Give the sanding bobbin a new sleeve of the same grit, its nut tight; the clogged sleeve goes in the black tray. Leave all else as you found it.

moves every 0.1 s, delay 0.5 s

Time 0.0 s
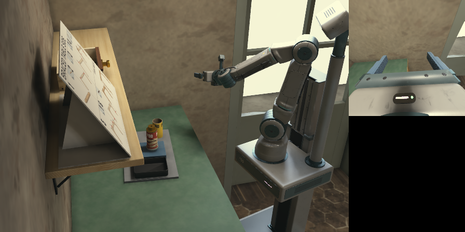C531 R538711707468533589595510530110e628648628

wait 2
R500501500499501502500
R500502499497502505500
R500503498495504508500
R500503497493506510500
R499505496491507513500
R499506495489509517500e498500497
R499507494487511520500e497500496
R499508493485513522500e497499498
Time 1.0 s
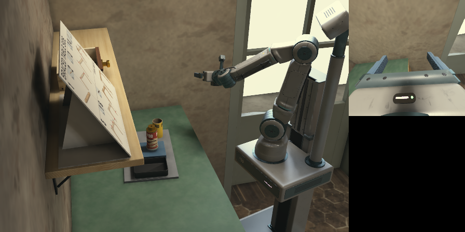C531 R538712707468534588595516528110e628648629

R498510491484515524500e497499499
R497511490482517527500e497500499
R496511487481519529500e497500499
R495511486480521530500e497499499
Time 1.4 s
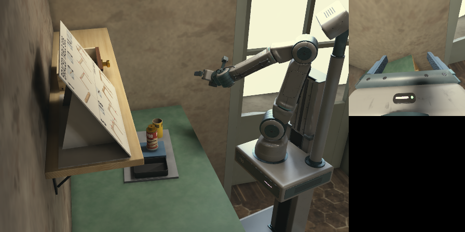C531 R538714705471540587591538513110e627647628

R494512484479523531500e496499499
R493512482478525532500e496499498
R492512480476527533500e496499498
R491512478475529533500
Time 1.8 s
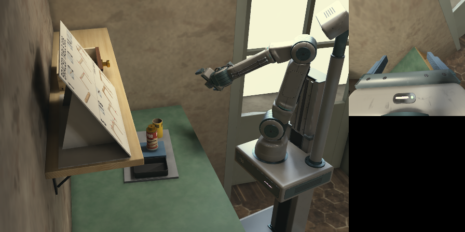C531 R537718701473550582570568481110e626647628

R489511476475531533500
R488510474475532532500
R487509472474534531500
R486509471473535530500
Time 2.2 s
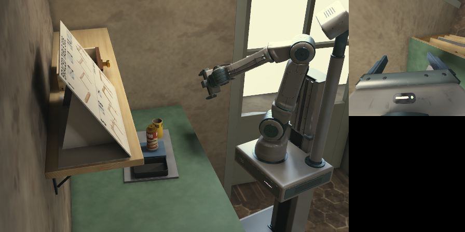C531 R534723694475562574522578442110e624647627

R485508470472536529500e495500497
R484505469472536527500e496500496
R484503469472536524500e496500498
R484502469472536522500e496499499
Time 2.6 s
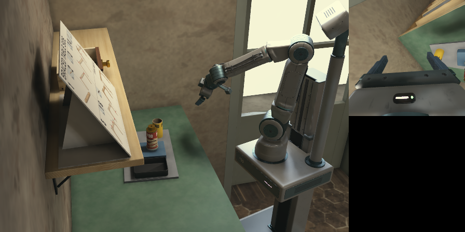C531 R530727684473574562458548423110e623647627

R484502470472536521500
R484500470472534519500
R484498471473533516500
R484497473474532514500
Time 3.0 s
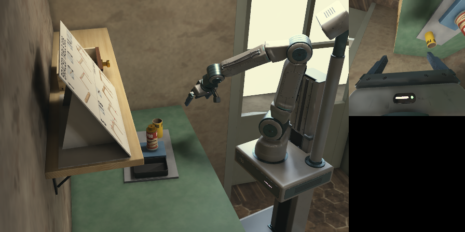C531 R523730672469583545413494450110e621647626

R485497474475530512500
R487496475476527510500
R488495477478525508500
R488494480480523507500
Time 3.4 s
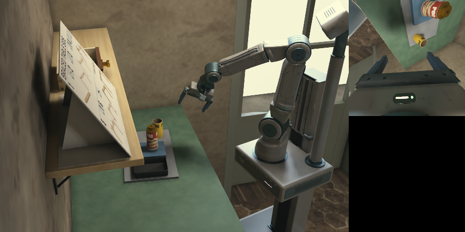C531 R516730659462588528409458508110e619646626

R489495482482520506500
R492495485484517505500
R493496487486515503500
R494496490489512502500
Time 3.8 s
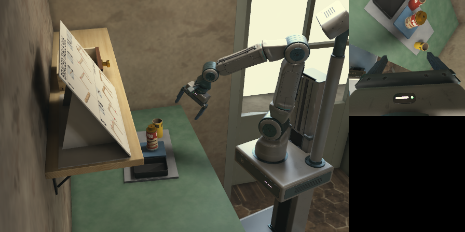C531 R510729649456589514431457558110e618646626

R495498492491508502500
R497498495494505502500
hold
R500499499500501500500
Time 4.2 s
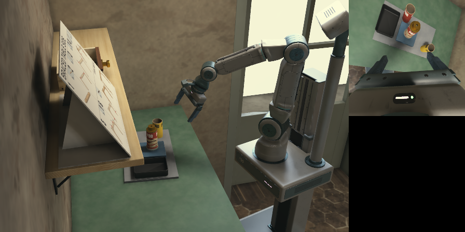C531 R506726642452587505455470584110e617646626

R500500500
hold
hold
R491506501500500495490
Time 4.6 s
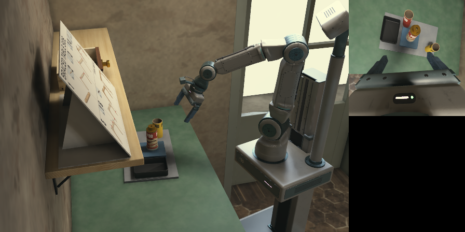C531 R504725639450586501465479591110e616646626

R481513503500500490474
R470520505499499485500
R465523506499499483484
R462524505500499482500
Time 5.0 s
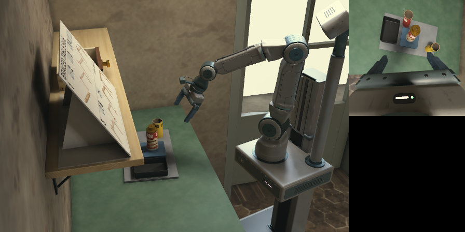C531 R504725639450587502466479591110e616646626

R460524505500499481488
R460522506500499482500
R461519506500499484496
R467514505500500488500
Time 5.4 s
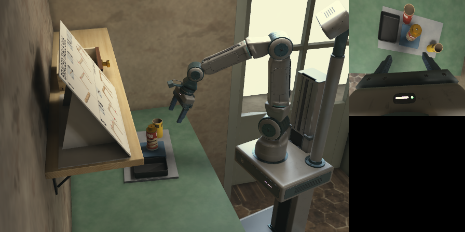C531 R496731640464593500462485591071e603646634

R475509503500500492500
R487504502e482514506
R496501501
hold
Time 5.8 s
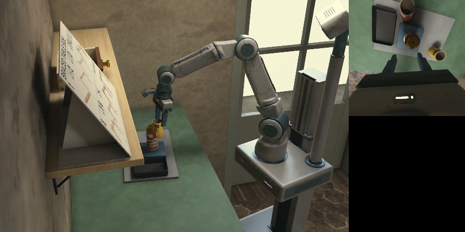C531 R479741643490600500458496591052e572654651

hold
hold
hold
R500501500500496500500
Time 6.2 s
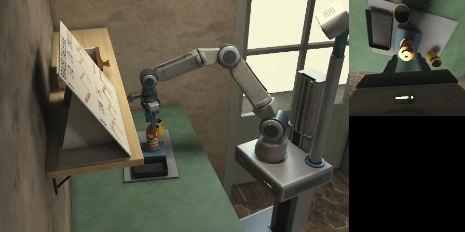C531 R470745644501600500458500591052e555665654

R500502500500492500497
R500504500500489500500
R501504499500486500500
R501505499499484500500
R500506499499484500500
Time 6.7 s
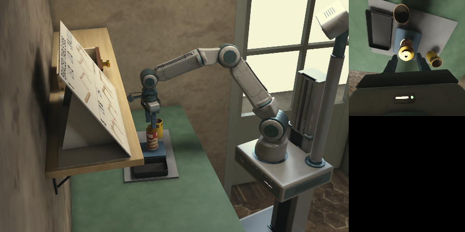C531 R470745644500600500458500591052e555665655

R500506500500486500500
R501505500500487500497
R501503500500490501500
R501502500500492501500
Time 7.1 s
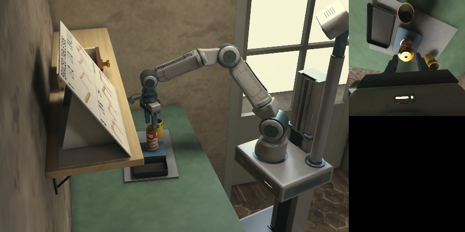C531 R471746644500600500445500583049e555665656

R500501499
hold
hold
R500500500500500500460
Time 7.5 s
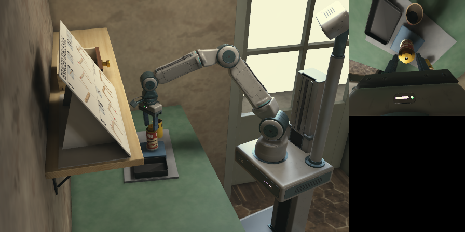C531 R471748643500600500428501570049e554666657

R500500500500500500460
R500500500500500500490
R500500500500500500490
R500500500500500500490
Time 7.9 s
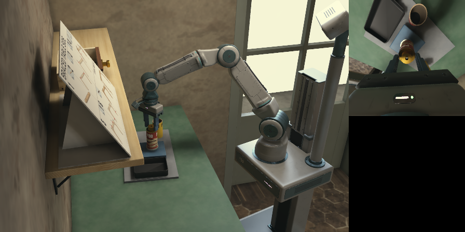C531 R471749643500600500424500565046e555666658

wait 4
R500500500500477500500e498504509
R500500500500453500500
R500500501500442500500
R500499501499442500500e497508518
R500499502500442500490
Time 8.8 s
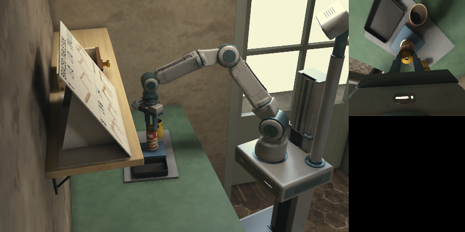C531 R471749643500600500424500565032e555666657

R500499502500441501490e497510518
R500499502500441501490
R499499502499441501500
R499499502499442501500e496512518
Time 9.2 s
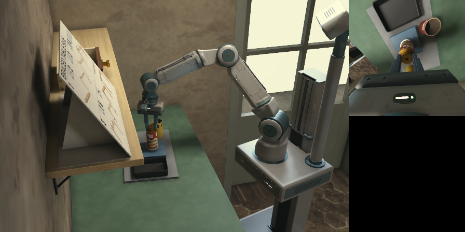C531 R471749643500600500400500508030e554668661

R499499501500442501500
R499499501499442501500e496513518
R499499501499442501500
R499499502499442501500e496515518
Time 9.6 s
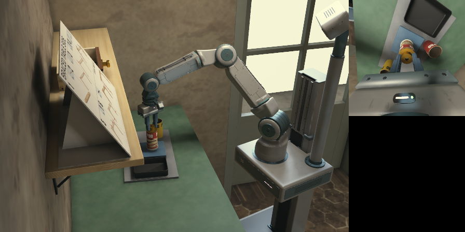C531 R471749643500600500428500431030e553671668

R499499502499442501500
R499499502499442501500e496516516
R499499502499442501500
R499498502499442501500e496517514
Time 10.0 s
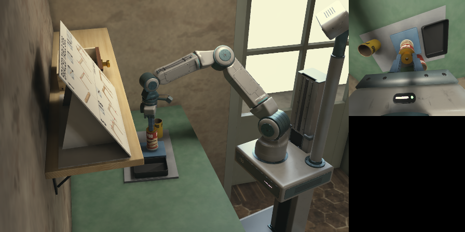C531 R471749643501600500503500400029e551676675

R500498502499442501500
R500498502499441501500e495517512
R500498502500441501500
R500498502500442501500e495517510
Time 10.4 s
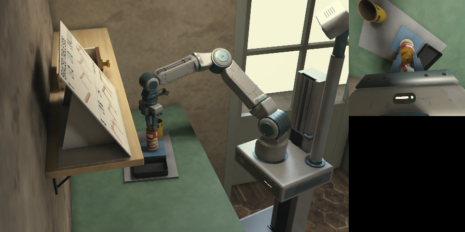C531 R471749643501600500576500435029e549682681

R500498502500442501500
R501498502499442501500e495517509
R501498502499442501500
R501498503499442501500e496516508
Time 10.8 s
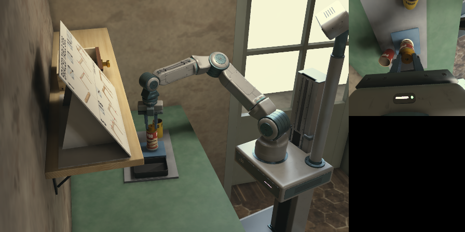C531 R471749643501600500599500514029e547689686

R501498503499446501500
R501498503499465501500
R501499503500486501500
hold
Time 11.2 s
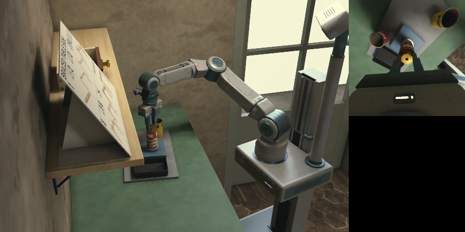C531 R471749643501600500556500583029e544696690

hold
R501500501500500500500
hold
hold
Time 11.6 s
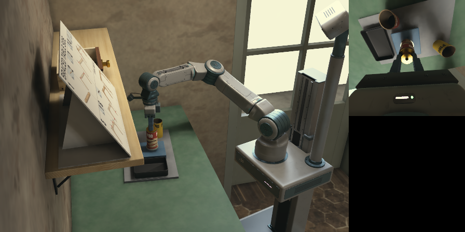C531 R470749643500600500497500600030e543701691

hold
R500500501500500500500
hold
hold
hold
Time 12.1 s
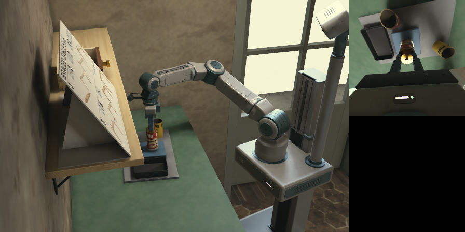C531 R470749642500600500496500600029e543701691

R500500500500500500500
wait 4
R501499502500525500513
R501499503500549499500e506488498
R501498502500559499500
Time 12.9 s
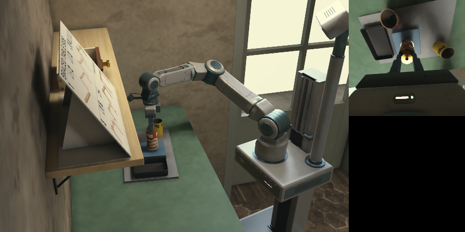C531 R470749642500600500495500600029e543701691

R500500500500558499500e506485495
R500499499500558500500
R501500499500558500500e506485493
R500500500500558499500
R500500499500558499500e505485491
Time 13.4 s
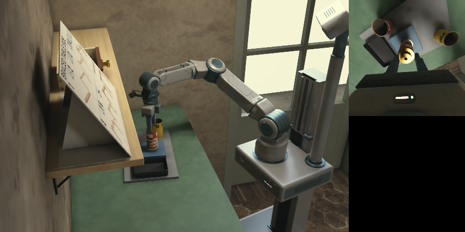C531 R471749643500600500538500592042e544699691

R500499500500559499500
R500500500500558500500e505484490
R500500500500558500500
R500500499500558499500e505485487
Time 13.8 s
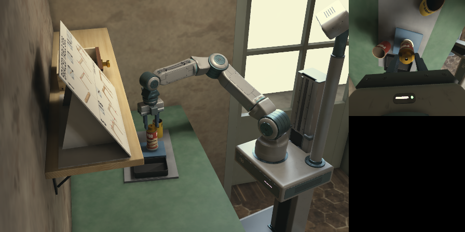C531 R471749643500600500594500534042e546692688

R500499499500558499500
R500500499500558499500e504486486
R500500500500558499500
R500500500500558499500e504488486
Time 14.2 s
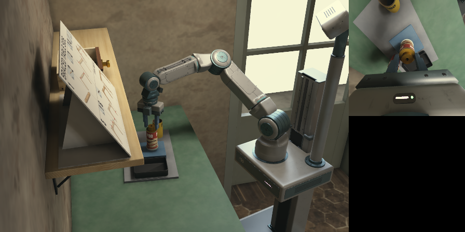C531 R471749643500600500588500453042e549685684

R500499499500558500500
R500500499500558500500e504488485
R500500500500559499500
R500500500500559499500e502491484
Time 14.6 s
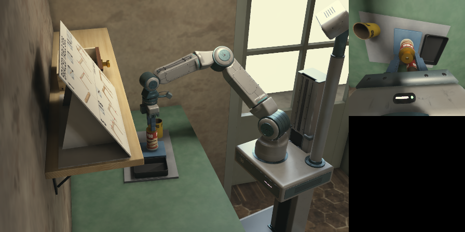C531 R471749643500600500524499403042e551679678

R500500500500558499500
R500500499500558499500
R500500499500558499500e502492485
R500500500501558500500
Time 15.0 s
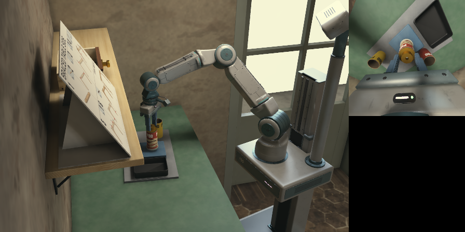C531 R471749643500600500444500417042e553673672

R500500501501558500500
R500500499500554500500e501494487
R500500499500535499500
R500500501500510500460
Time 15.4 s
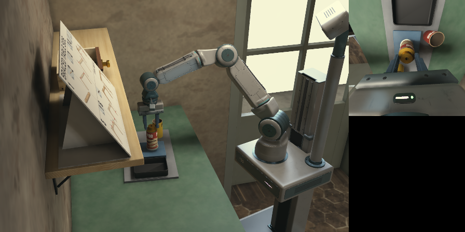C531 R471749643500600500401500487042e553669665

R500500501500479500460
R500499500500455501460
R500499500500444501490e499507516
R500499500500442501490
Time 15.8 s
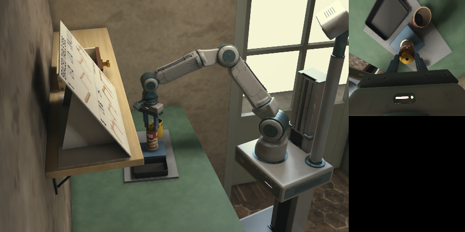C531 R471749643500600500420500561042e554666658

R500499501499441500490
R500499501500441501500e497508517
R500499501500442501500
R499499501499442501500
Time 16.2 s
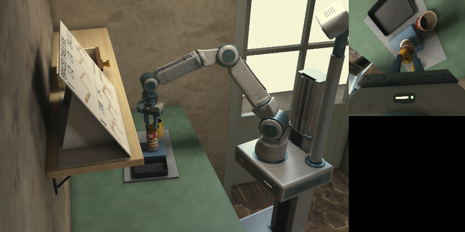C531 R471749643500600500404500528031e554667660

R499499501499442501500e497512518
R499499501499442501500
R499499502499442501500e497513518
R499499502500442501500
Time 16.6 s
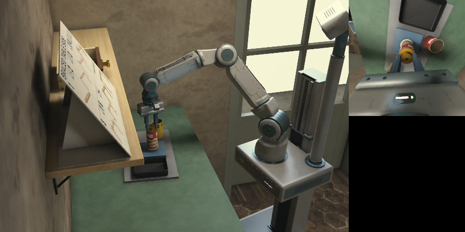C531 R471749643500600500415500447031e553670666

R499499502500442501500e496515517
R499499502500442501500
R500498502499442501500
R500498502499442501500e495516515
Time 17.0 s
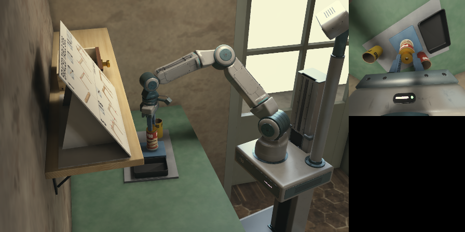C531 R471749643501600500482500402031e552675673

R500498502500442501500
R500498502500442501500e494517512
R500498501500442501500
R500499501500441501500e494518511
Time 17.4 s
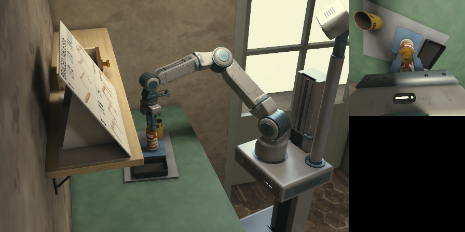C531 R471749643500600500561500421031e550680680

R500499500500441501500
R501498501500442501500
R501498501500442501500e495516508
R501498501500442501500
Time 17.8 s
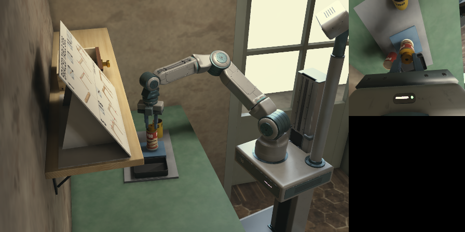C531 R471749643500600500600500492030e548687685

R502498502500441501500e494517507
R502498502499445501500
R502499503499465500500
R502499503500487500500
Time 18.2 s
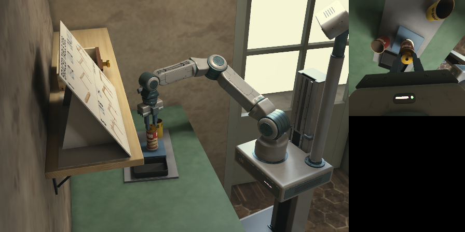C531 R470749643500600500572500569030e546694689

hold
hold
R501499501500500500500
hold
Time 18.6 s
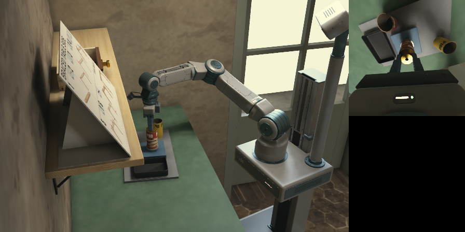C531 R470749643500600500502500600030e543700691

hold
hold
R501500501500500500500
hold
hold
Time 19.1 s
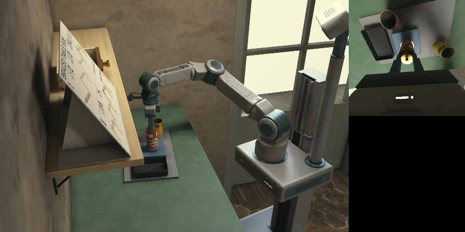C531 R470749643500600500496500600029e543701691

hold
R500500500500500500500
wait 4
R501499502500525499513
R502499503500548499500e506488498
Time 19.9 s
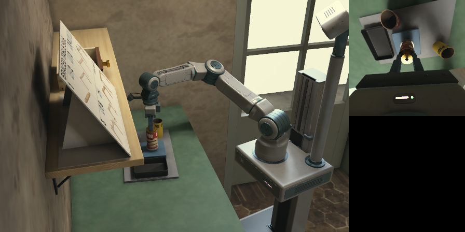C531 R470749643500600500495500600029e543701691

R502499502500558499500
R501500500500558499500e506485495
R500499499500558500500
R500499499500558500500e506485493
R500499500500558499500
R500500499500558499500e505485491
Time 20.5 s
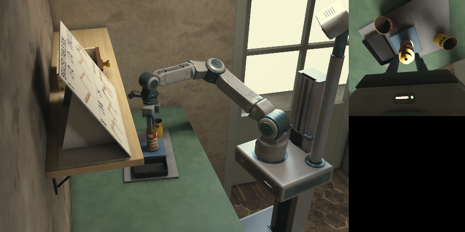C531 R471748643500600500528500596042e544698691

R500500499500559499500
R500500500500559500500e506484490
R500500500500558500500
R500500499500558499500e505485488
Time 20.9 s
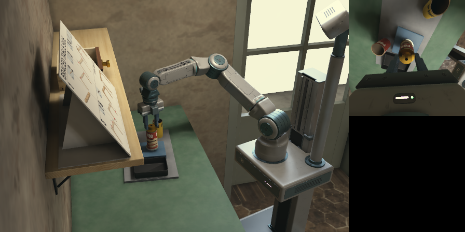C531 R471748643500600500590500544042e546692688

R500499499500558499500
R500500500500558499500e504486486
R500500500500558499500
R500500499500558499500e504487485
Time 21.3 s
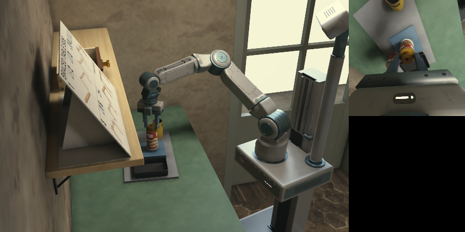C531 R471748643500600500592500462042e549685684

R500500499500558500500
R501500500500558500500e504488485
R500500500500558499500
R499500499500558499500e502491484
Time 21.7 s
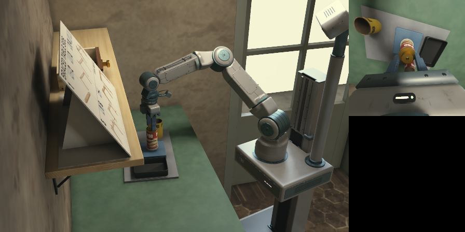C531 R471748643500600500534500406042e551679678

R500500499500558499500
R501500500500558499500e503491485
R500500500500558500500
R499500500501558500500e502493485
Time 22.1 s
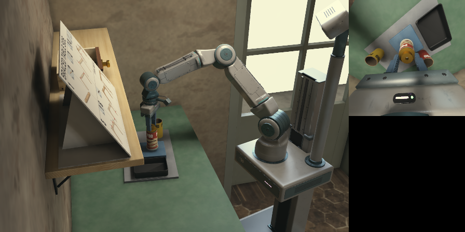C531 R471748643500600500453500412042e553673672

R500500500500558499500
R500500500500555499500
R500500500500535500500
R500499499500510500460
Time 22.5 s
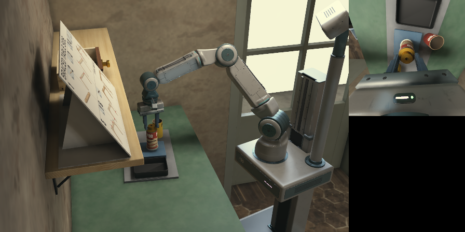C531 R471748643500600499403500476042e553669665

R500499500500479500460e499503508
R500500501500455501462
R500500500500443501500
R500500501500441501500e498508517
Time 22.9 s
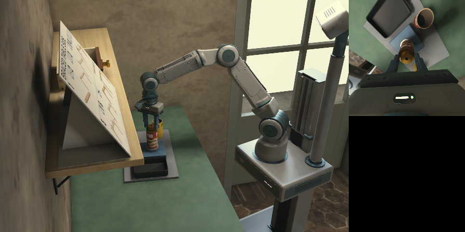C531 R471749644500600500417501555042e554666658

R500500501500442501500
R500500501500442501500e497510518
R500500501500442501500
R500500501500442501500
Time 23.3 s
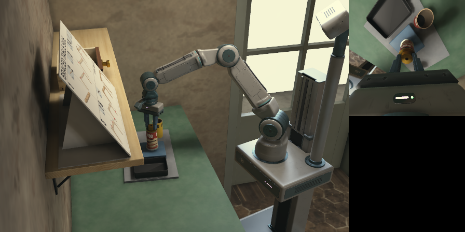C531 R471748643500600500408500538030e554667660

R500500501500441501500e496511518
R500500501500441500500
R500500501499442500500
R500500501499442500500e495515517
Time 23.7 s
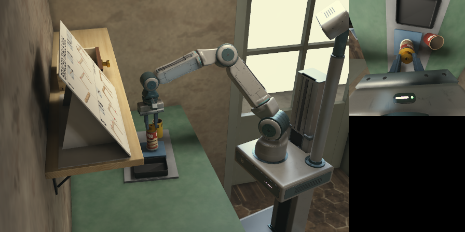C531 R471748643500600500410500457030e553670666

R500499501500442501500
R500499501500442501500e495516516
R500499501500442501500
R499499501499442500500
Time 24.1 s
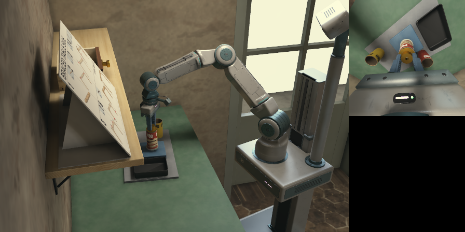C531 R471748643500600500473500404030e552674673

R500499501500442500500e494517513
R500499501500442501500
R500499501499442501500
R500499501500442501500e494517511
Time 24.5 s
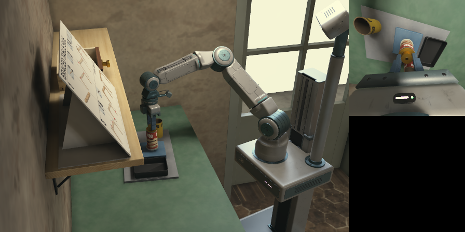C531 R471748643500600500553500415030e550680680

R500499502500441501500
R500499502500441501500
R500499502499442501500e496516508
R501499502499442501500
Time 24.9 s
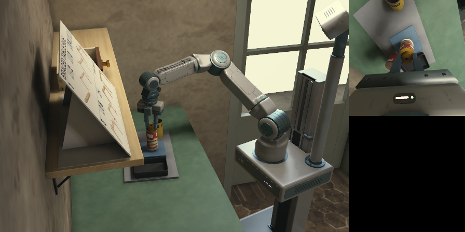C531 R471748643500600500598500482029e548687685

R501499503499442501500e496517508
R501499503500446501500
R501499503500465501500
hold
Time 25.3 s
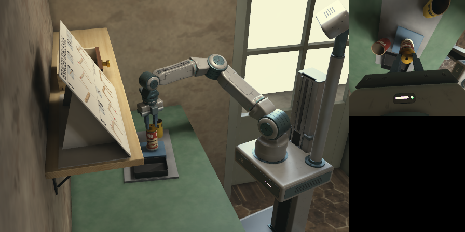C531 R471748643501600500579499562029e545694689

R501499503500498500500
hold
hold
R500500501500500500500
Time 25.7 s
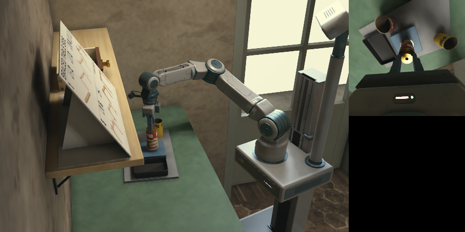C531 R471748643500600500509500600029e543700691

hold
hold
hold
R500500501500500500500
hold
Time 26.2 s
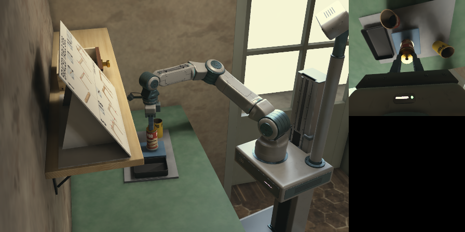C531 R471748643500600500496500600029e543701691

hold
hold
R500500501500505500513
R501500502500525500500
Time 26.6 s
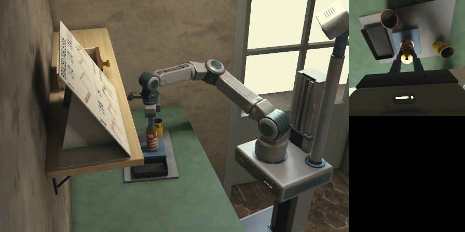C531 R471748643500600500496500600029e543701691

R501499502500546499500e506489498
R501499500500556499500
R500500499500558499500
R500500499500558500500e506484493
R500500499500558500500
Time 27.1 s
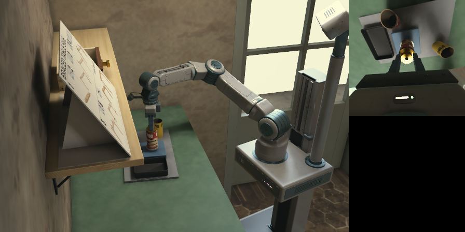C531 R470748643500600500497500600043e543701691

R500500500500558499500e505485492
R500499499500559499500
R500500499500559499500e505485491
R500500500500558500500
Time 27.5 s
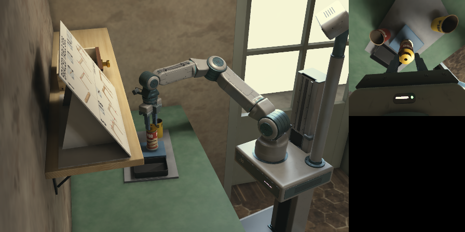C531 R471748644500600500565500576042e545695689

R500500500500558500500e506485489
R501499499500558499500
R500500499500558499500e504486486
R499500500500558499500
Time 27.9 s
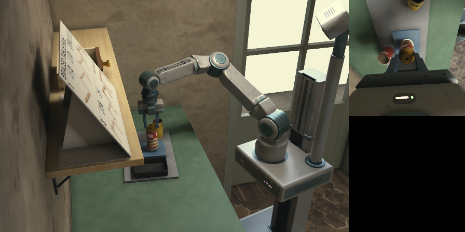C531 R471748643500600500600500503042e548688686

R500500500500558499500e504486486
R501500499500558499500
R500500499500558500500e505488485
R500500500500558500500
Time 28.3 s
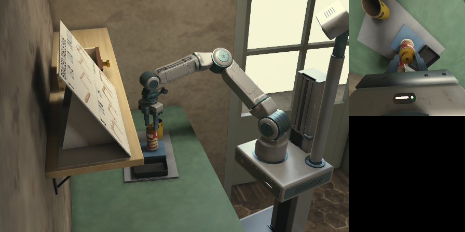C531 R471748643500600500569500428042e550682681

R500500500500558499500e503490485
R500500499500558499500
R500500499500558499500e502491485
R500499500500555500500
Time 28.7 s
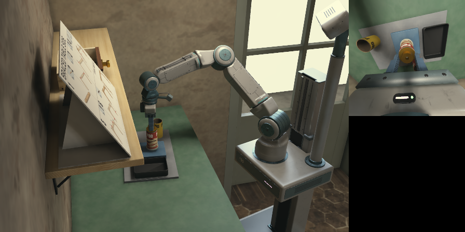C531 R471748643500600500493500400042e552675674

R500500501500535500500
R500500500500510500460
R500500500500479500460
R500500501500455500460e498508514
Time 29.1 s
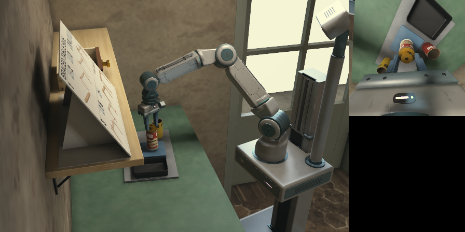C531 R471748643500600500421500439042e553671668

R500499501500443501500
R500499501500442501500e497511518
R500499501500442501500
R500499501500442501500
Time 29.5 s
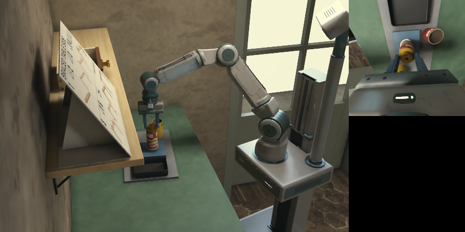C531 R471748643500600499401500485041e554669664

R499499501500441501500e496513517
R500499501500441501500
R500499501499442501500
R500499501500442501500e495515516
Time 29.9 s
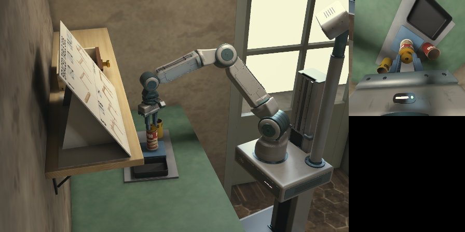C531 R471748643500600500435500424030e553672669

R500499501500442500500
R500499501500442500500
R500499501500442501500e494516513
R500499501500442501500
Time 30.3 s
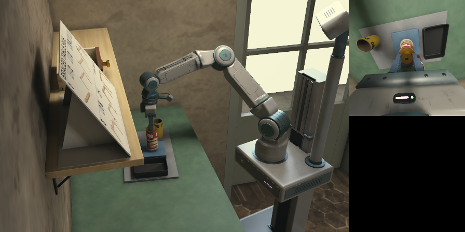C531 R471748643500600500514500401030e551677676

R500499501500442501500e494518512
R500499501500442500500
R500499501500441500500
R501499501500441501500e494516509
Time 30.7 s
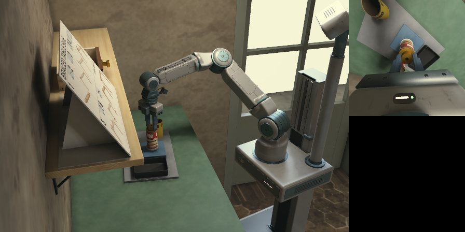C531 R471748643500600500583500444030e549683682

R501499501500442501500
R501499501500442501500
R501499502499442501500e495516507
R502499502499445500500
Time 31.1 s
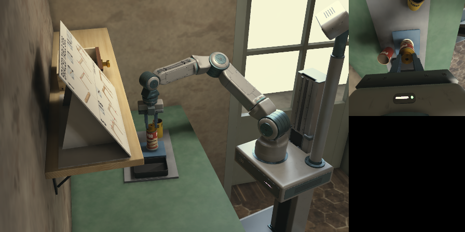C531 R471748643500600500597500524029e547690687

R502499502500465500500
R502499503500486500500
hold
hold
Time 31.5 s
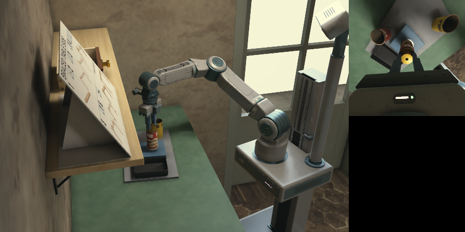C531 R470748643500600500547500588029e545696690

R501499501500500500500
hold
hold
hold
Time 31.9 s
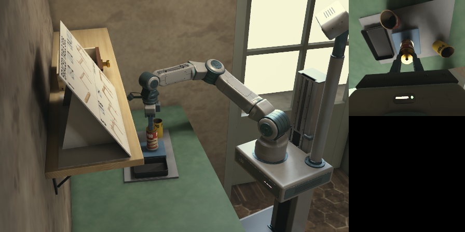C531 R470748643500600500496500600029e543700691

R500500501500500500500
hold
hold
hold
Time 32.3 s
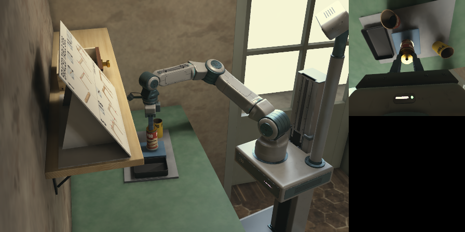C531 R470748643500600500495500600029e543700691

R501500501500505500513
R501499502500525499500
R502499502500546499500e506488498
R501499500500557500500
R501500500500558500500e506485495
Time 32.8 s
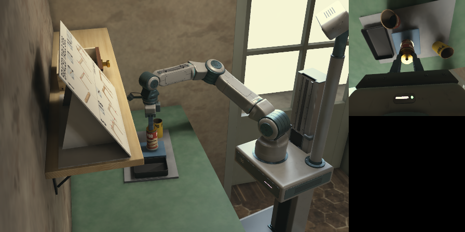C531 R470748643500600500495500600029e543700691

R500500499500558499500
R500500499500558499500e505485491
R500500499500558500500
R500500500500558500500e506484491
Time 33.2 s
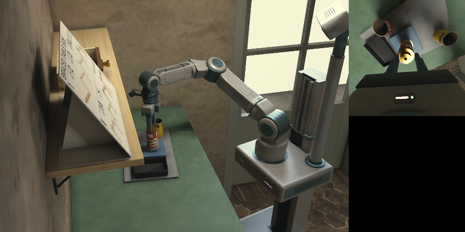C531 R471748644500600500538500593042e544698690

R500500500500559499500
R500500500500559499500e505485489
R500499499500558499500
R500500499500558500500e505485487
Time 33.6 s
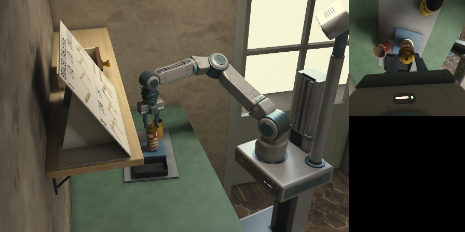C531 R471748643500600500594500534042e547691687

R500500499500558499500
R500500500500558499500e504487487
R500499500500558500500
R500500500500558500500
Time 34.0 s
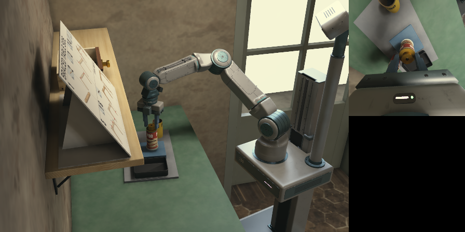C531 R471748643500600500588500452042e549684683

R500500499500558499500e504488485
R500500499500558499500
R500501500500558499500e503491485
R500500500500558499500
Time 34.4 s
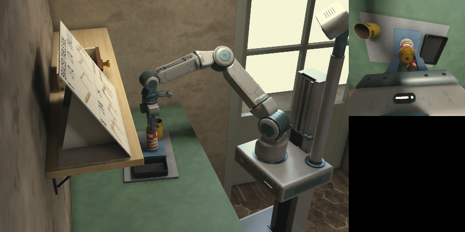C531 R471748643500600500524500403042e551678677

R500500500500558499500
R500499500500558500500e503491485
R500500499500558500500
R500500500500558499500
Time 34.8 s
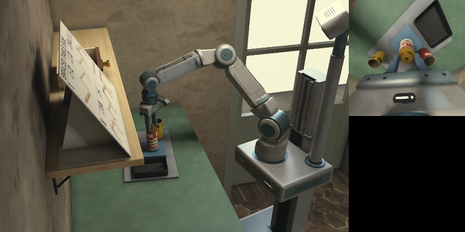C531 R471748643500600500444500417042e553673671

R500500500500558499500e501494485
R500500499500555499500
R501500500500535500500
R500500500501510500460
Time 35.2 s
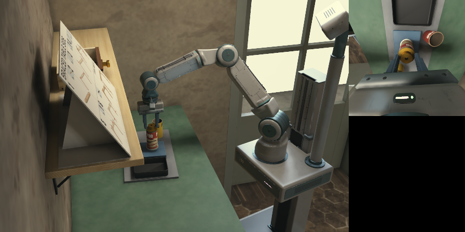C531 R471748643500600499401500486042e554669664

R500500500501479500460e499502508
R500500500500455500470
R500500500499444501500
R500500501500442501500e499507516
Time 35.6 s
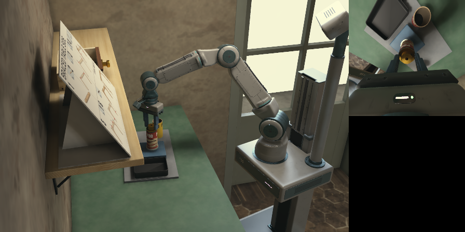C531 R471748643500600499421501561042e554666658

R500499501500442501500
R500499501500441501500
R500499501500441501500e497510517
R499499501499442501500
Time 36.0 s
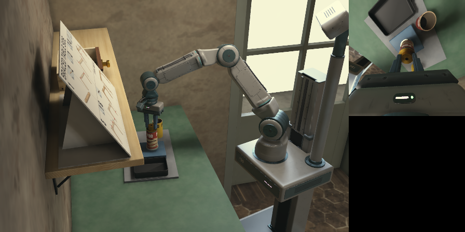C531 R471748643500600500404500528030e554667659

R499499501499442501500
R499499501499442501500e497511517
R499499501499442501500
R499499501499442501500e496513518
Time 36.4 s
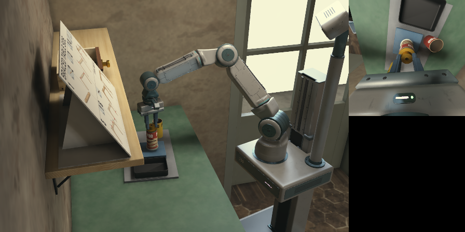C531 R471748643500600500415500447029e554669665

R499499501499442501500
R499499501499442501500e496515517
R500499501499442501500
R500499501499442501500e496516516
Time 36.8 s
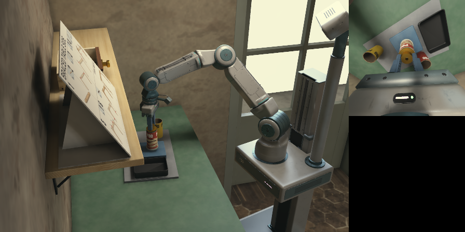C531 R471748643501600500482500402029e552674672

R500499501499442501500
R500499501499442501500
R500499502500441501500e495517512
R500499502500441501500
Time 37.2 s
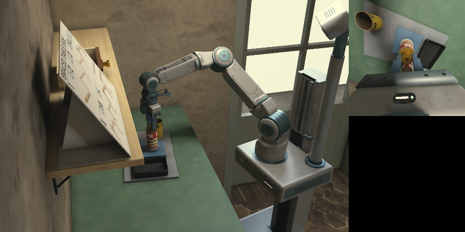C531 R471748643501600500561500421029e550680678

R500499502500442501500e494517511
R500498502500442501500
R500498502499442501500e495516509
R501498502500442501500
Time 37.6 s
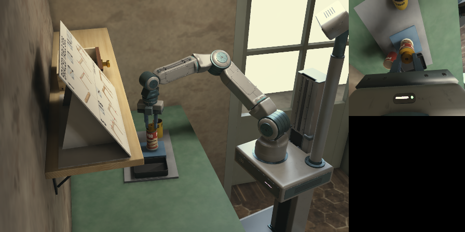C531 R471748643500600500600500493029e548686684

R501498502500442501500e494516506
R501498502501445501500
R501498502500465500500
R501499502501486500500
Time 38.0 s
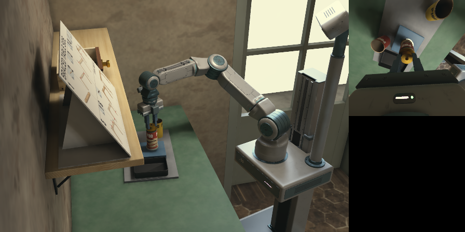C531 R471748643500600500572500569029e546693688

hold
hold
R503490502501502499500
R507482502501503499500
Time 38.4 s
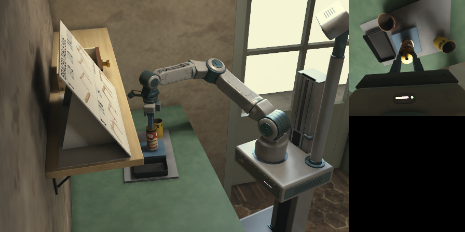C531 R471747643499600499502501600029e544699691

R523485501501507499500e514488507
R538496497500512500500e524489518
R549507497500516500500e532488523
R555512497500517500500e536488523
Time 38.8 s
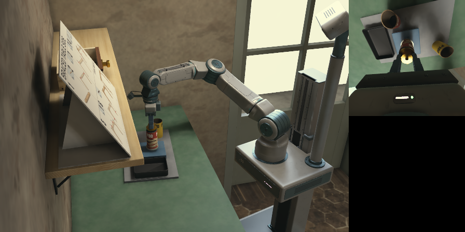C531 R471747643499600499496501600029e544700691

R557514496500516499500
R556514496500514499500
R546525497500515499500
R534538498500517499500
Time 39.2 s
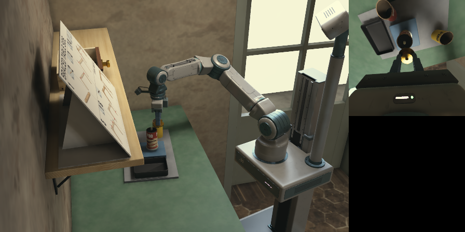C531 R481743643499600500509500600029e550696695

R517550499500517499500e502509508
R506554499500516499500e492515507
R500553499499514500500
R500547500500513500500
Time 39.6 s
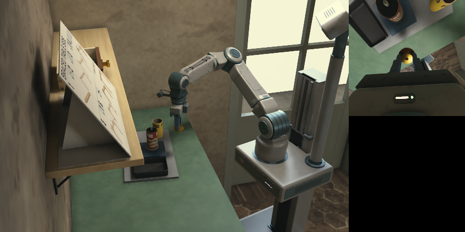C531 R504749642499600500530500595029e565690703

R500535500500510500500
R500524500500506500500
R500516500
R500512500e496508502
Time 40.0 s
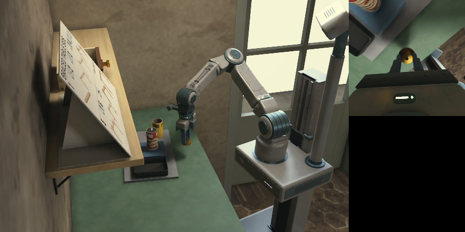C531 R511770641501600500551500586029e567693706

R500506500
hold
hold
R500500500500501500517
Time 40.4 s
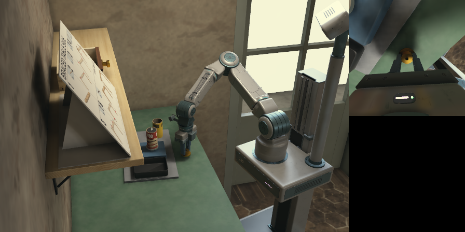C531 R511784641500600500561500579029e563697706

hold
hold
hold
R500497500500499501503
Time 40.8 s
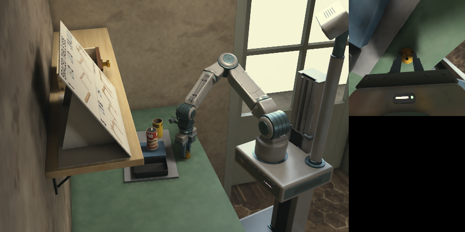C531 R511786641500600500561500579029e562699707

R499486500502498503500
R496474501504497507506
R490469501506495511500e511478493
R484470501507493514505
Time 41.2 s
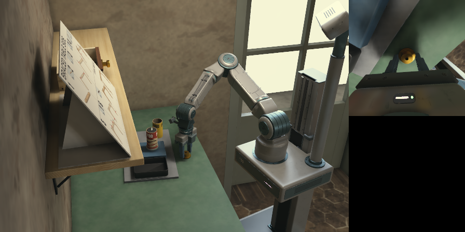C531 R511786641500600500562500578046e562699707

R479473501508492515500
R477474501508492516505
R476475500508492516500
R475475501509492516506e504487491
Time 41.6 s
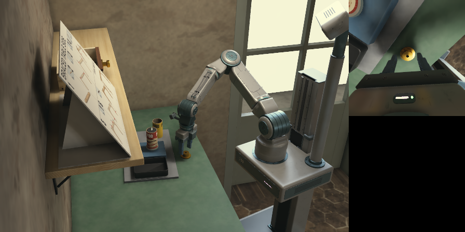C531 R509779641493600503559501580055e564695706

R471476500509492516500
R468476499508492516506
R465478499508492515500
R464480500507493514503
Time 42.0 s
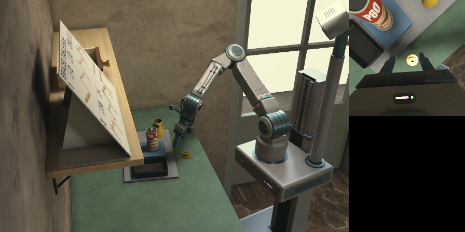C531 R501767642471595512549504587065e568686702

R468484500506495512500e493500495
R476489500504496509500
R487494500502498505500
R495498500
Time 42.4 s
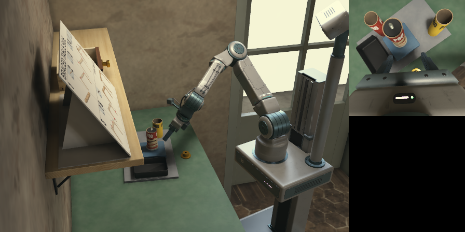C531 R488758642449584519538503592077e569681698

hold
hold
R493508501500500500496
R486516502500500500490
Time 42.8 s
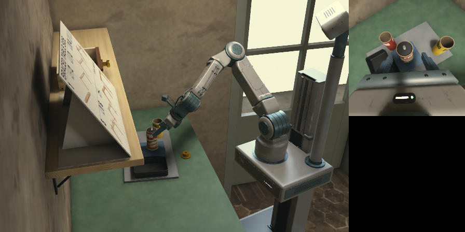C531 R476752642436574520531500595080e566680695

R482522503
R482522504500500500496e482517502
R485519504e485517503
R487515504
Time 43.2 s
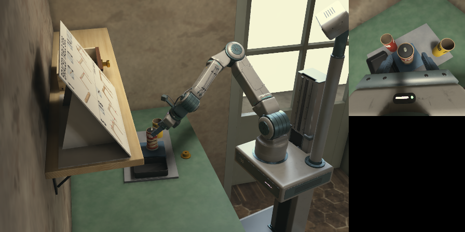C531 R476752642435573521531500595080e566680695

R493508502
hold
hold
R501500500500500500479
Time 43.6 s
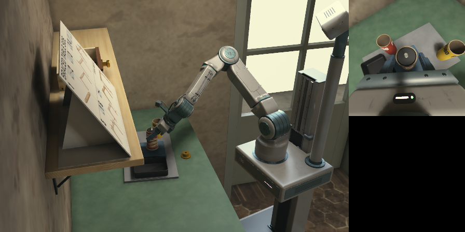C531 R469760643435574521531500595066e559685695

hold
hold
hold
hold
R500499500500500500496
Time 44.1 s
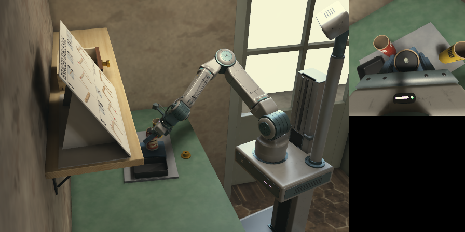C531 R466763644435573521531500595066e556689695

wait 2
R500500500
R500498500
R500486500
R500472500e511487498
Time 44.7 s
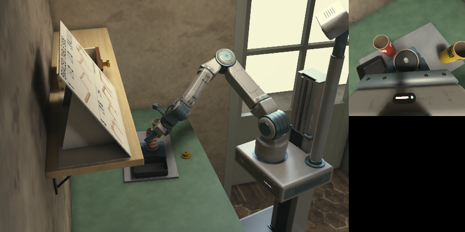C531 R466763644435574521531500595049e556689695

R501461499e514483497
R501456499e516482496
R500453500e517482495
R501453498e515484494
R502457490500498500500e511485493
R505464479500495500500e506487491
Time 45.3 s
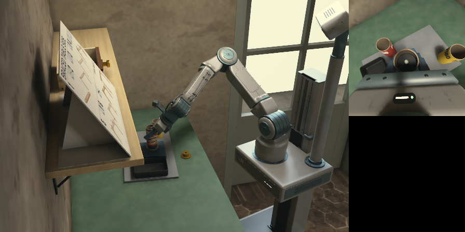C531 R466758644435573521531500595049e558686694

R508478463500492500500e499491488
R511493450500489500500e491495486
R512508444500488500500e485499485
R511519448500489501500e481502485
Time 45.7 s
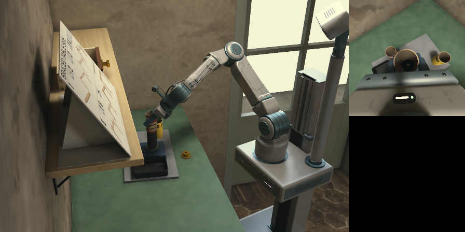C531 R466739644435573521531500595049e565679693

R508534461500491500500e479507489
R505546474500494500500e477513492
R502554486e476518496
R501555494e476521499
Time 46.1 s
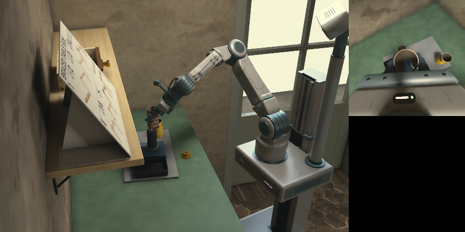C531 R469729630434574514521500598049e565675688

R500553499e477523501
R500549500e478524501
R500538500e482520501
R500527500
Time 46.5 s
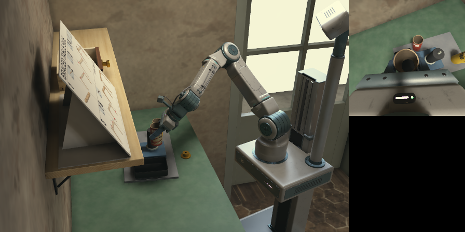C531 R473742613432573506508500600049e556677683

R501519501
R501515500
R500508500
hold
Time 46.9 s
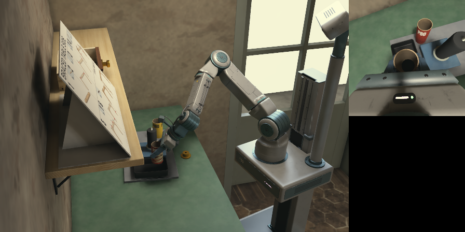C531 R473764611432573505507500600049e546687682

hold
R500500500
R500500500500499500517
hold
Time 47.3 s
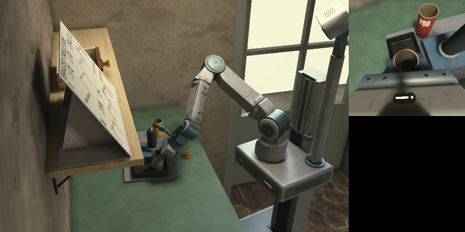C531 R473773611432573505507500600049e542691682

hold
hold
R501498499500500500503
R505488499
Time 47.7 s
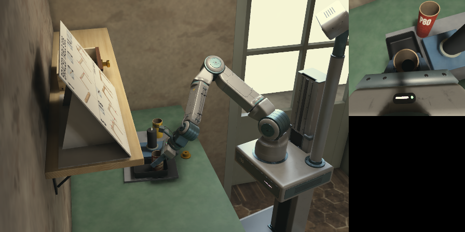C531 R473774611432573505507500600049e542692682

R510477500500501500504e513485502
R515466500e520479503
R514461501500502500500e523475501
R499471507500507500500e513482496
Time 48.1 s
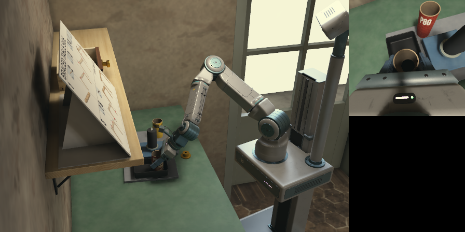C531 R473774611432573504506500600069e542692682

R481485513499513499504e498495491
R469498517499517498500e487505488
R467502519500518498500e483509486
R467504519500518498500e481511486
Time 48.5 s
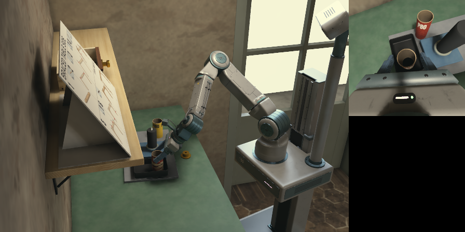C531 R477764611432573505507500600073e547686682

R467504518499517499500e481512486
R468504517499516499500e481513486
R472504515500515499503e483513486
R478503512500512499500e486511488
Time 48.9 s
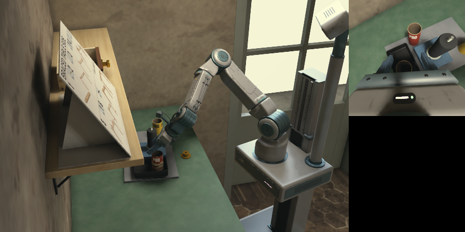C531 R470758617435574517526501597077e548683680

R485502509500509500500e490508492
R492500505
hold
R500500500500500500500
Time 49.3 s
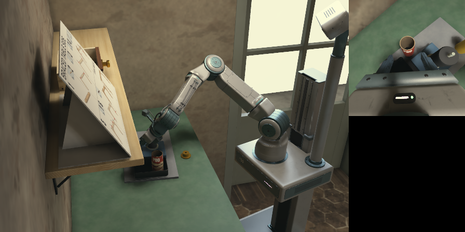C531 R456760624443576531549500587078e540688674

hold
R499501500500500500496
R495510503
R490520507500500500494
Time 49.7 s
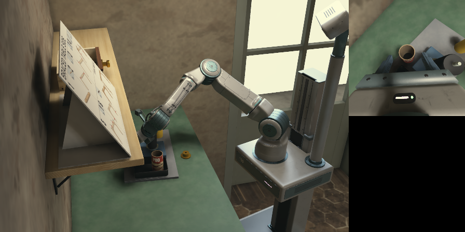C531 R450760628447576537558500582080e536691670

R487526510e491518503
R487526510500500500496e491519503
R488523509e492516502
R490518507e494512501
R495510503e496507501
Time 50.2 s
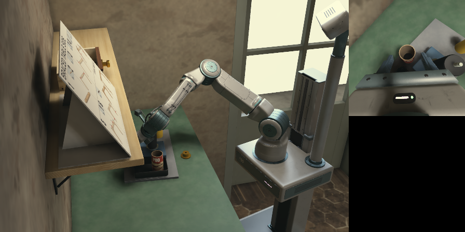C531 R450762628447576537558500582076e535692670

R499504501
hold
hold
R500500500500500500479
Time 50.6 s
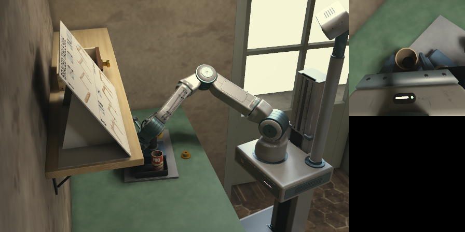C531 R445772632448576537558500582066e532699671

hold
hold
hold
hold
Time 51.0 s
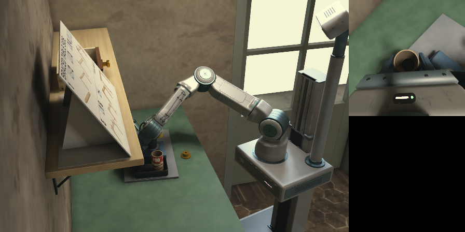C531 R443775633447576537558500582066e531701672

hold
R500487500
R500472500
R501458500e510481499
R501452500e512481499
R500448500e513479497
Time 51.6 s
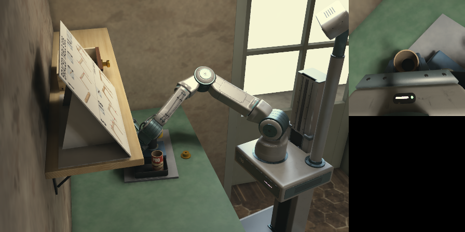C531 R443775633447576537558500582048e531701672

R501446500e513478496
R504446501500499500500e515478499
R509450504500497500500e519478504
R522464511500491500500e530477520
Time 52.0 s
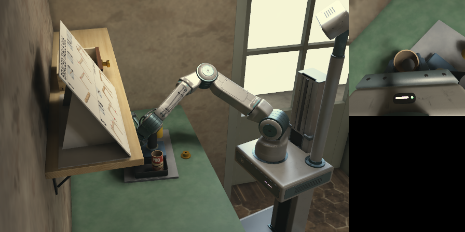C531 R443765633447576537558500582048e533696671

R535480517500486500500e542478535
R541495522500485501500e546484541
R540504520500485500500e544491539
R532507515500488500500e535497531
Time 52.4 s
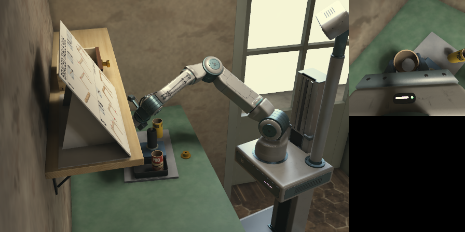C531 R444743633447576537557500582048e539687670

R523506511500491500500
R512504506
hold
R500501499500500499500
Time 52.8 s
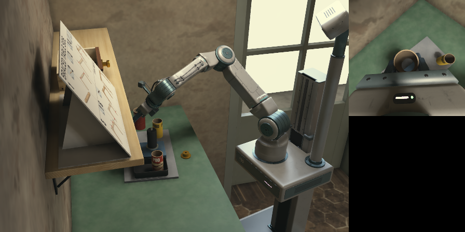C531 R456733639441576528543500590048e554678682

hold
R500500500
R500501501
R500507501
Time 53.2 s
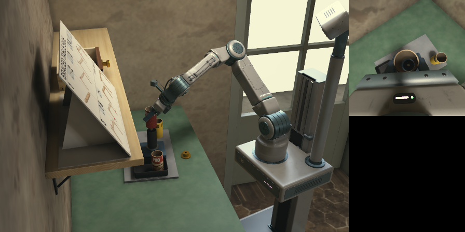C531 R466735644438576520531500595048e566677692

R500514501
R499515500
R500512500
R500511500
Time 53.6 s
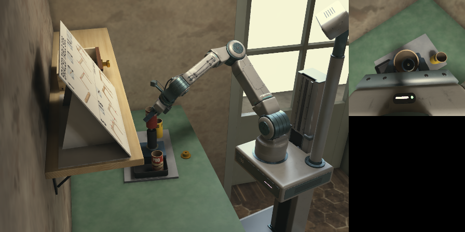C531 R466735644439576520531500595048e566677692

R500512500e495506503
R500519500e493509504
R500525500e492510504
R500530500e490511503
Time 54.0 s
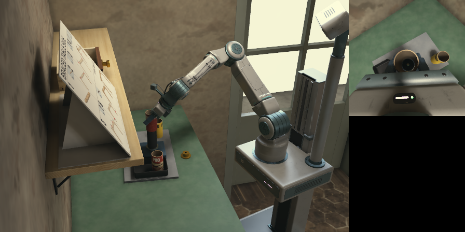C531 R466740644439576520531500595048e565678692

R500531500e489512503
R500528500e490512502
R500522500e492510502
R500517500e493508502
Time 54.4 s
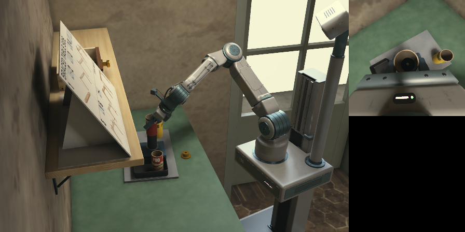C531 R466747644439576520531500595048e563681693

R500513500
R500507500
hold
R500500500
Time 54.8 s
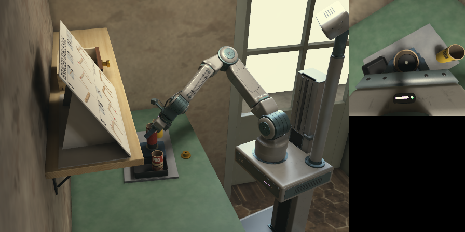C531 R466759644439576520531500595049e558685694

hold
R500500500500500500522
hold
hold
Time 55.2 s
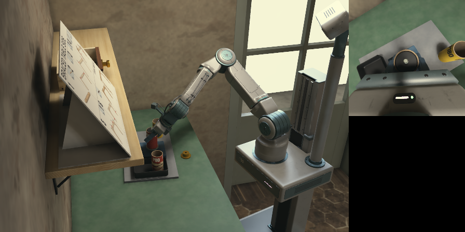C531 R466763644439576520531500595048e556688695

hold
R502498499
R509490497
R518481495499501499503
R528473493498502497500e522480499
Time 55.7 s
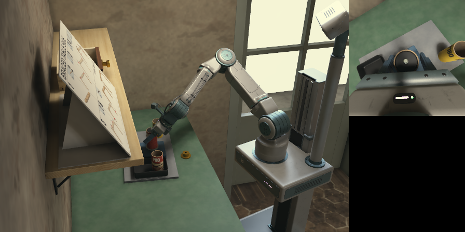C531 R466764644439576520531500595070e556688695

R537473493497503494497e526480500
R544484497496505490500e526485504
R549497501494507487494e524492508
R548508502492508485500
R545512502492508484497
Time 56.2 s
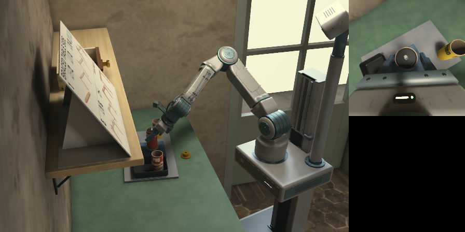C531 R470760643439577520531500595074e559684694

R538517502492508484500
R531523501492508484496
R524529500492508484500
R518532499492508484497e485521511
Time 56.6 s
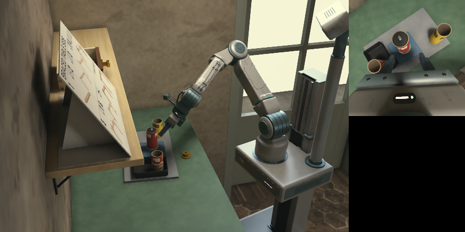C531 R487753641450585519538502593067e570678696

R513533498492508485500e482524511
R510532499493507487500e483524509
R507526498495505490500
R505518499496504493500
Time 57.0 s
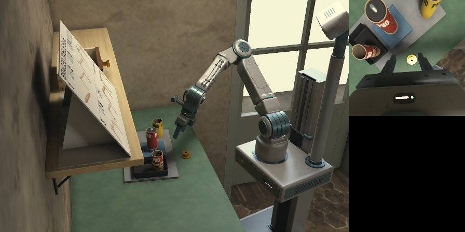C531 R503759642471595513549503587060e574680700

R503509499498502496500
hold
R500500500500500500500
hold
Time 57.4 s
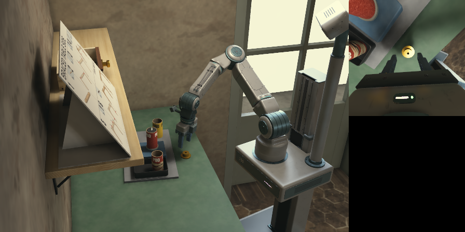C531 R509773642493600504559501581057e567689704

hold
hold
R500509499500500500493
R500517500500500500489
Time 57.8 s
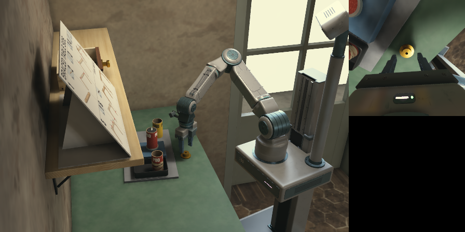C531 R511778641500600500562500579057e565693705

R500521500
R500518500
R500511500
hold
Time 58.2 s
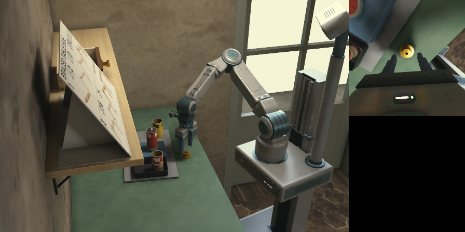C531 R511778641500600500562500579057e565693705

hold
R500500500500500500460
R500500500500500500460
R500500500500500500460
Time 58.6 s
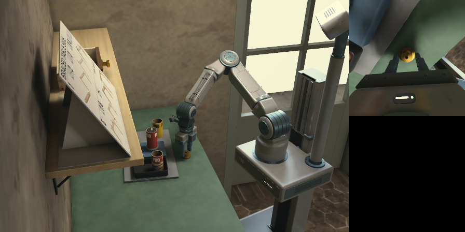C531 R511785641500600500562500579046e562695705

R500500500500500500490
R500500500500500500490
R500500500500500500490
hold
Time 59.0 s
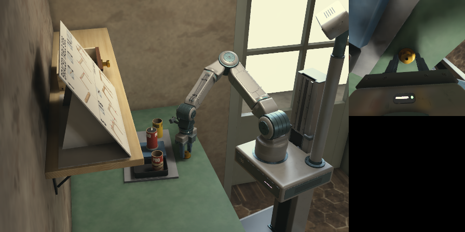C531 R511786641500600500562500579042e562696705

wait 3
R500486499e504497501
R501471499500498500500e510491501
R501457500500493500500e514486500
R501449500500488500500e516484499
R500445500500486500500e515485498
R500445500500485499500
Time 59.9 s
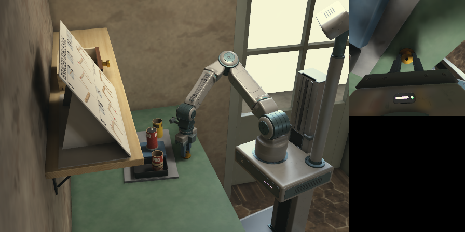C531 R511786641500600500562500579029e562696705

R494447500500484499500
R486452501500483500500
R471465501500482500500
R458479502500482500500
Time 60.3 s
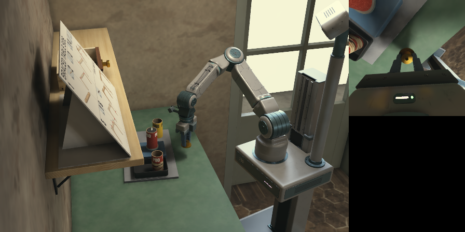C531 R511767641500600500552500585029e567691705

R448491502500483500500e462517486
R446498503500484501500
R447501503500487501500
R451502502500490501500
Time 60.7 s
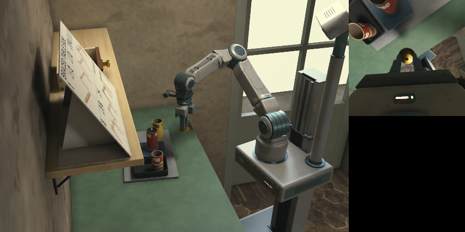C531 R507746642500600500531500595029e570686704

R461502501500493500500
R471501501500495501500
R485500501500497501500
R495500501
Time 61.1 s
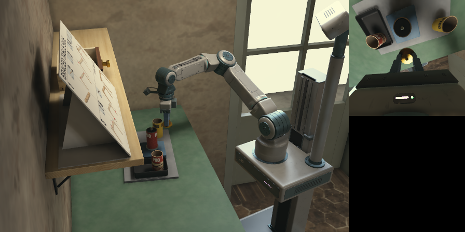C531 R486743643500600500507500600029e556692698

hold
hold
hold
R500501498
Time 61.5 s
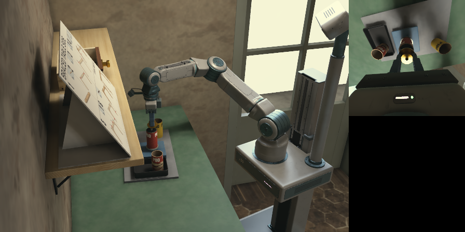C531 R471743643500600500497500600029e545696690

R499502497
R499504498e496505500
R500505499
R501505500
R500505500
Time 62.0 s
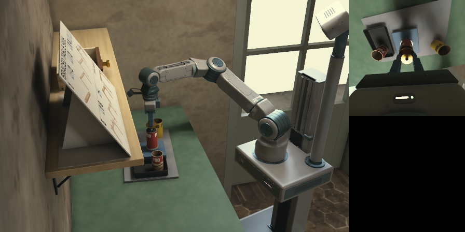C531 R470744643500600500497500600029e544697690

R500505500
R499507500
R499505500
R499503500
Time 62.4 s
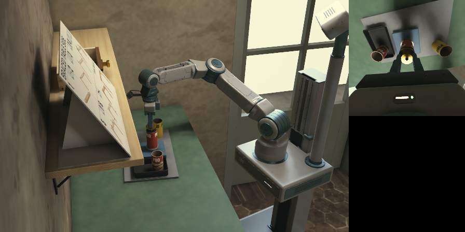C531 R470746643500600500497500600029e543698690

R500499500500500500500
R499499500
hold
hold
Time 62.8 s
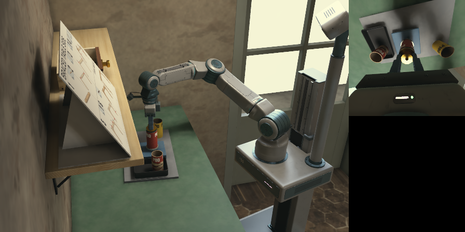C531 R470748643501600500497500600030e543699690

hold
hold
R499500500500524500500
R499500501500547500500e505488496
R499500501500558500500
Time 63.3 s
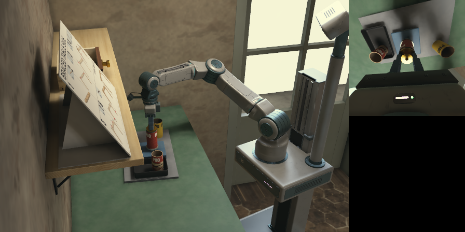C531 R471748643501600500497500600029e543699690

R500500501500558500500e506485494
R500500501500559500500
R500500501500559499500e505484492
R500500500500558499500
R500500500500558499500e505484490
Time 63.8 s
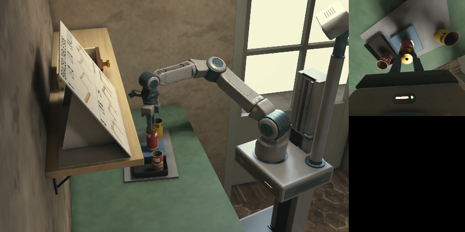C531 R471748643500600500538500593029e544697689

R500500500500558499500
R500500500500559499500e505485487
R500500500500559499500
R500500500500558499500e504486486
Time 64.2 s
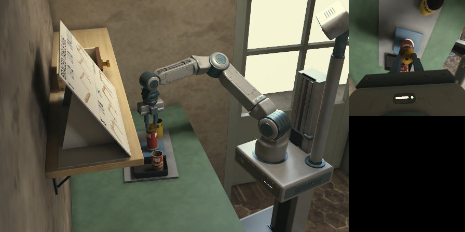C531 R471748643500600500594500534029e547690687

R500500499500558498500
R500501499500558498500
R500501499500558499500e503488485
R500501499500558499500
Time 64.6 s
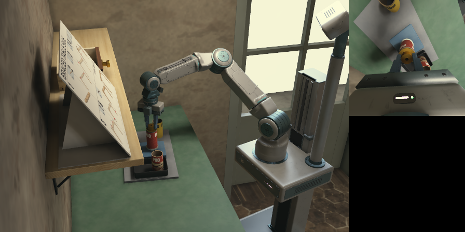C531 R471748643499600500588501452029e550683682

R500501499499558499500
R500501499499559499500e502490485
R500501499499559499500
R499501499500558499500
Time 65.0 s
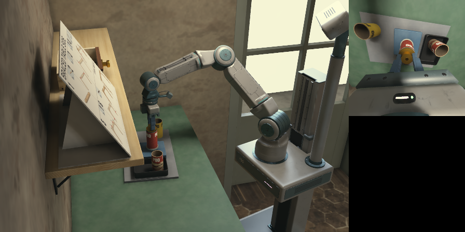C531 R471748643500600500524501403029e552676676

R499501499500558499500e501493485
R499501499500558499500
R499501499500558499500
R499501500500558499500e501495486
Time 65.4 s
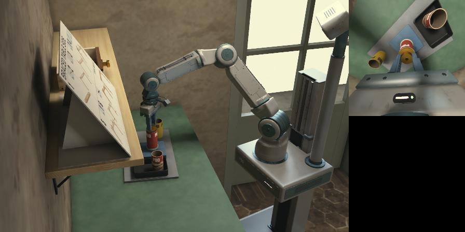C531 R471748643500600500443500418029e553672669

R499501500500558499500
R499502500500554499500
R499501500500535499500
R499501500500514499500
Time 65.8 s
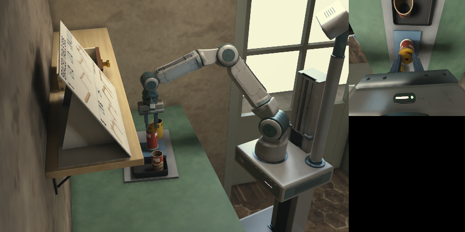C531 R471748643500600500401500487029e554668662

hold
hold
R500502500500476500513e499504510
R500501500500453500500
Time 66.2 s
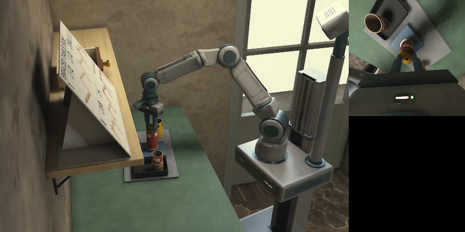C531 R471748643500600500421499561029e555666656

R500501501500442500500
R500499500500441500500e498507517
R501500500500441500500
R500500501500442500500
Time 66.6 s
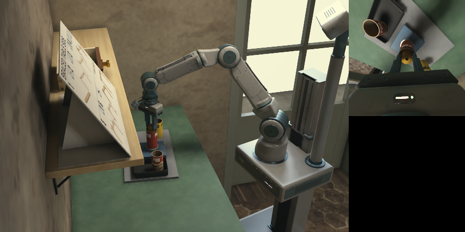C531 R471748643500600501423499563029e555665655

R500500500500442500500e497509517
R500499499500442500500
R500500500500442500500
R500500500500442500500e496511517
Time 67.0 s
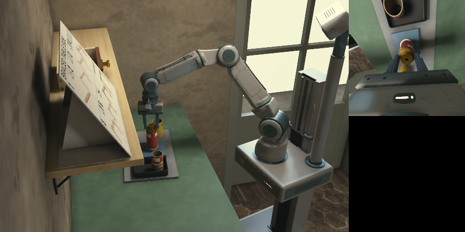C531 R471748643500600500401500486042e554668661

R500500500500442500500
R500500501499442500500
R500500499500442500500e496514516
R500500499500442501500
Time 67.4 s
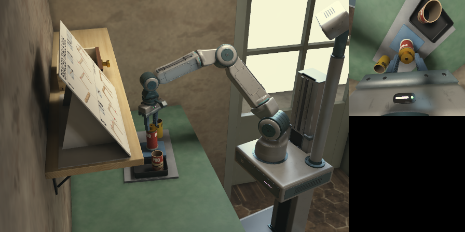C531 R471748643500600500444500417042e553671668

R500500500500441501500
R500500501500442500500e495516515
R500500500500442500500
R500500500500442500500
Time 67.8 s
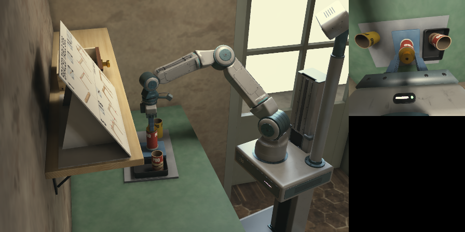C531 R471748643500600500524500403042e552676674

R501500500500442501500e495516512
R500500499500442501500
R500500500500442500500
R500500500500442500500e493517509
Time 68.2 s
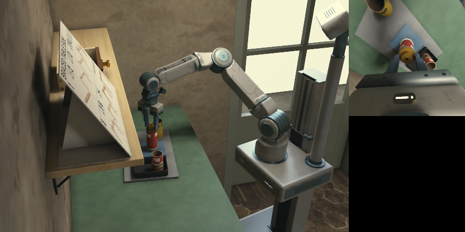C531 R471748643500600500588500453042e550682681

R500500500500442501500
R500501501500442501500e494518509
R500500500500441500500
R500500500500445500500
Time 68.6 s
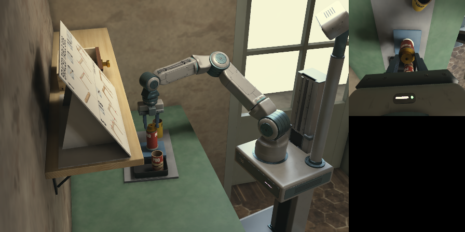C531 R471748643500600500594500534042e547688686

R500500500500465500500
R501500500500490500460e499504502
R500500499500521500460
R500500500500545500470e504490497
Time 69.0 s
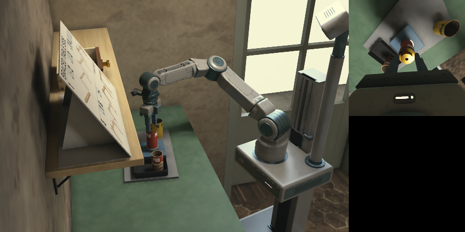C531 R471749643500600500538500592042e545695689

R500500500500557500500
R500500500500559500500
R500500500500558499500e505484492
R500500500500558499500
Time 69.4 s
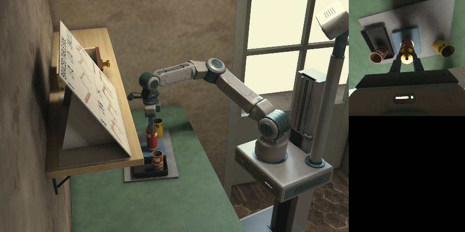C531 R471748643500600500502500600030e544699690

R500500500500558499500e504486491
R500500500501558499500
R500500500501558499500e504485488
R500500500500559499500
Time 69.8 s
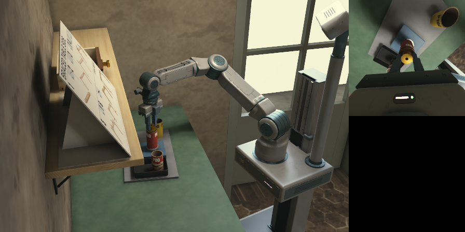C531 R471748643500600500573500569030e546693688

R500500500500559499500
R500500500500558499500e504486487
R500501500500558499500
R499501500500558500500
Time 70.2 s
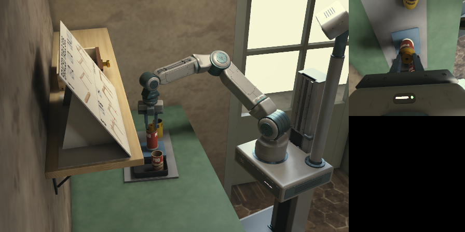C531 R471748643500600500600500493030e548687685

R499501500500558500500e504487485
R499501500500558499500
R500501500500558499500e503490486
R500501500500558500500
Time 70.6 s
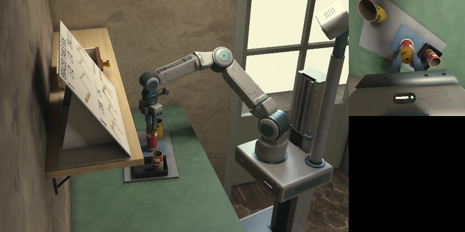C531 R471748643500600500561500421030e550680679

R500501500500558500500
R500501500500559500500e502491484
R500501500500559499500
R500501500500558499500
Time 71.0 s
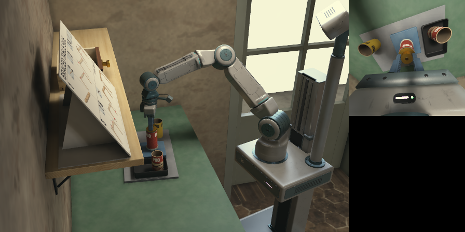C531 R471748643500600500482500402030e552675673

R500501500500558499500e501493485
R500501500500558499500
R500501500500558499500e501495487
R500501500501554499500
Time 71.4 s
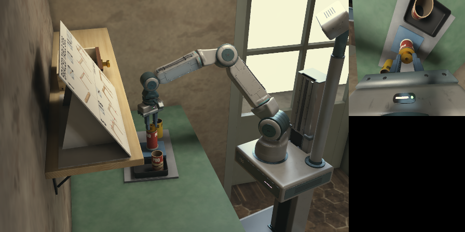C531 R471748643500600500415500448030e554670666

R500501500500535500500
R500501500500514500500
hold
hold
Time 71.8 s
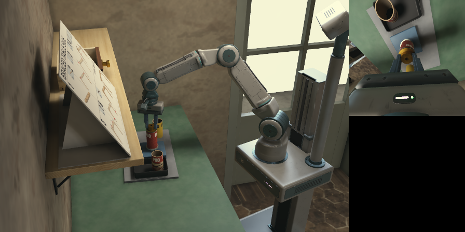C531 R471748644500600500404500528030e554667660

R500500500500500500500
hold
hold
hold
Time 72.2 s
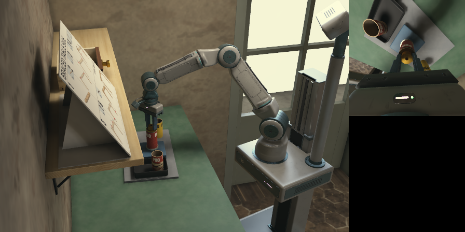C531 R471748644500600500424500565030e555665656

R500501500500476500513
R500501500500453500500
R500501500500442500500e498506516
R500500500500442501500
R500500500500442501500
R500500500500442500500e497509516
R500500500500442500500
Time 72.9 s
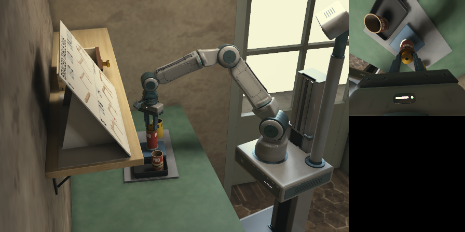C531 R471749643500600500412500547043e555666656

R499500501500442500500
R500499499500442500500e497510517
R500500499500442500500
R500500501500442500500
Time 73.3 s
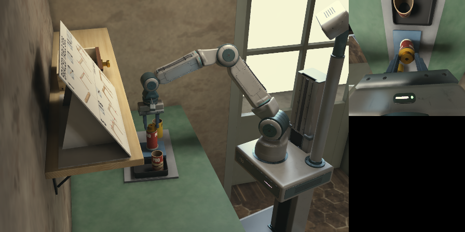C531 R471749643500600500406500466043e554668662

R500500500500442501500e496513517
R500499499500442501500
R500500501500442500500
R500500500500442500500e495515515
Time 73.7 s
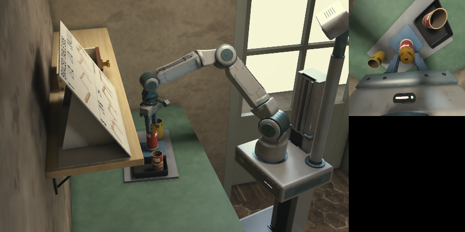C531 R471749643500600500462500407043e553672669

R500500499500442500500
R500500500500442500500
R500500500500441500500e495517514
R500500500500441501500
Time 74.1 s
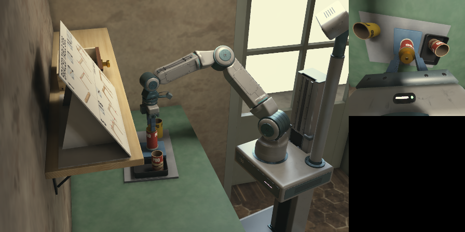C531 R471749643500600500543500410043e551677676

R500500501500442501500
R501500500500442500500e494517510
R500500499500442500500
R499501501500442500500e493518509
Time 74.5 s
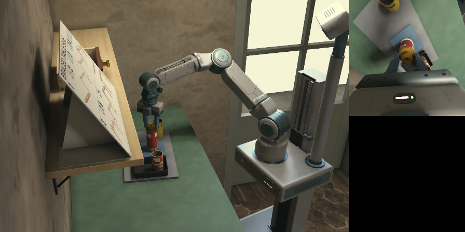C531 R471749643500600500596500472043e549683681

R500500500500442501500
R500500500500442501500e494517508
R500500500500446500500
R500500500500465500500
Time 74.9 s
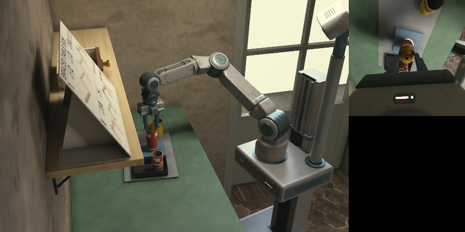C531 R471749643500600500585500553043e547690686

R500500499500490500460
R501500500500521500460
R500500500500544500468e504490496
R500500500500556500500
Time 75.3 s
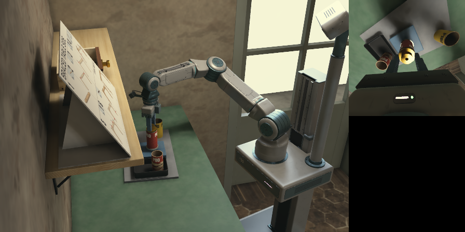C531 R471749643500600500518500598043e544697690

R500500500500559499500e505486493
R500500500500559499500
R500500499500558499500e505484492
R500500499500558499500
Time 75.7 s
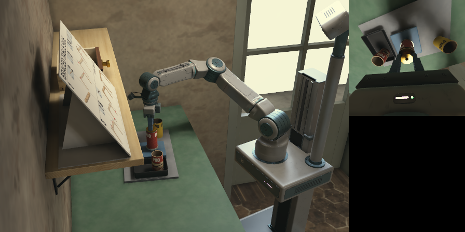C531 R471749643500600500518500598031e544698690

R500500499500558499500e505484489
R500500499500558499500
R500500499500558499500e505486488
R500500499500559499500
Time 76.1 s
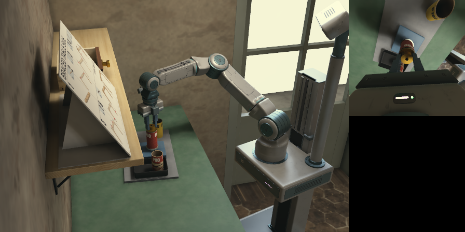C531 R471749643500600500585500552031e546692687

R499500499500559499500e504486486
R499500499500558499500
R499500499500558499500e503487486
R499501500500558500500
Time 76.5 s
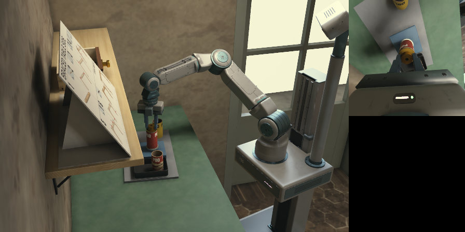C531 R471749643500600500596500472031e549685683

R499501500500558500500
R499501500500558500500e503490485
R499501500500558499500
R499501500500558499500
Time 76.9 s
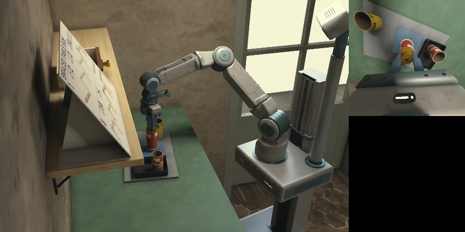C531 R471749643500600500543500410031e551678677

R499501500500559500500e502491484
R499501500501559500500
R499501500500558499500
R499501500500558499500e501493485
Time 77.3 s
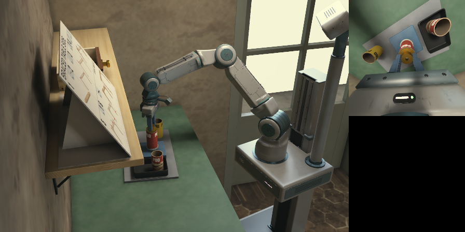C531 R471749643500600500462500407031e553673671

R500501500500558499500
R500501500500558499500e501495487
R500501500500554499500
R500501501500535499500
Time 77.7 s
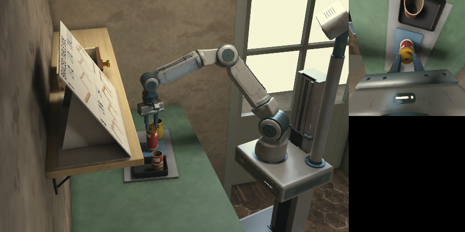C531 R471749643500600500406500467031e554669664

R500501500500514499500
hold
hold
R500501500500476500511
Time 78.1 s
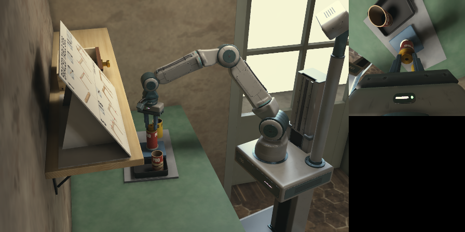C531 R471749643499600500412500547031e555666658

R500501500500453500500e498505514
R500501500500442500500
R500500501500442500500
R500499500500442501500e498507516
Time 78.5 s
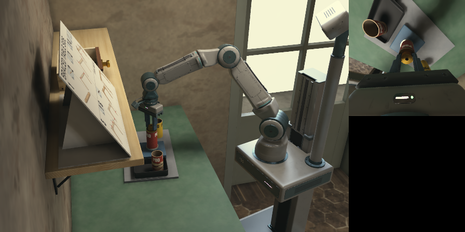C531 R471749643500600500424500565031e555665655

R500500500500442500500
R500500501500442500500
R500500499500442500500e497510517
R501499499500441501500
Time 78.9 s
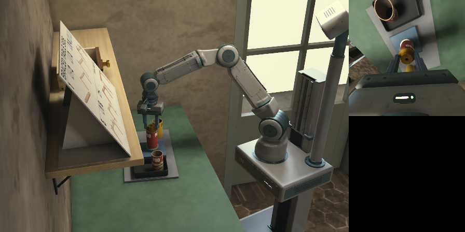C531 R471749644500600500400500507042e554667659

R500500501500442501500
R500500500500442500500e496512517
R500500499500442500500
R499500501500442500500e495515517
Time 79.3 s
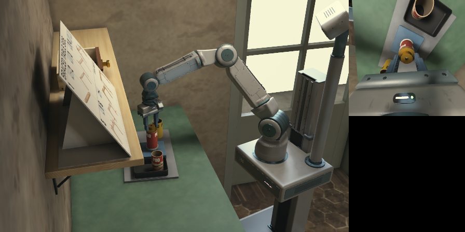C531 R471749643500600500428500431042e553670666

R500500501500442500500
R500500500500442500500
R500500500500442501500e495515515
R500500499500442501500
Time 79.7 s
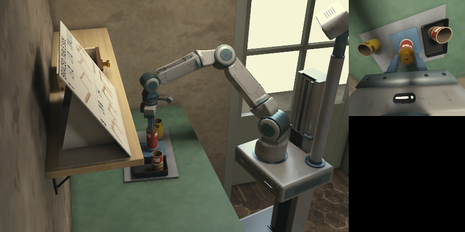C531 R471749643500600500503500400042e552674673

R500500500500442500500
R500500500500442500500e494517512
R501500500500441500500
R500500500500441501500e494518511
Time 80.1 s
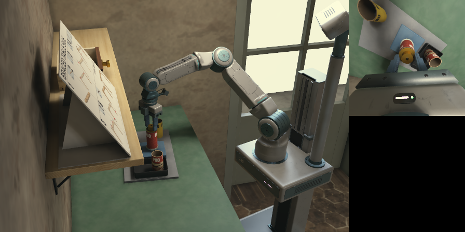C531 R471749643500600500576500435042e550680679

R500500499500442501500
R500500500500442500500
R500500501500442500500e494517508
R500500500500442501500
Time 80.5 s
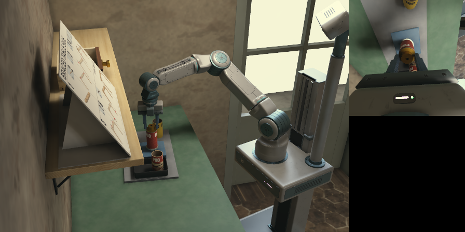C531 R471749643500600500599500513042e548687684

R500500500500446501500
R500500499500465500500e496510503
R500500499500490500460
R500500500500521500460
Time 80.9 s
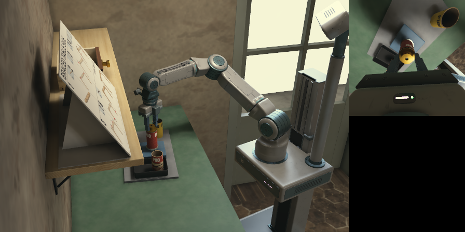C531 R471749643500600500556500583042e546693688

R501500500500545500469e504489496
R501500500500556499500
R501500500500559499500
R501500500500559499500e506484492
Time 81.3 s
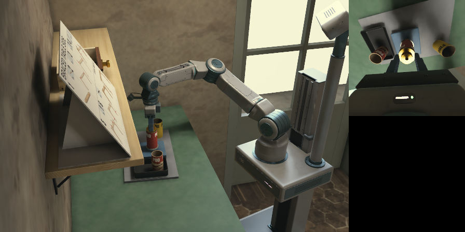C531 R471749643500600500498500600041e544699691

R500500499500558499500
R500500499500558499500e505485491
R500500499500559499500
R500500499500558499500e505484489
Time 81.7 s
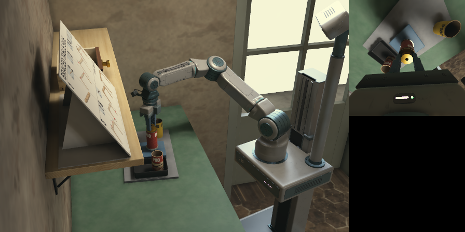C531 R471749643500600500556500583032e545695689

R500500499500558499500
R500500499500558499500e504486487
R499500499500558499500
R499500499500558499500
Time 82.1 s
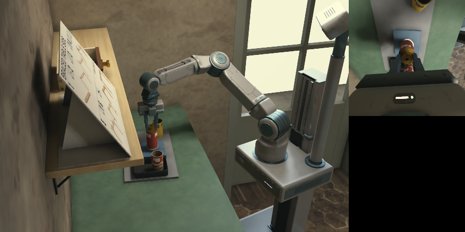C531 R471749643500600500599500513032e547689686

R499500499500559499500e503487485
R499500499500559499500
R499500500500558500500
R499501500500558500500e503489485
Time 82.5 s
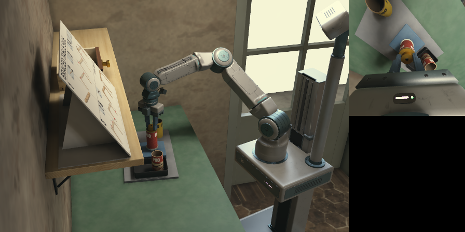C531 R471749643499600500576500435032e550682681

R499501500500558500500
R499501500500558500500
R499501500500558500500e502491485
R499501500500559499500
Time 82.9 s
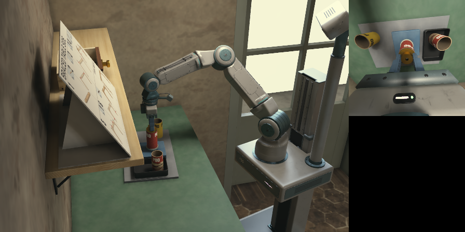C531 R471749643500600500503500400032e552676674

R499501500500559499500
R499501500500558499500e502494485
R499501501500558499500
R500501501500558499500
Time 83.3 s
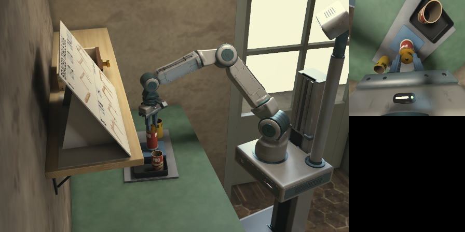C531 R471749643500600500428500431032e553671667

R500501501500554499500e501496488
R500501501500535499500
R500501501500514499500
hold
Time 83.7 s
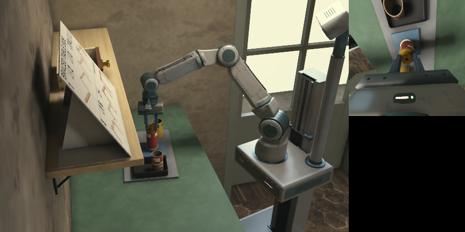C531 R471749643500600500400500508032e554668661

hold
R500501500500477500511
R500501500500453500500e498505512
R500501500500442500500
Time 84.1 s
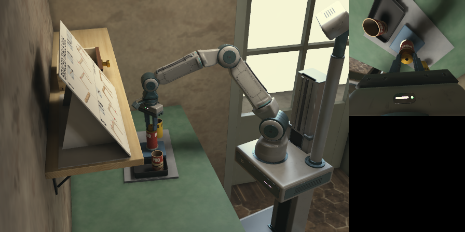C531 R471749643499600500423500564032e555666656

R500500500500441500500e497507517
R500499499500442500500
R500500500500442500500
R500500500500442501500e498508517
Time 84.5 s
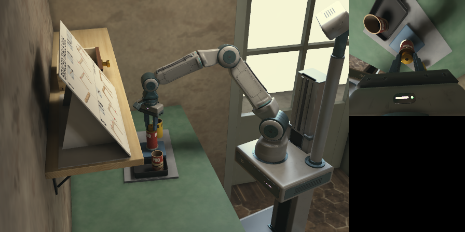C531 R471749643499600500412499548043e555666656

R501500500500442501500
R500499501500442501500
R500500500500441500500e496512517
R500500500500442500500
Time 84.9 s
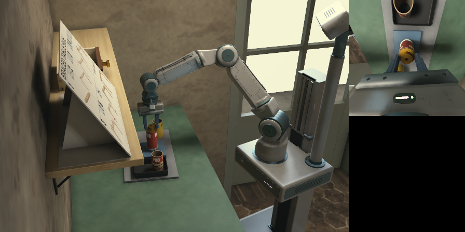C531 R471749643500600500406500467043e554669663

R500500501500442500500e496514517
R500499500500442501500
R500500500500442501500e495515516
R500500500500442500500
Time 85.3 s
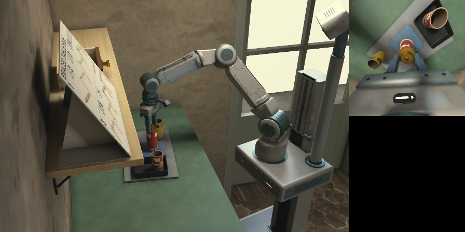C531 R471749643500600500462500407043e553672669

R500500501500442500500
R500500500500442500500e495516514
R501500500500442501500
R500500501500442501500e495517513
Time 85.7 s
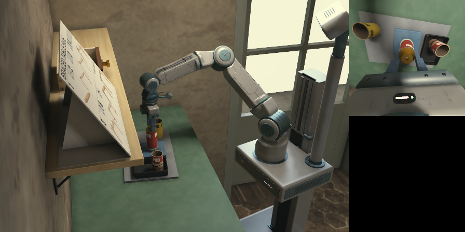C531 R471749643500600500543500410043e551677676

R500500500500441501500
R500500500500442500500e493518510
R500500500500442500500
R500500500500442500500
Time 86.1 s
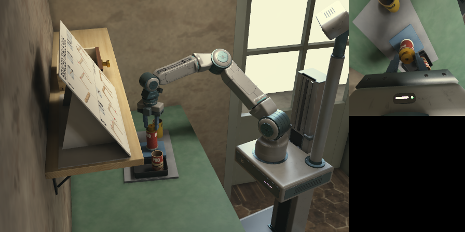C531 R471749643500600500596500472043e549684682

R501500500500442501500e495516508
R500500501500442501500
R500501501500445501500e494516507
R500500500500465500500
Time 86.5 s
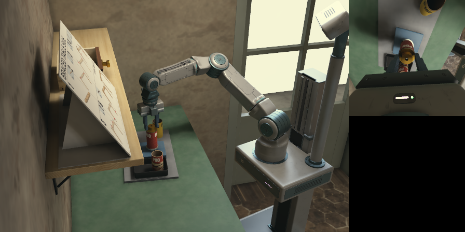C531 R471749643500600500585500552043e547691687

R500500499500486500500
hold
hold
R500500500500501500460
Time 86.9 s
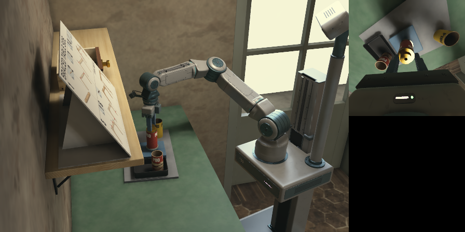C531 R471749644500600500518500598043e545697690

R500500500500501500460
R500500500500500500464
hold
R500500502
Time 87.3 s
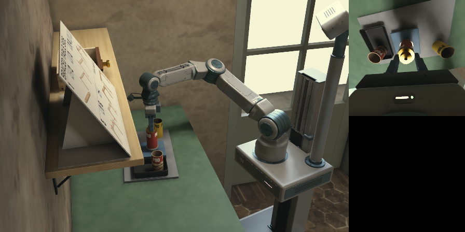C531 R471749643500600500497500600043e544700691

hold
hold
hold
hold
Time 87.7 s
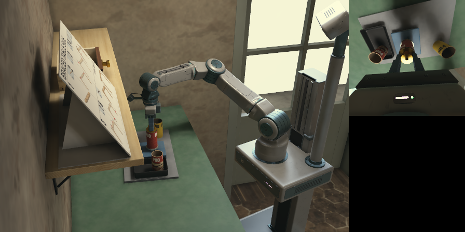C531 R471749643500600500497500600032e544700691

R500500502500524500500
R500500502500547499500e505488496
R500500502500558499500
R500500502500559499500e505486494
R500500502501559500500
R500500501501559499500e506484491
R500500501500559499500
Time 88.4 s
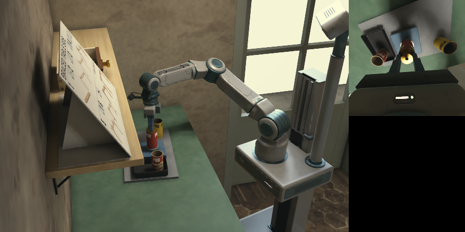C531 R471749643500600500518500598032e544698691

R500500501500559499500e505484490
R500500501501559499500
R500500501501557499500e504485488
R500500501500544499500
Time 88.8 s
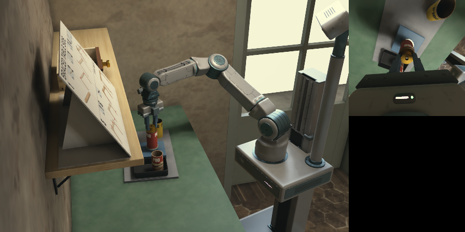C531 R471749643500600500585500553032e546692688

R500500501500529499500
R500500501500521499500
R500500501500520499500
R500500501500520499500
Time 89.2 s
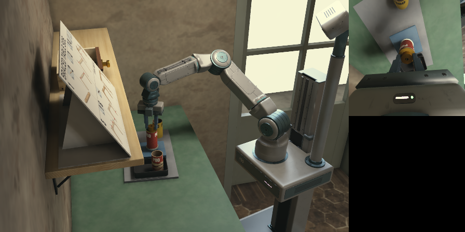C531 R471749643500600500596500473032e549685684

R500500501500519499500e500497496
R500500500500519499500
R500500500500519499500
R500500500500520500500
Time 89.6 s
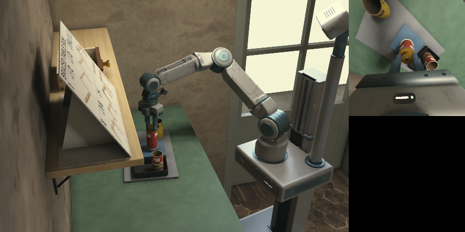C531 R471749643500600500576500435032e550681681

R499500500500520500500
R499500500500519500500e500498497
R499500500500518500500
R499500500500516500500
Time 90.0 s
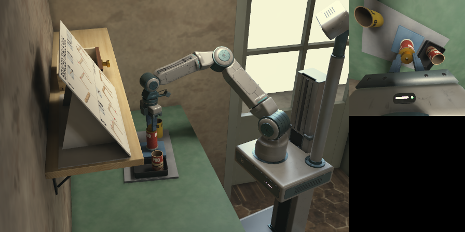C531 R471749643500600500555500417032e551679679

R499500500500515500500
R499500500500513500500
R499500500500513500500
R499500500500513500500
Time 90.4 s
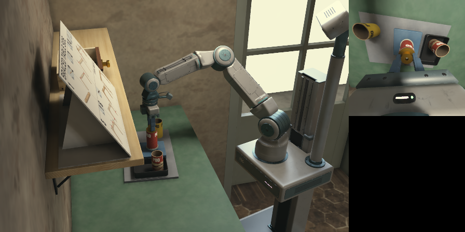C531 R471749643500600500530500405032e551677676

R499500500500514500500
R499500500500522499500e501498496
R499501500500532499500
R500500500500500500500
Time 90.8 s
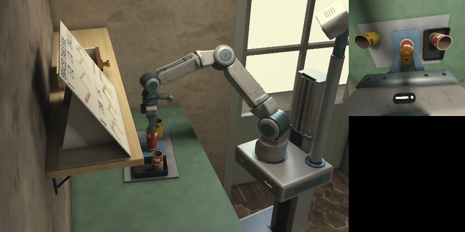C531 R471749643500600500510500400032e552676675

hold
hold
hold
R500500500
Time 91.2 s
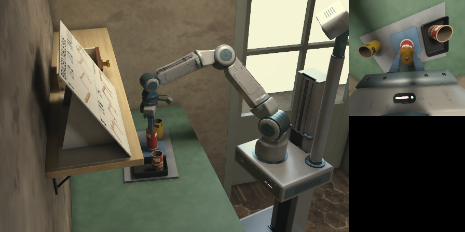C531 R471749643500600500482500402032e552674673

hold
R500500500500503500500
R500500500499509500500
R500500500499510500500
hold
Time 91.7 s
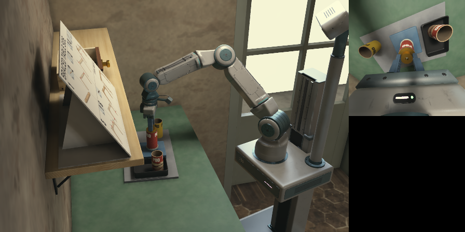C531 R471749643500600501488501401031e552674672

hold
R500500500499503500500
R500500500499512500500
R500500500500523500500e501497496
R500500500500528500500
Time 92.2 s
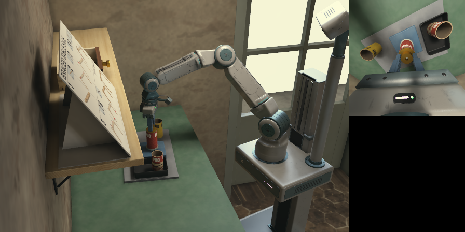C531 R471749643500600500479500402031e552674672

R500500499499529500500
R500500499499529500500
R500500499499529500500
R500500499499529500500e501497495
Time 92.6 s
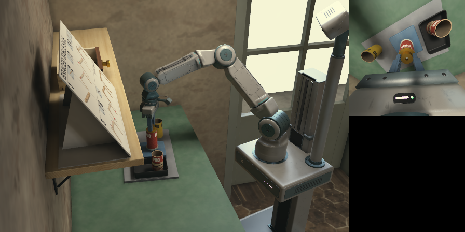C531 R471749643500600500472500404032e552673671

R500500499499528500500
R500500500500492500500
hold
hold
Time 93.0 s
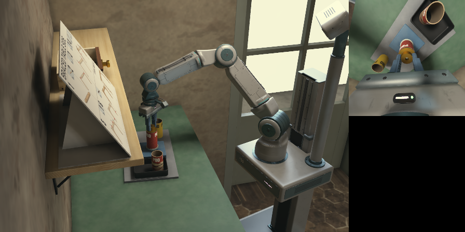C531 R471749643500600500436500423029e553671668

hold
hold
R499500501500501500521
hold
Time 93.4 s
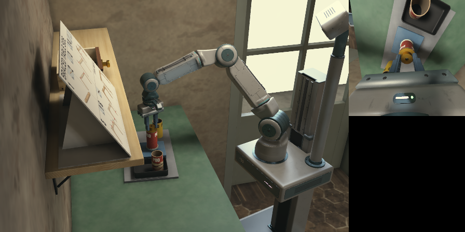C531 R471749643500600501421501439031e553670666

hold
hold
R502496499501500502520
R505487497502500504500
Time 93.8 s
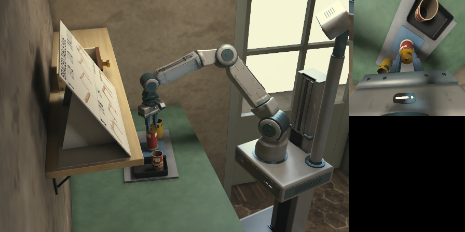C531 R471749643500600500427501432030e553670667

R510480494505500508505
R515482490508500512500
R519488487510500515505
R520491487511500517500
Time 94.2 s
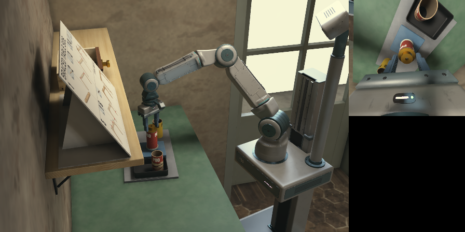C531 R471749643500600501426500432064e553671667

R520491487511500517504
R520491487511500517500
R520491487511500516503
R519491488511500516500
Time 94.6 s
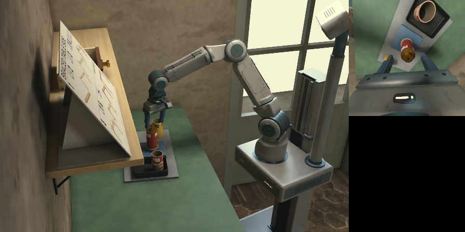C531 R475743640487599509427496432081e562663662

R517491489509500514500
R514493491507500511500
R509495495505500508500
R504498498
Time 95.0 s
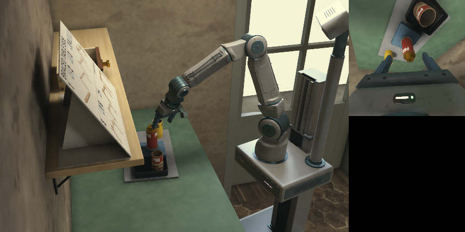C531 R484739635463590524429489431088e579651648

R501499499501500501503
hold
hold
hold
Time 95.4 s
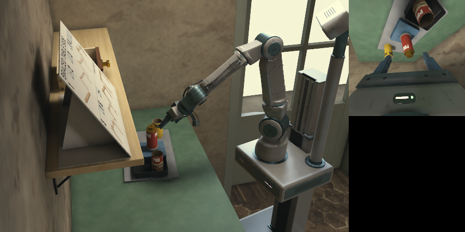C531 R490735630448578534431485429088e593647637

hold
hold
hold
hold
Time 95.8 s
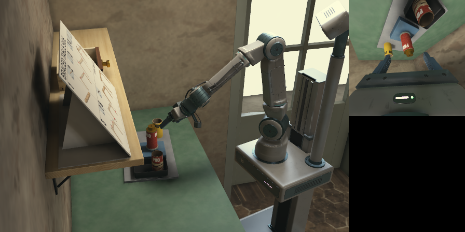C531 R491735630446576535432484429091e595647636

hold
hold
hold
hold
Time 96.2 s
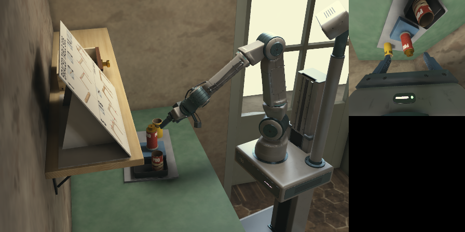C531 R491735630446576535432484429091e594647636

hold
hold
hold
hold
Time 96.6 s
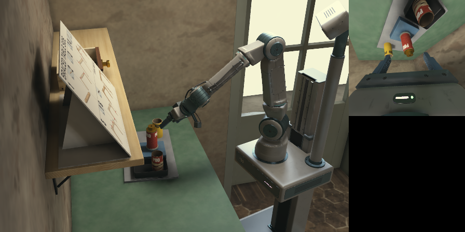C531 R491735630446576535432484429091e594647636

done
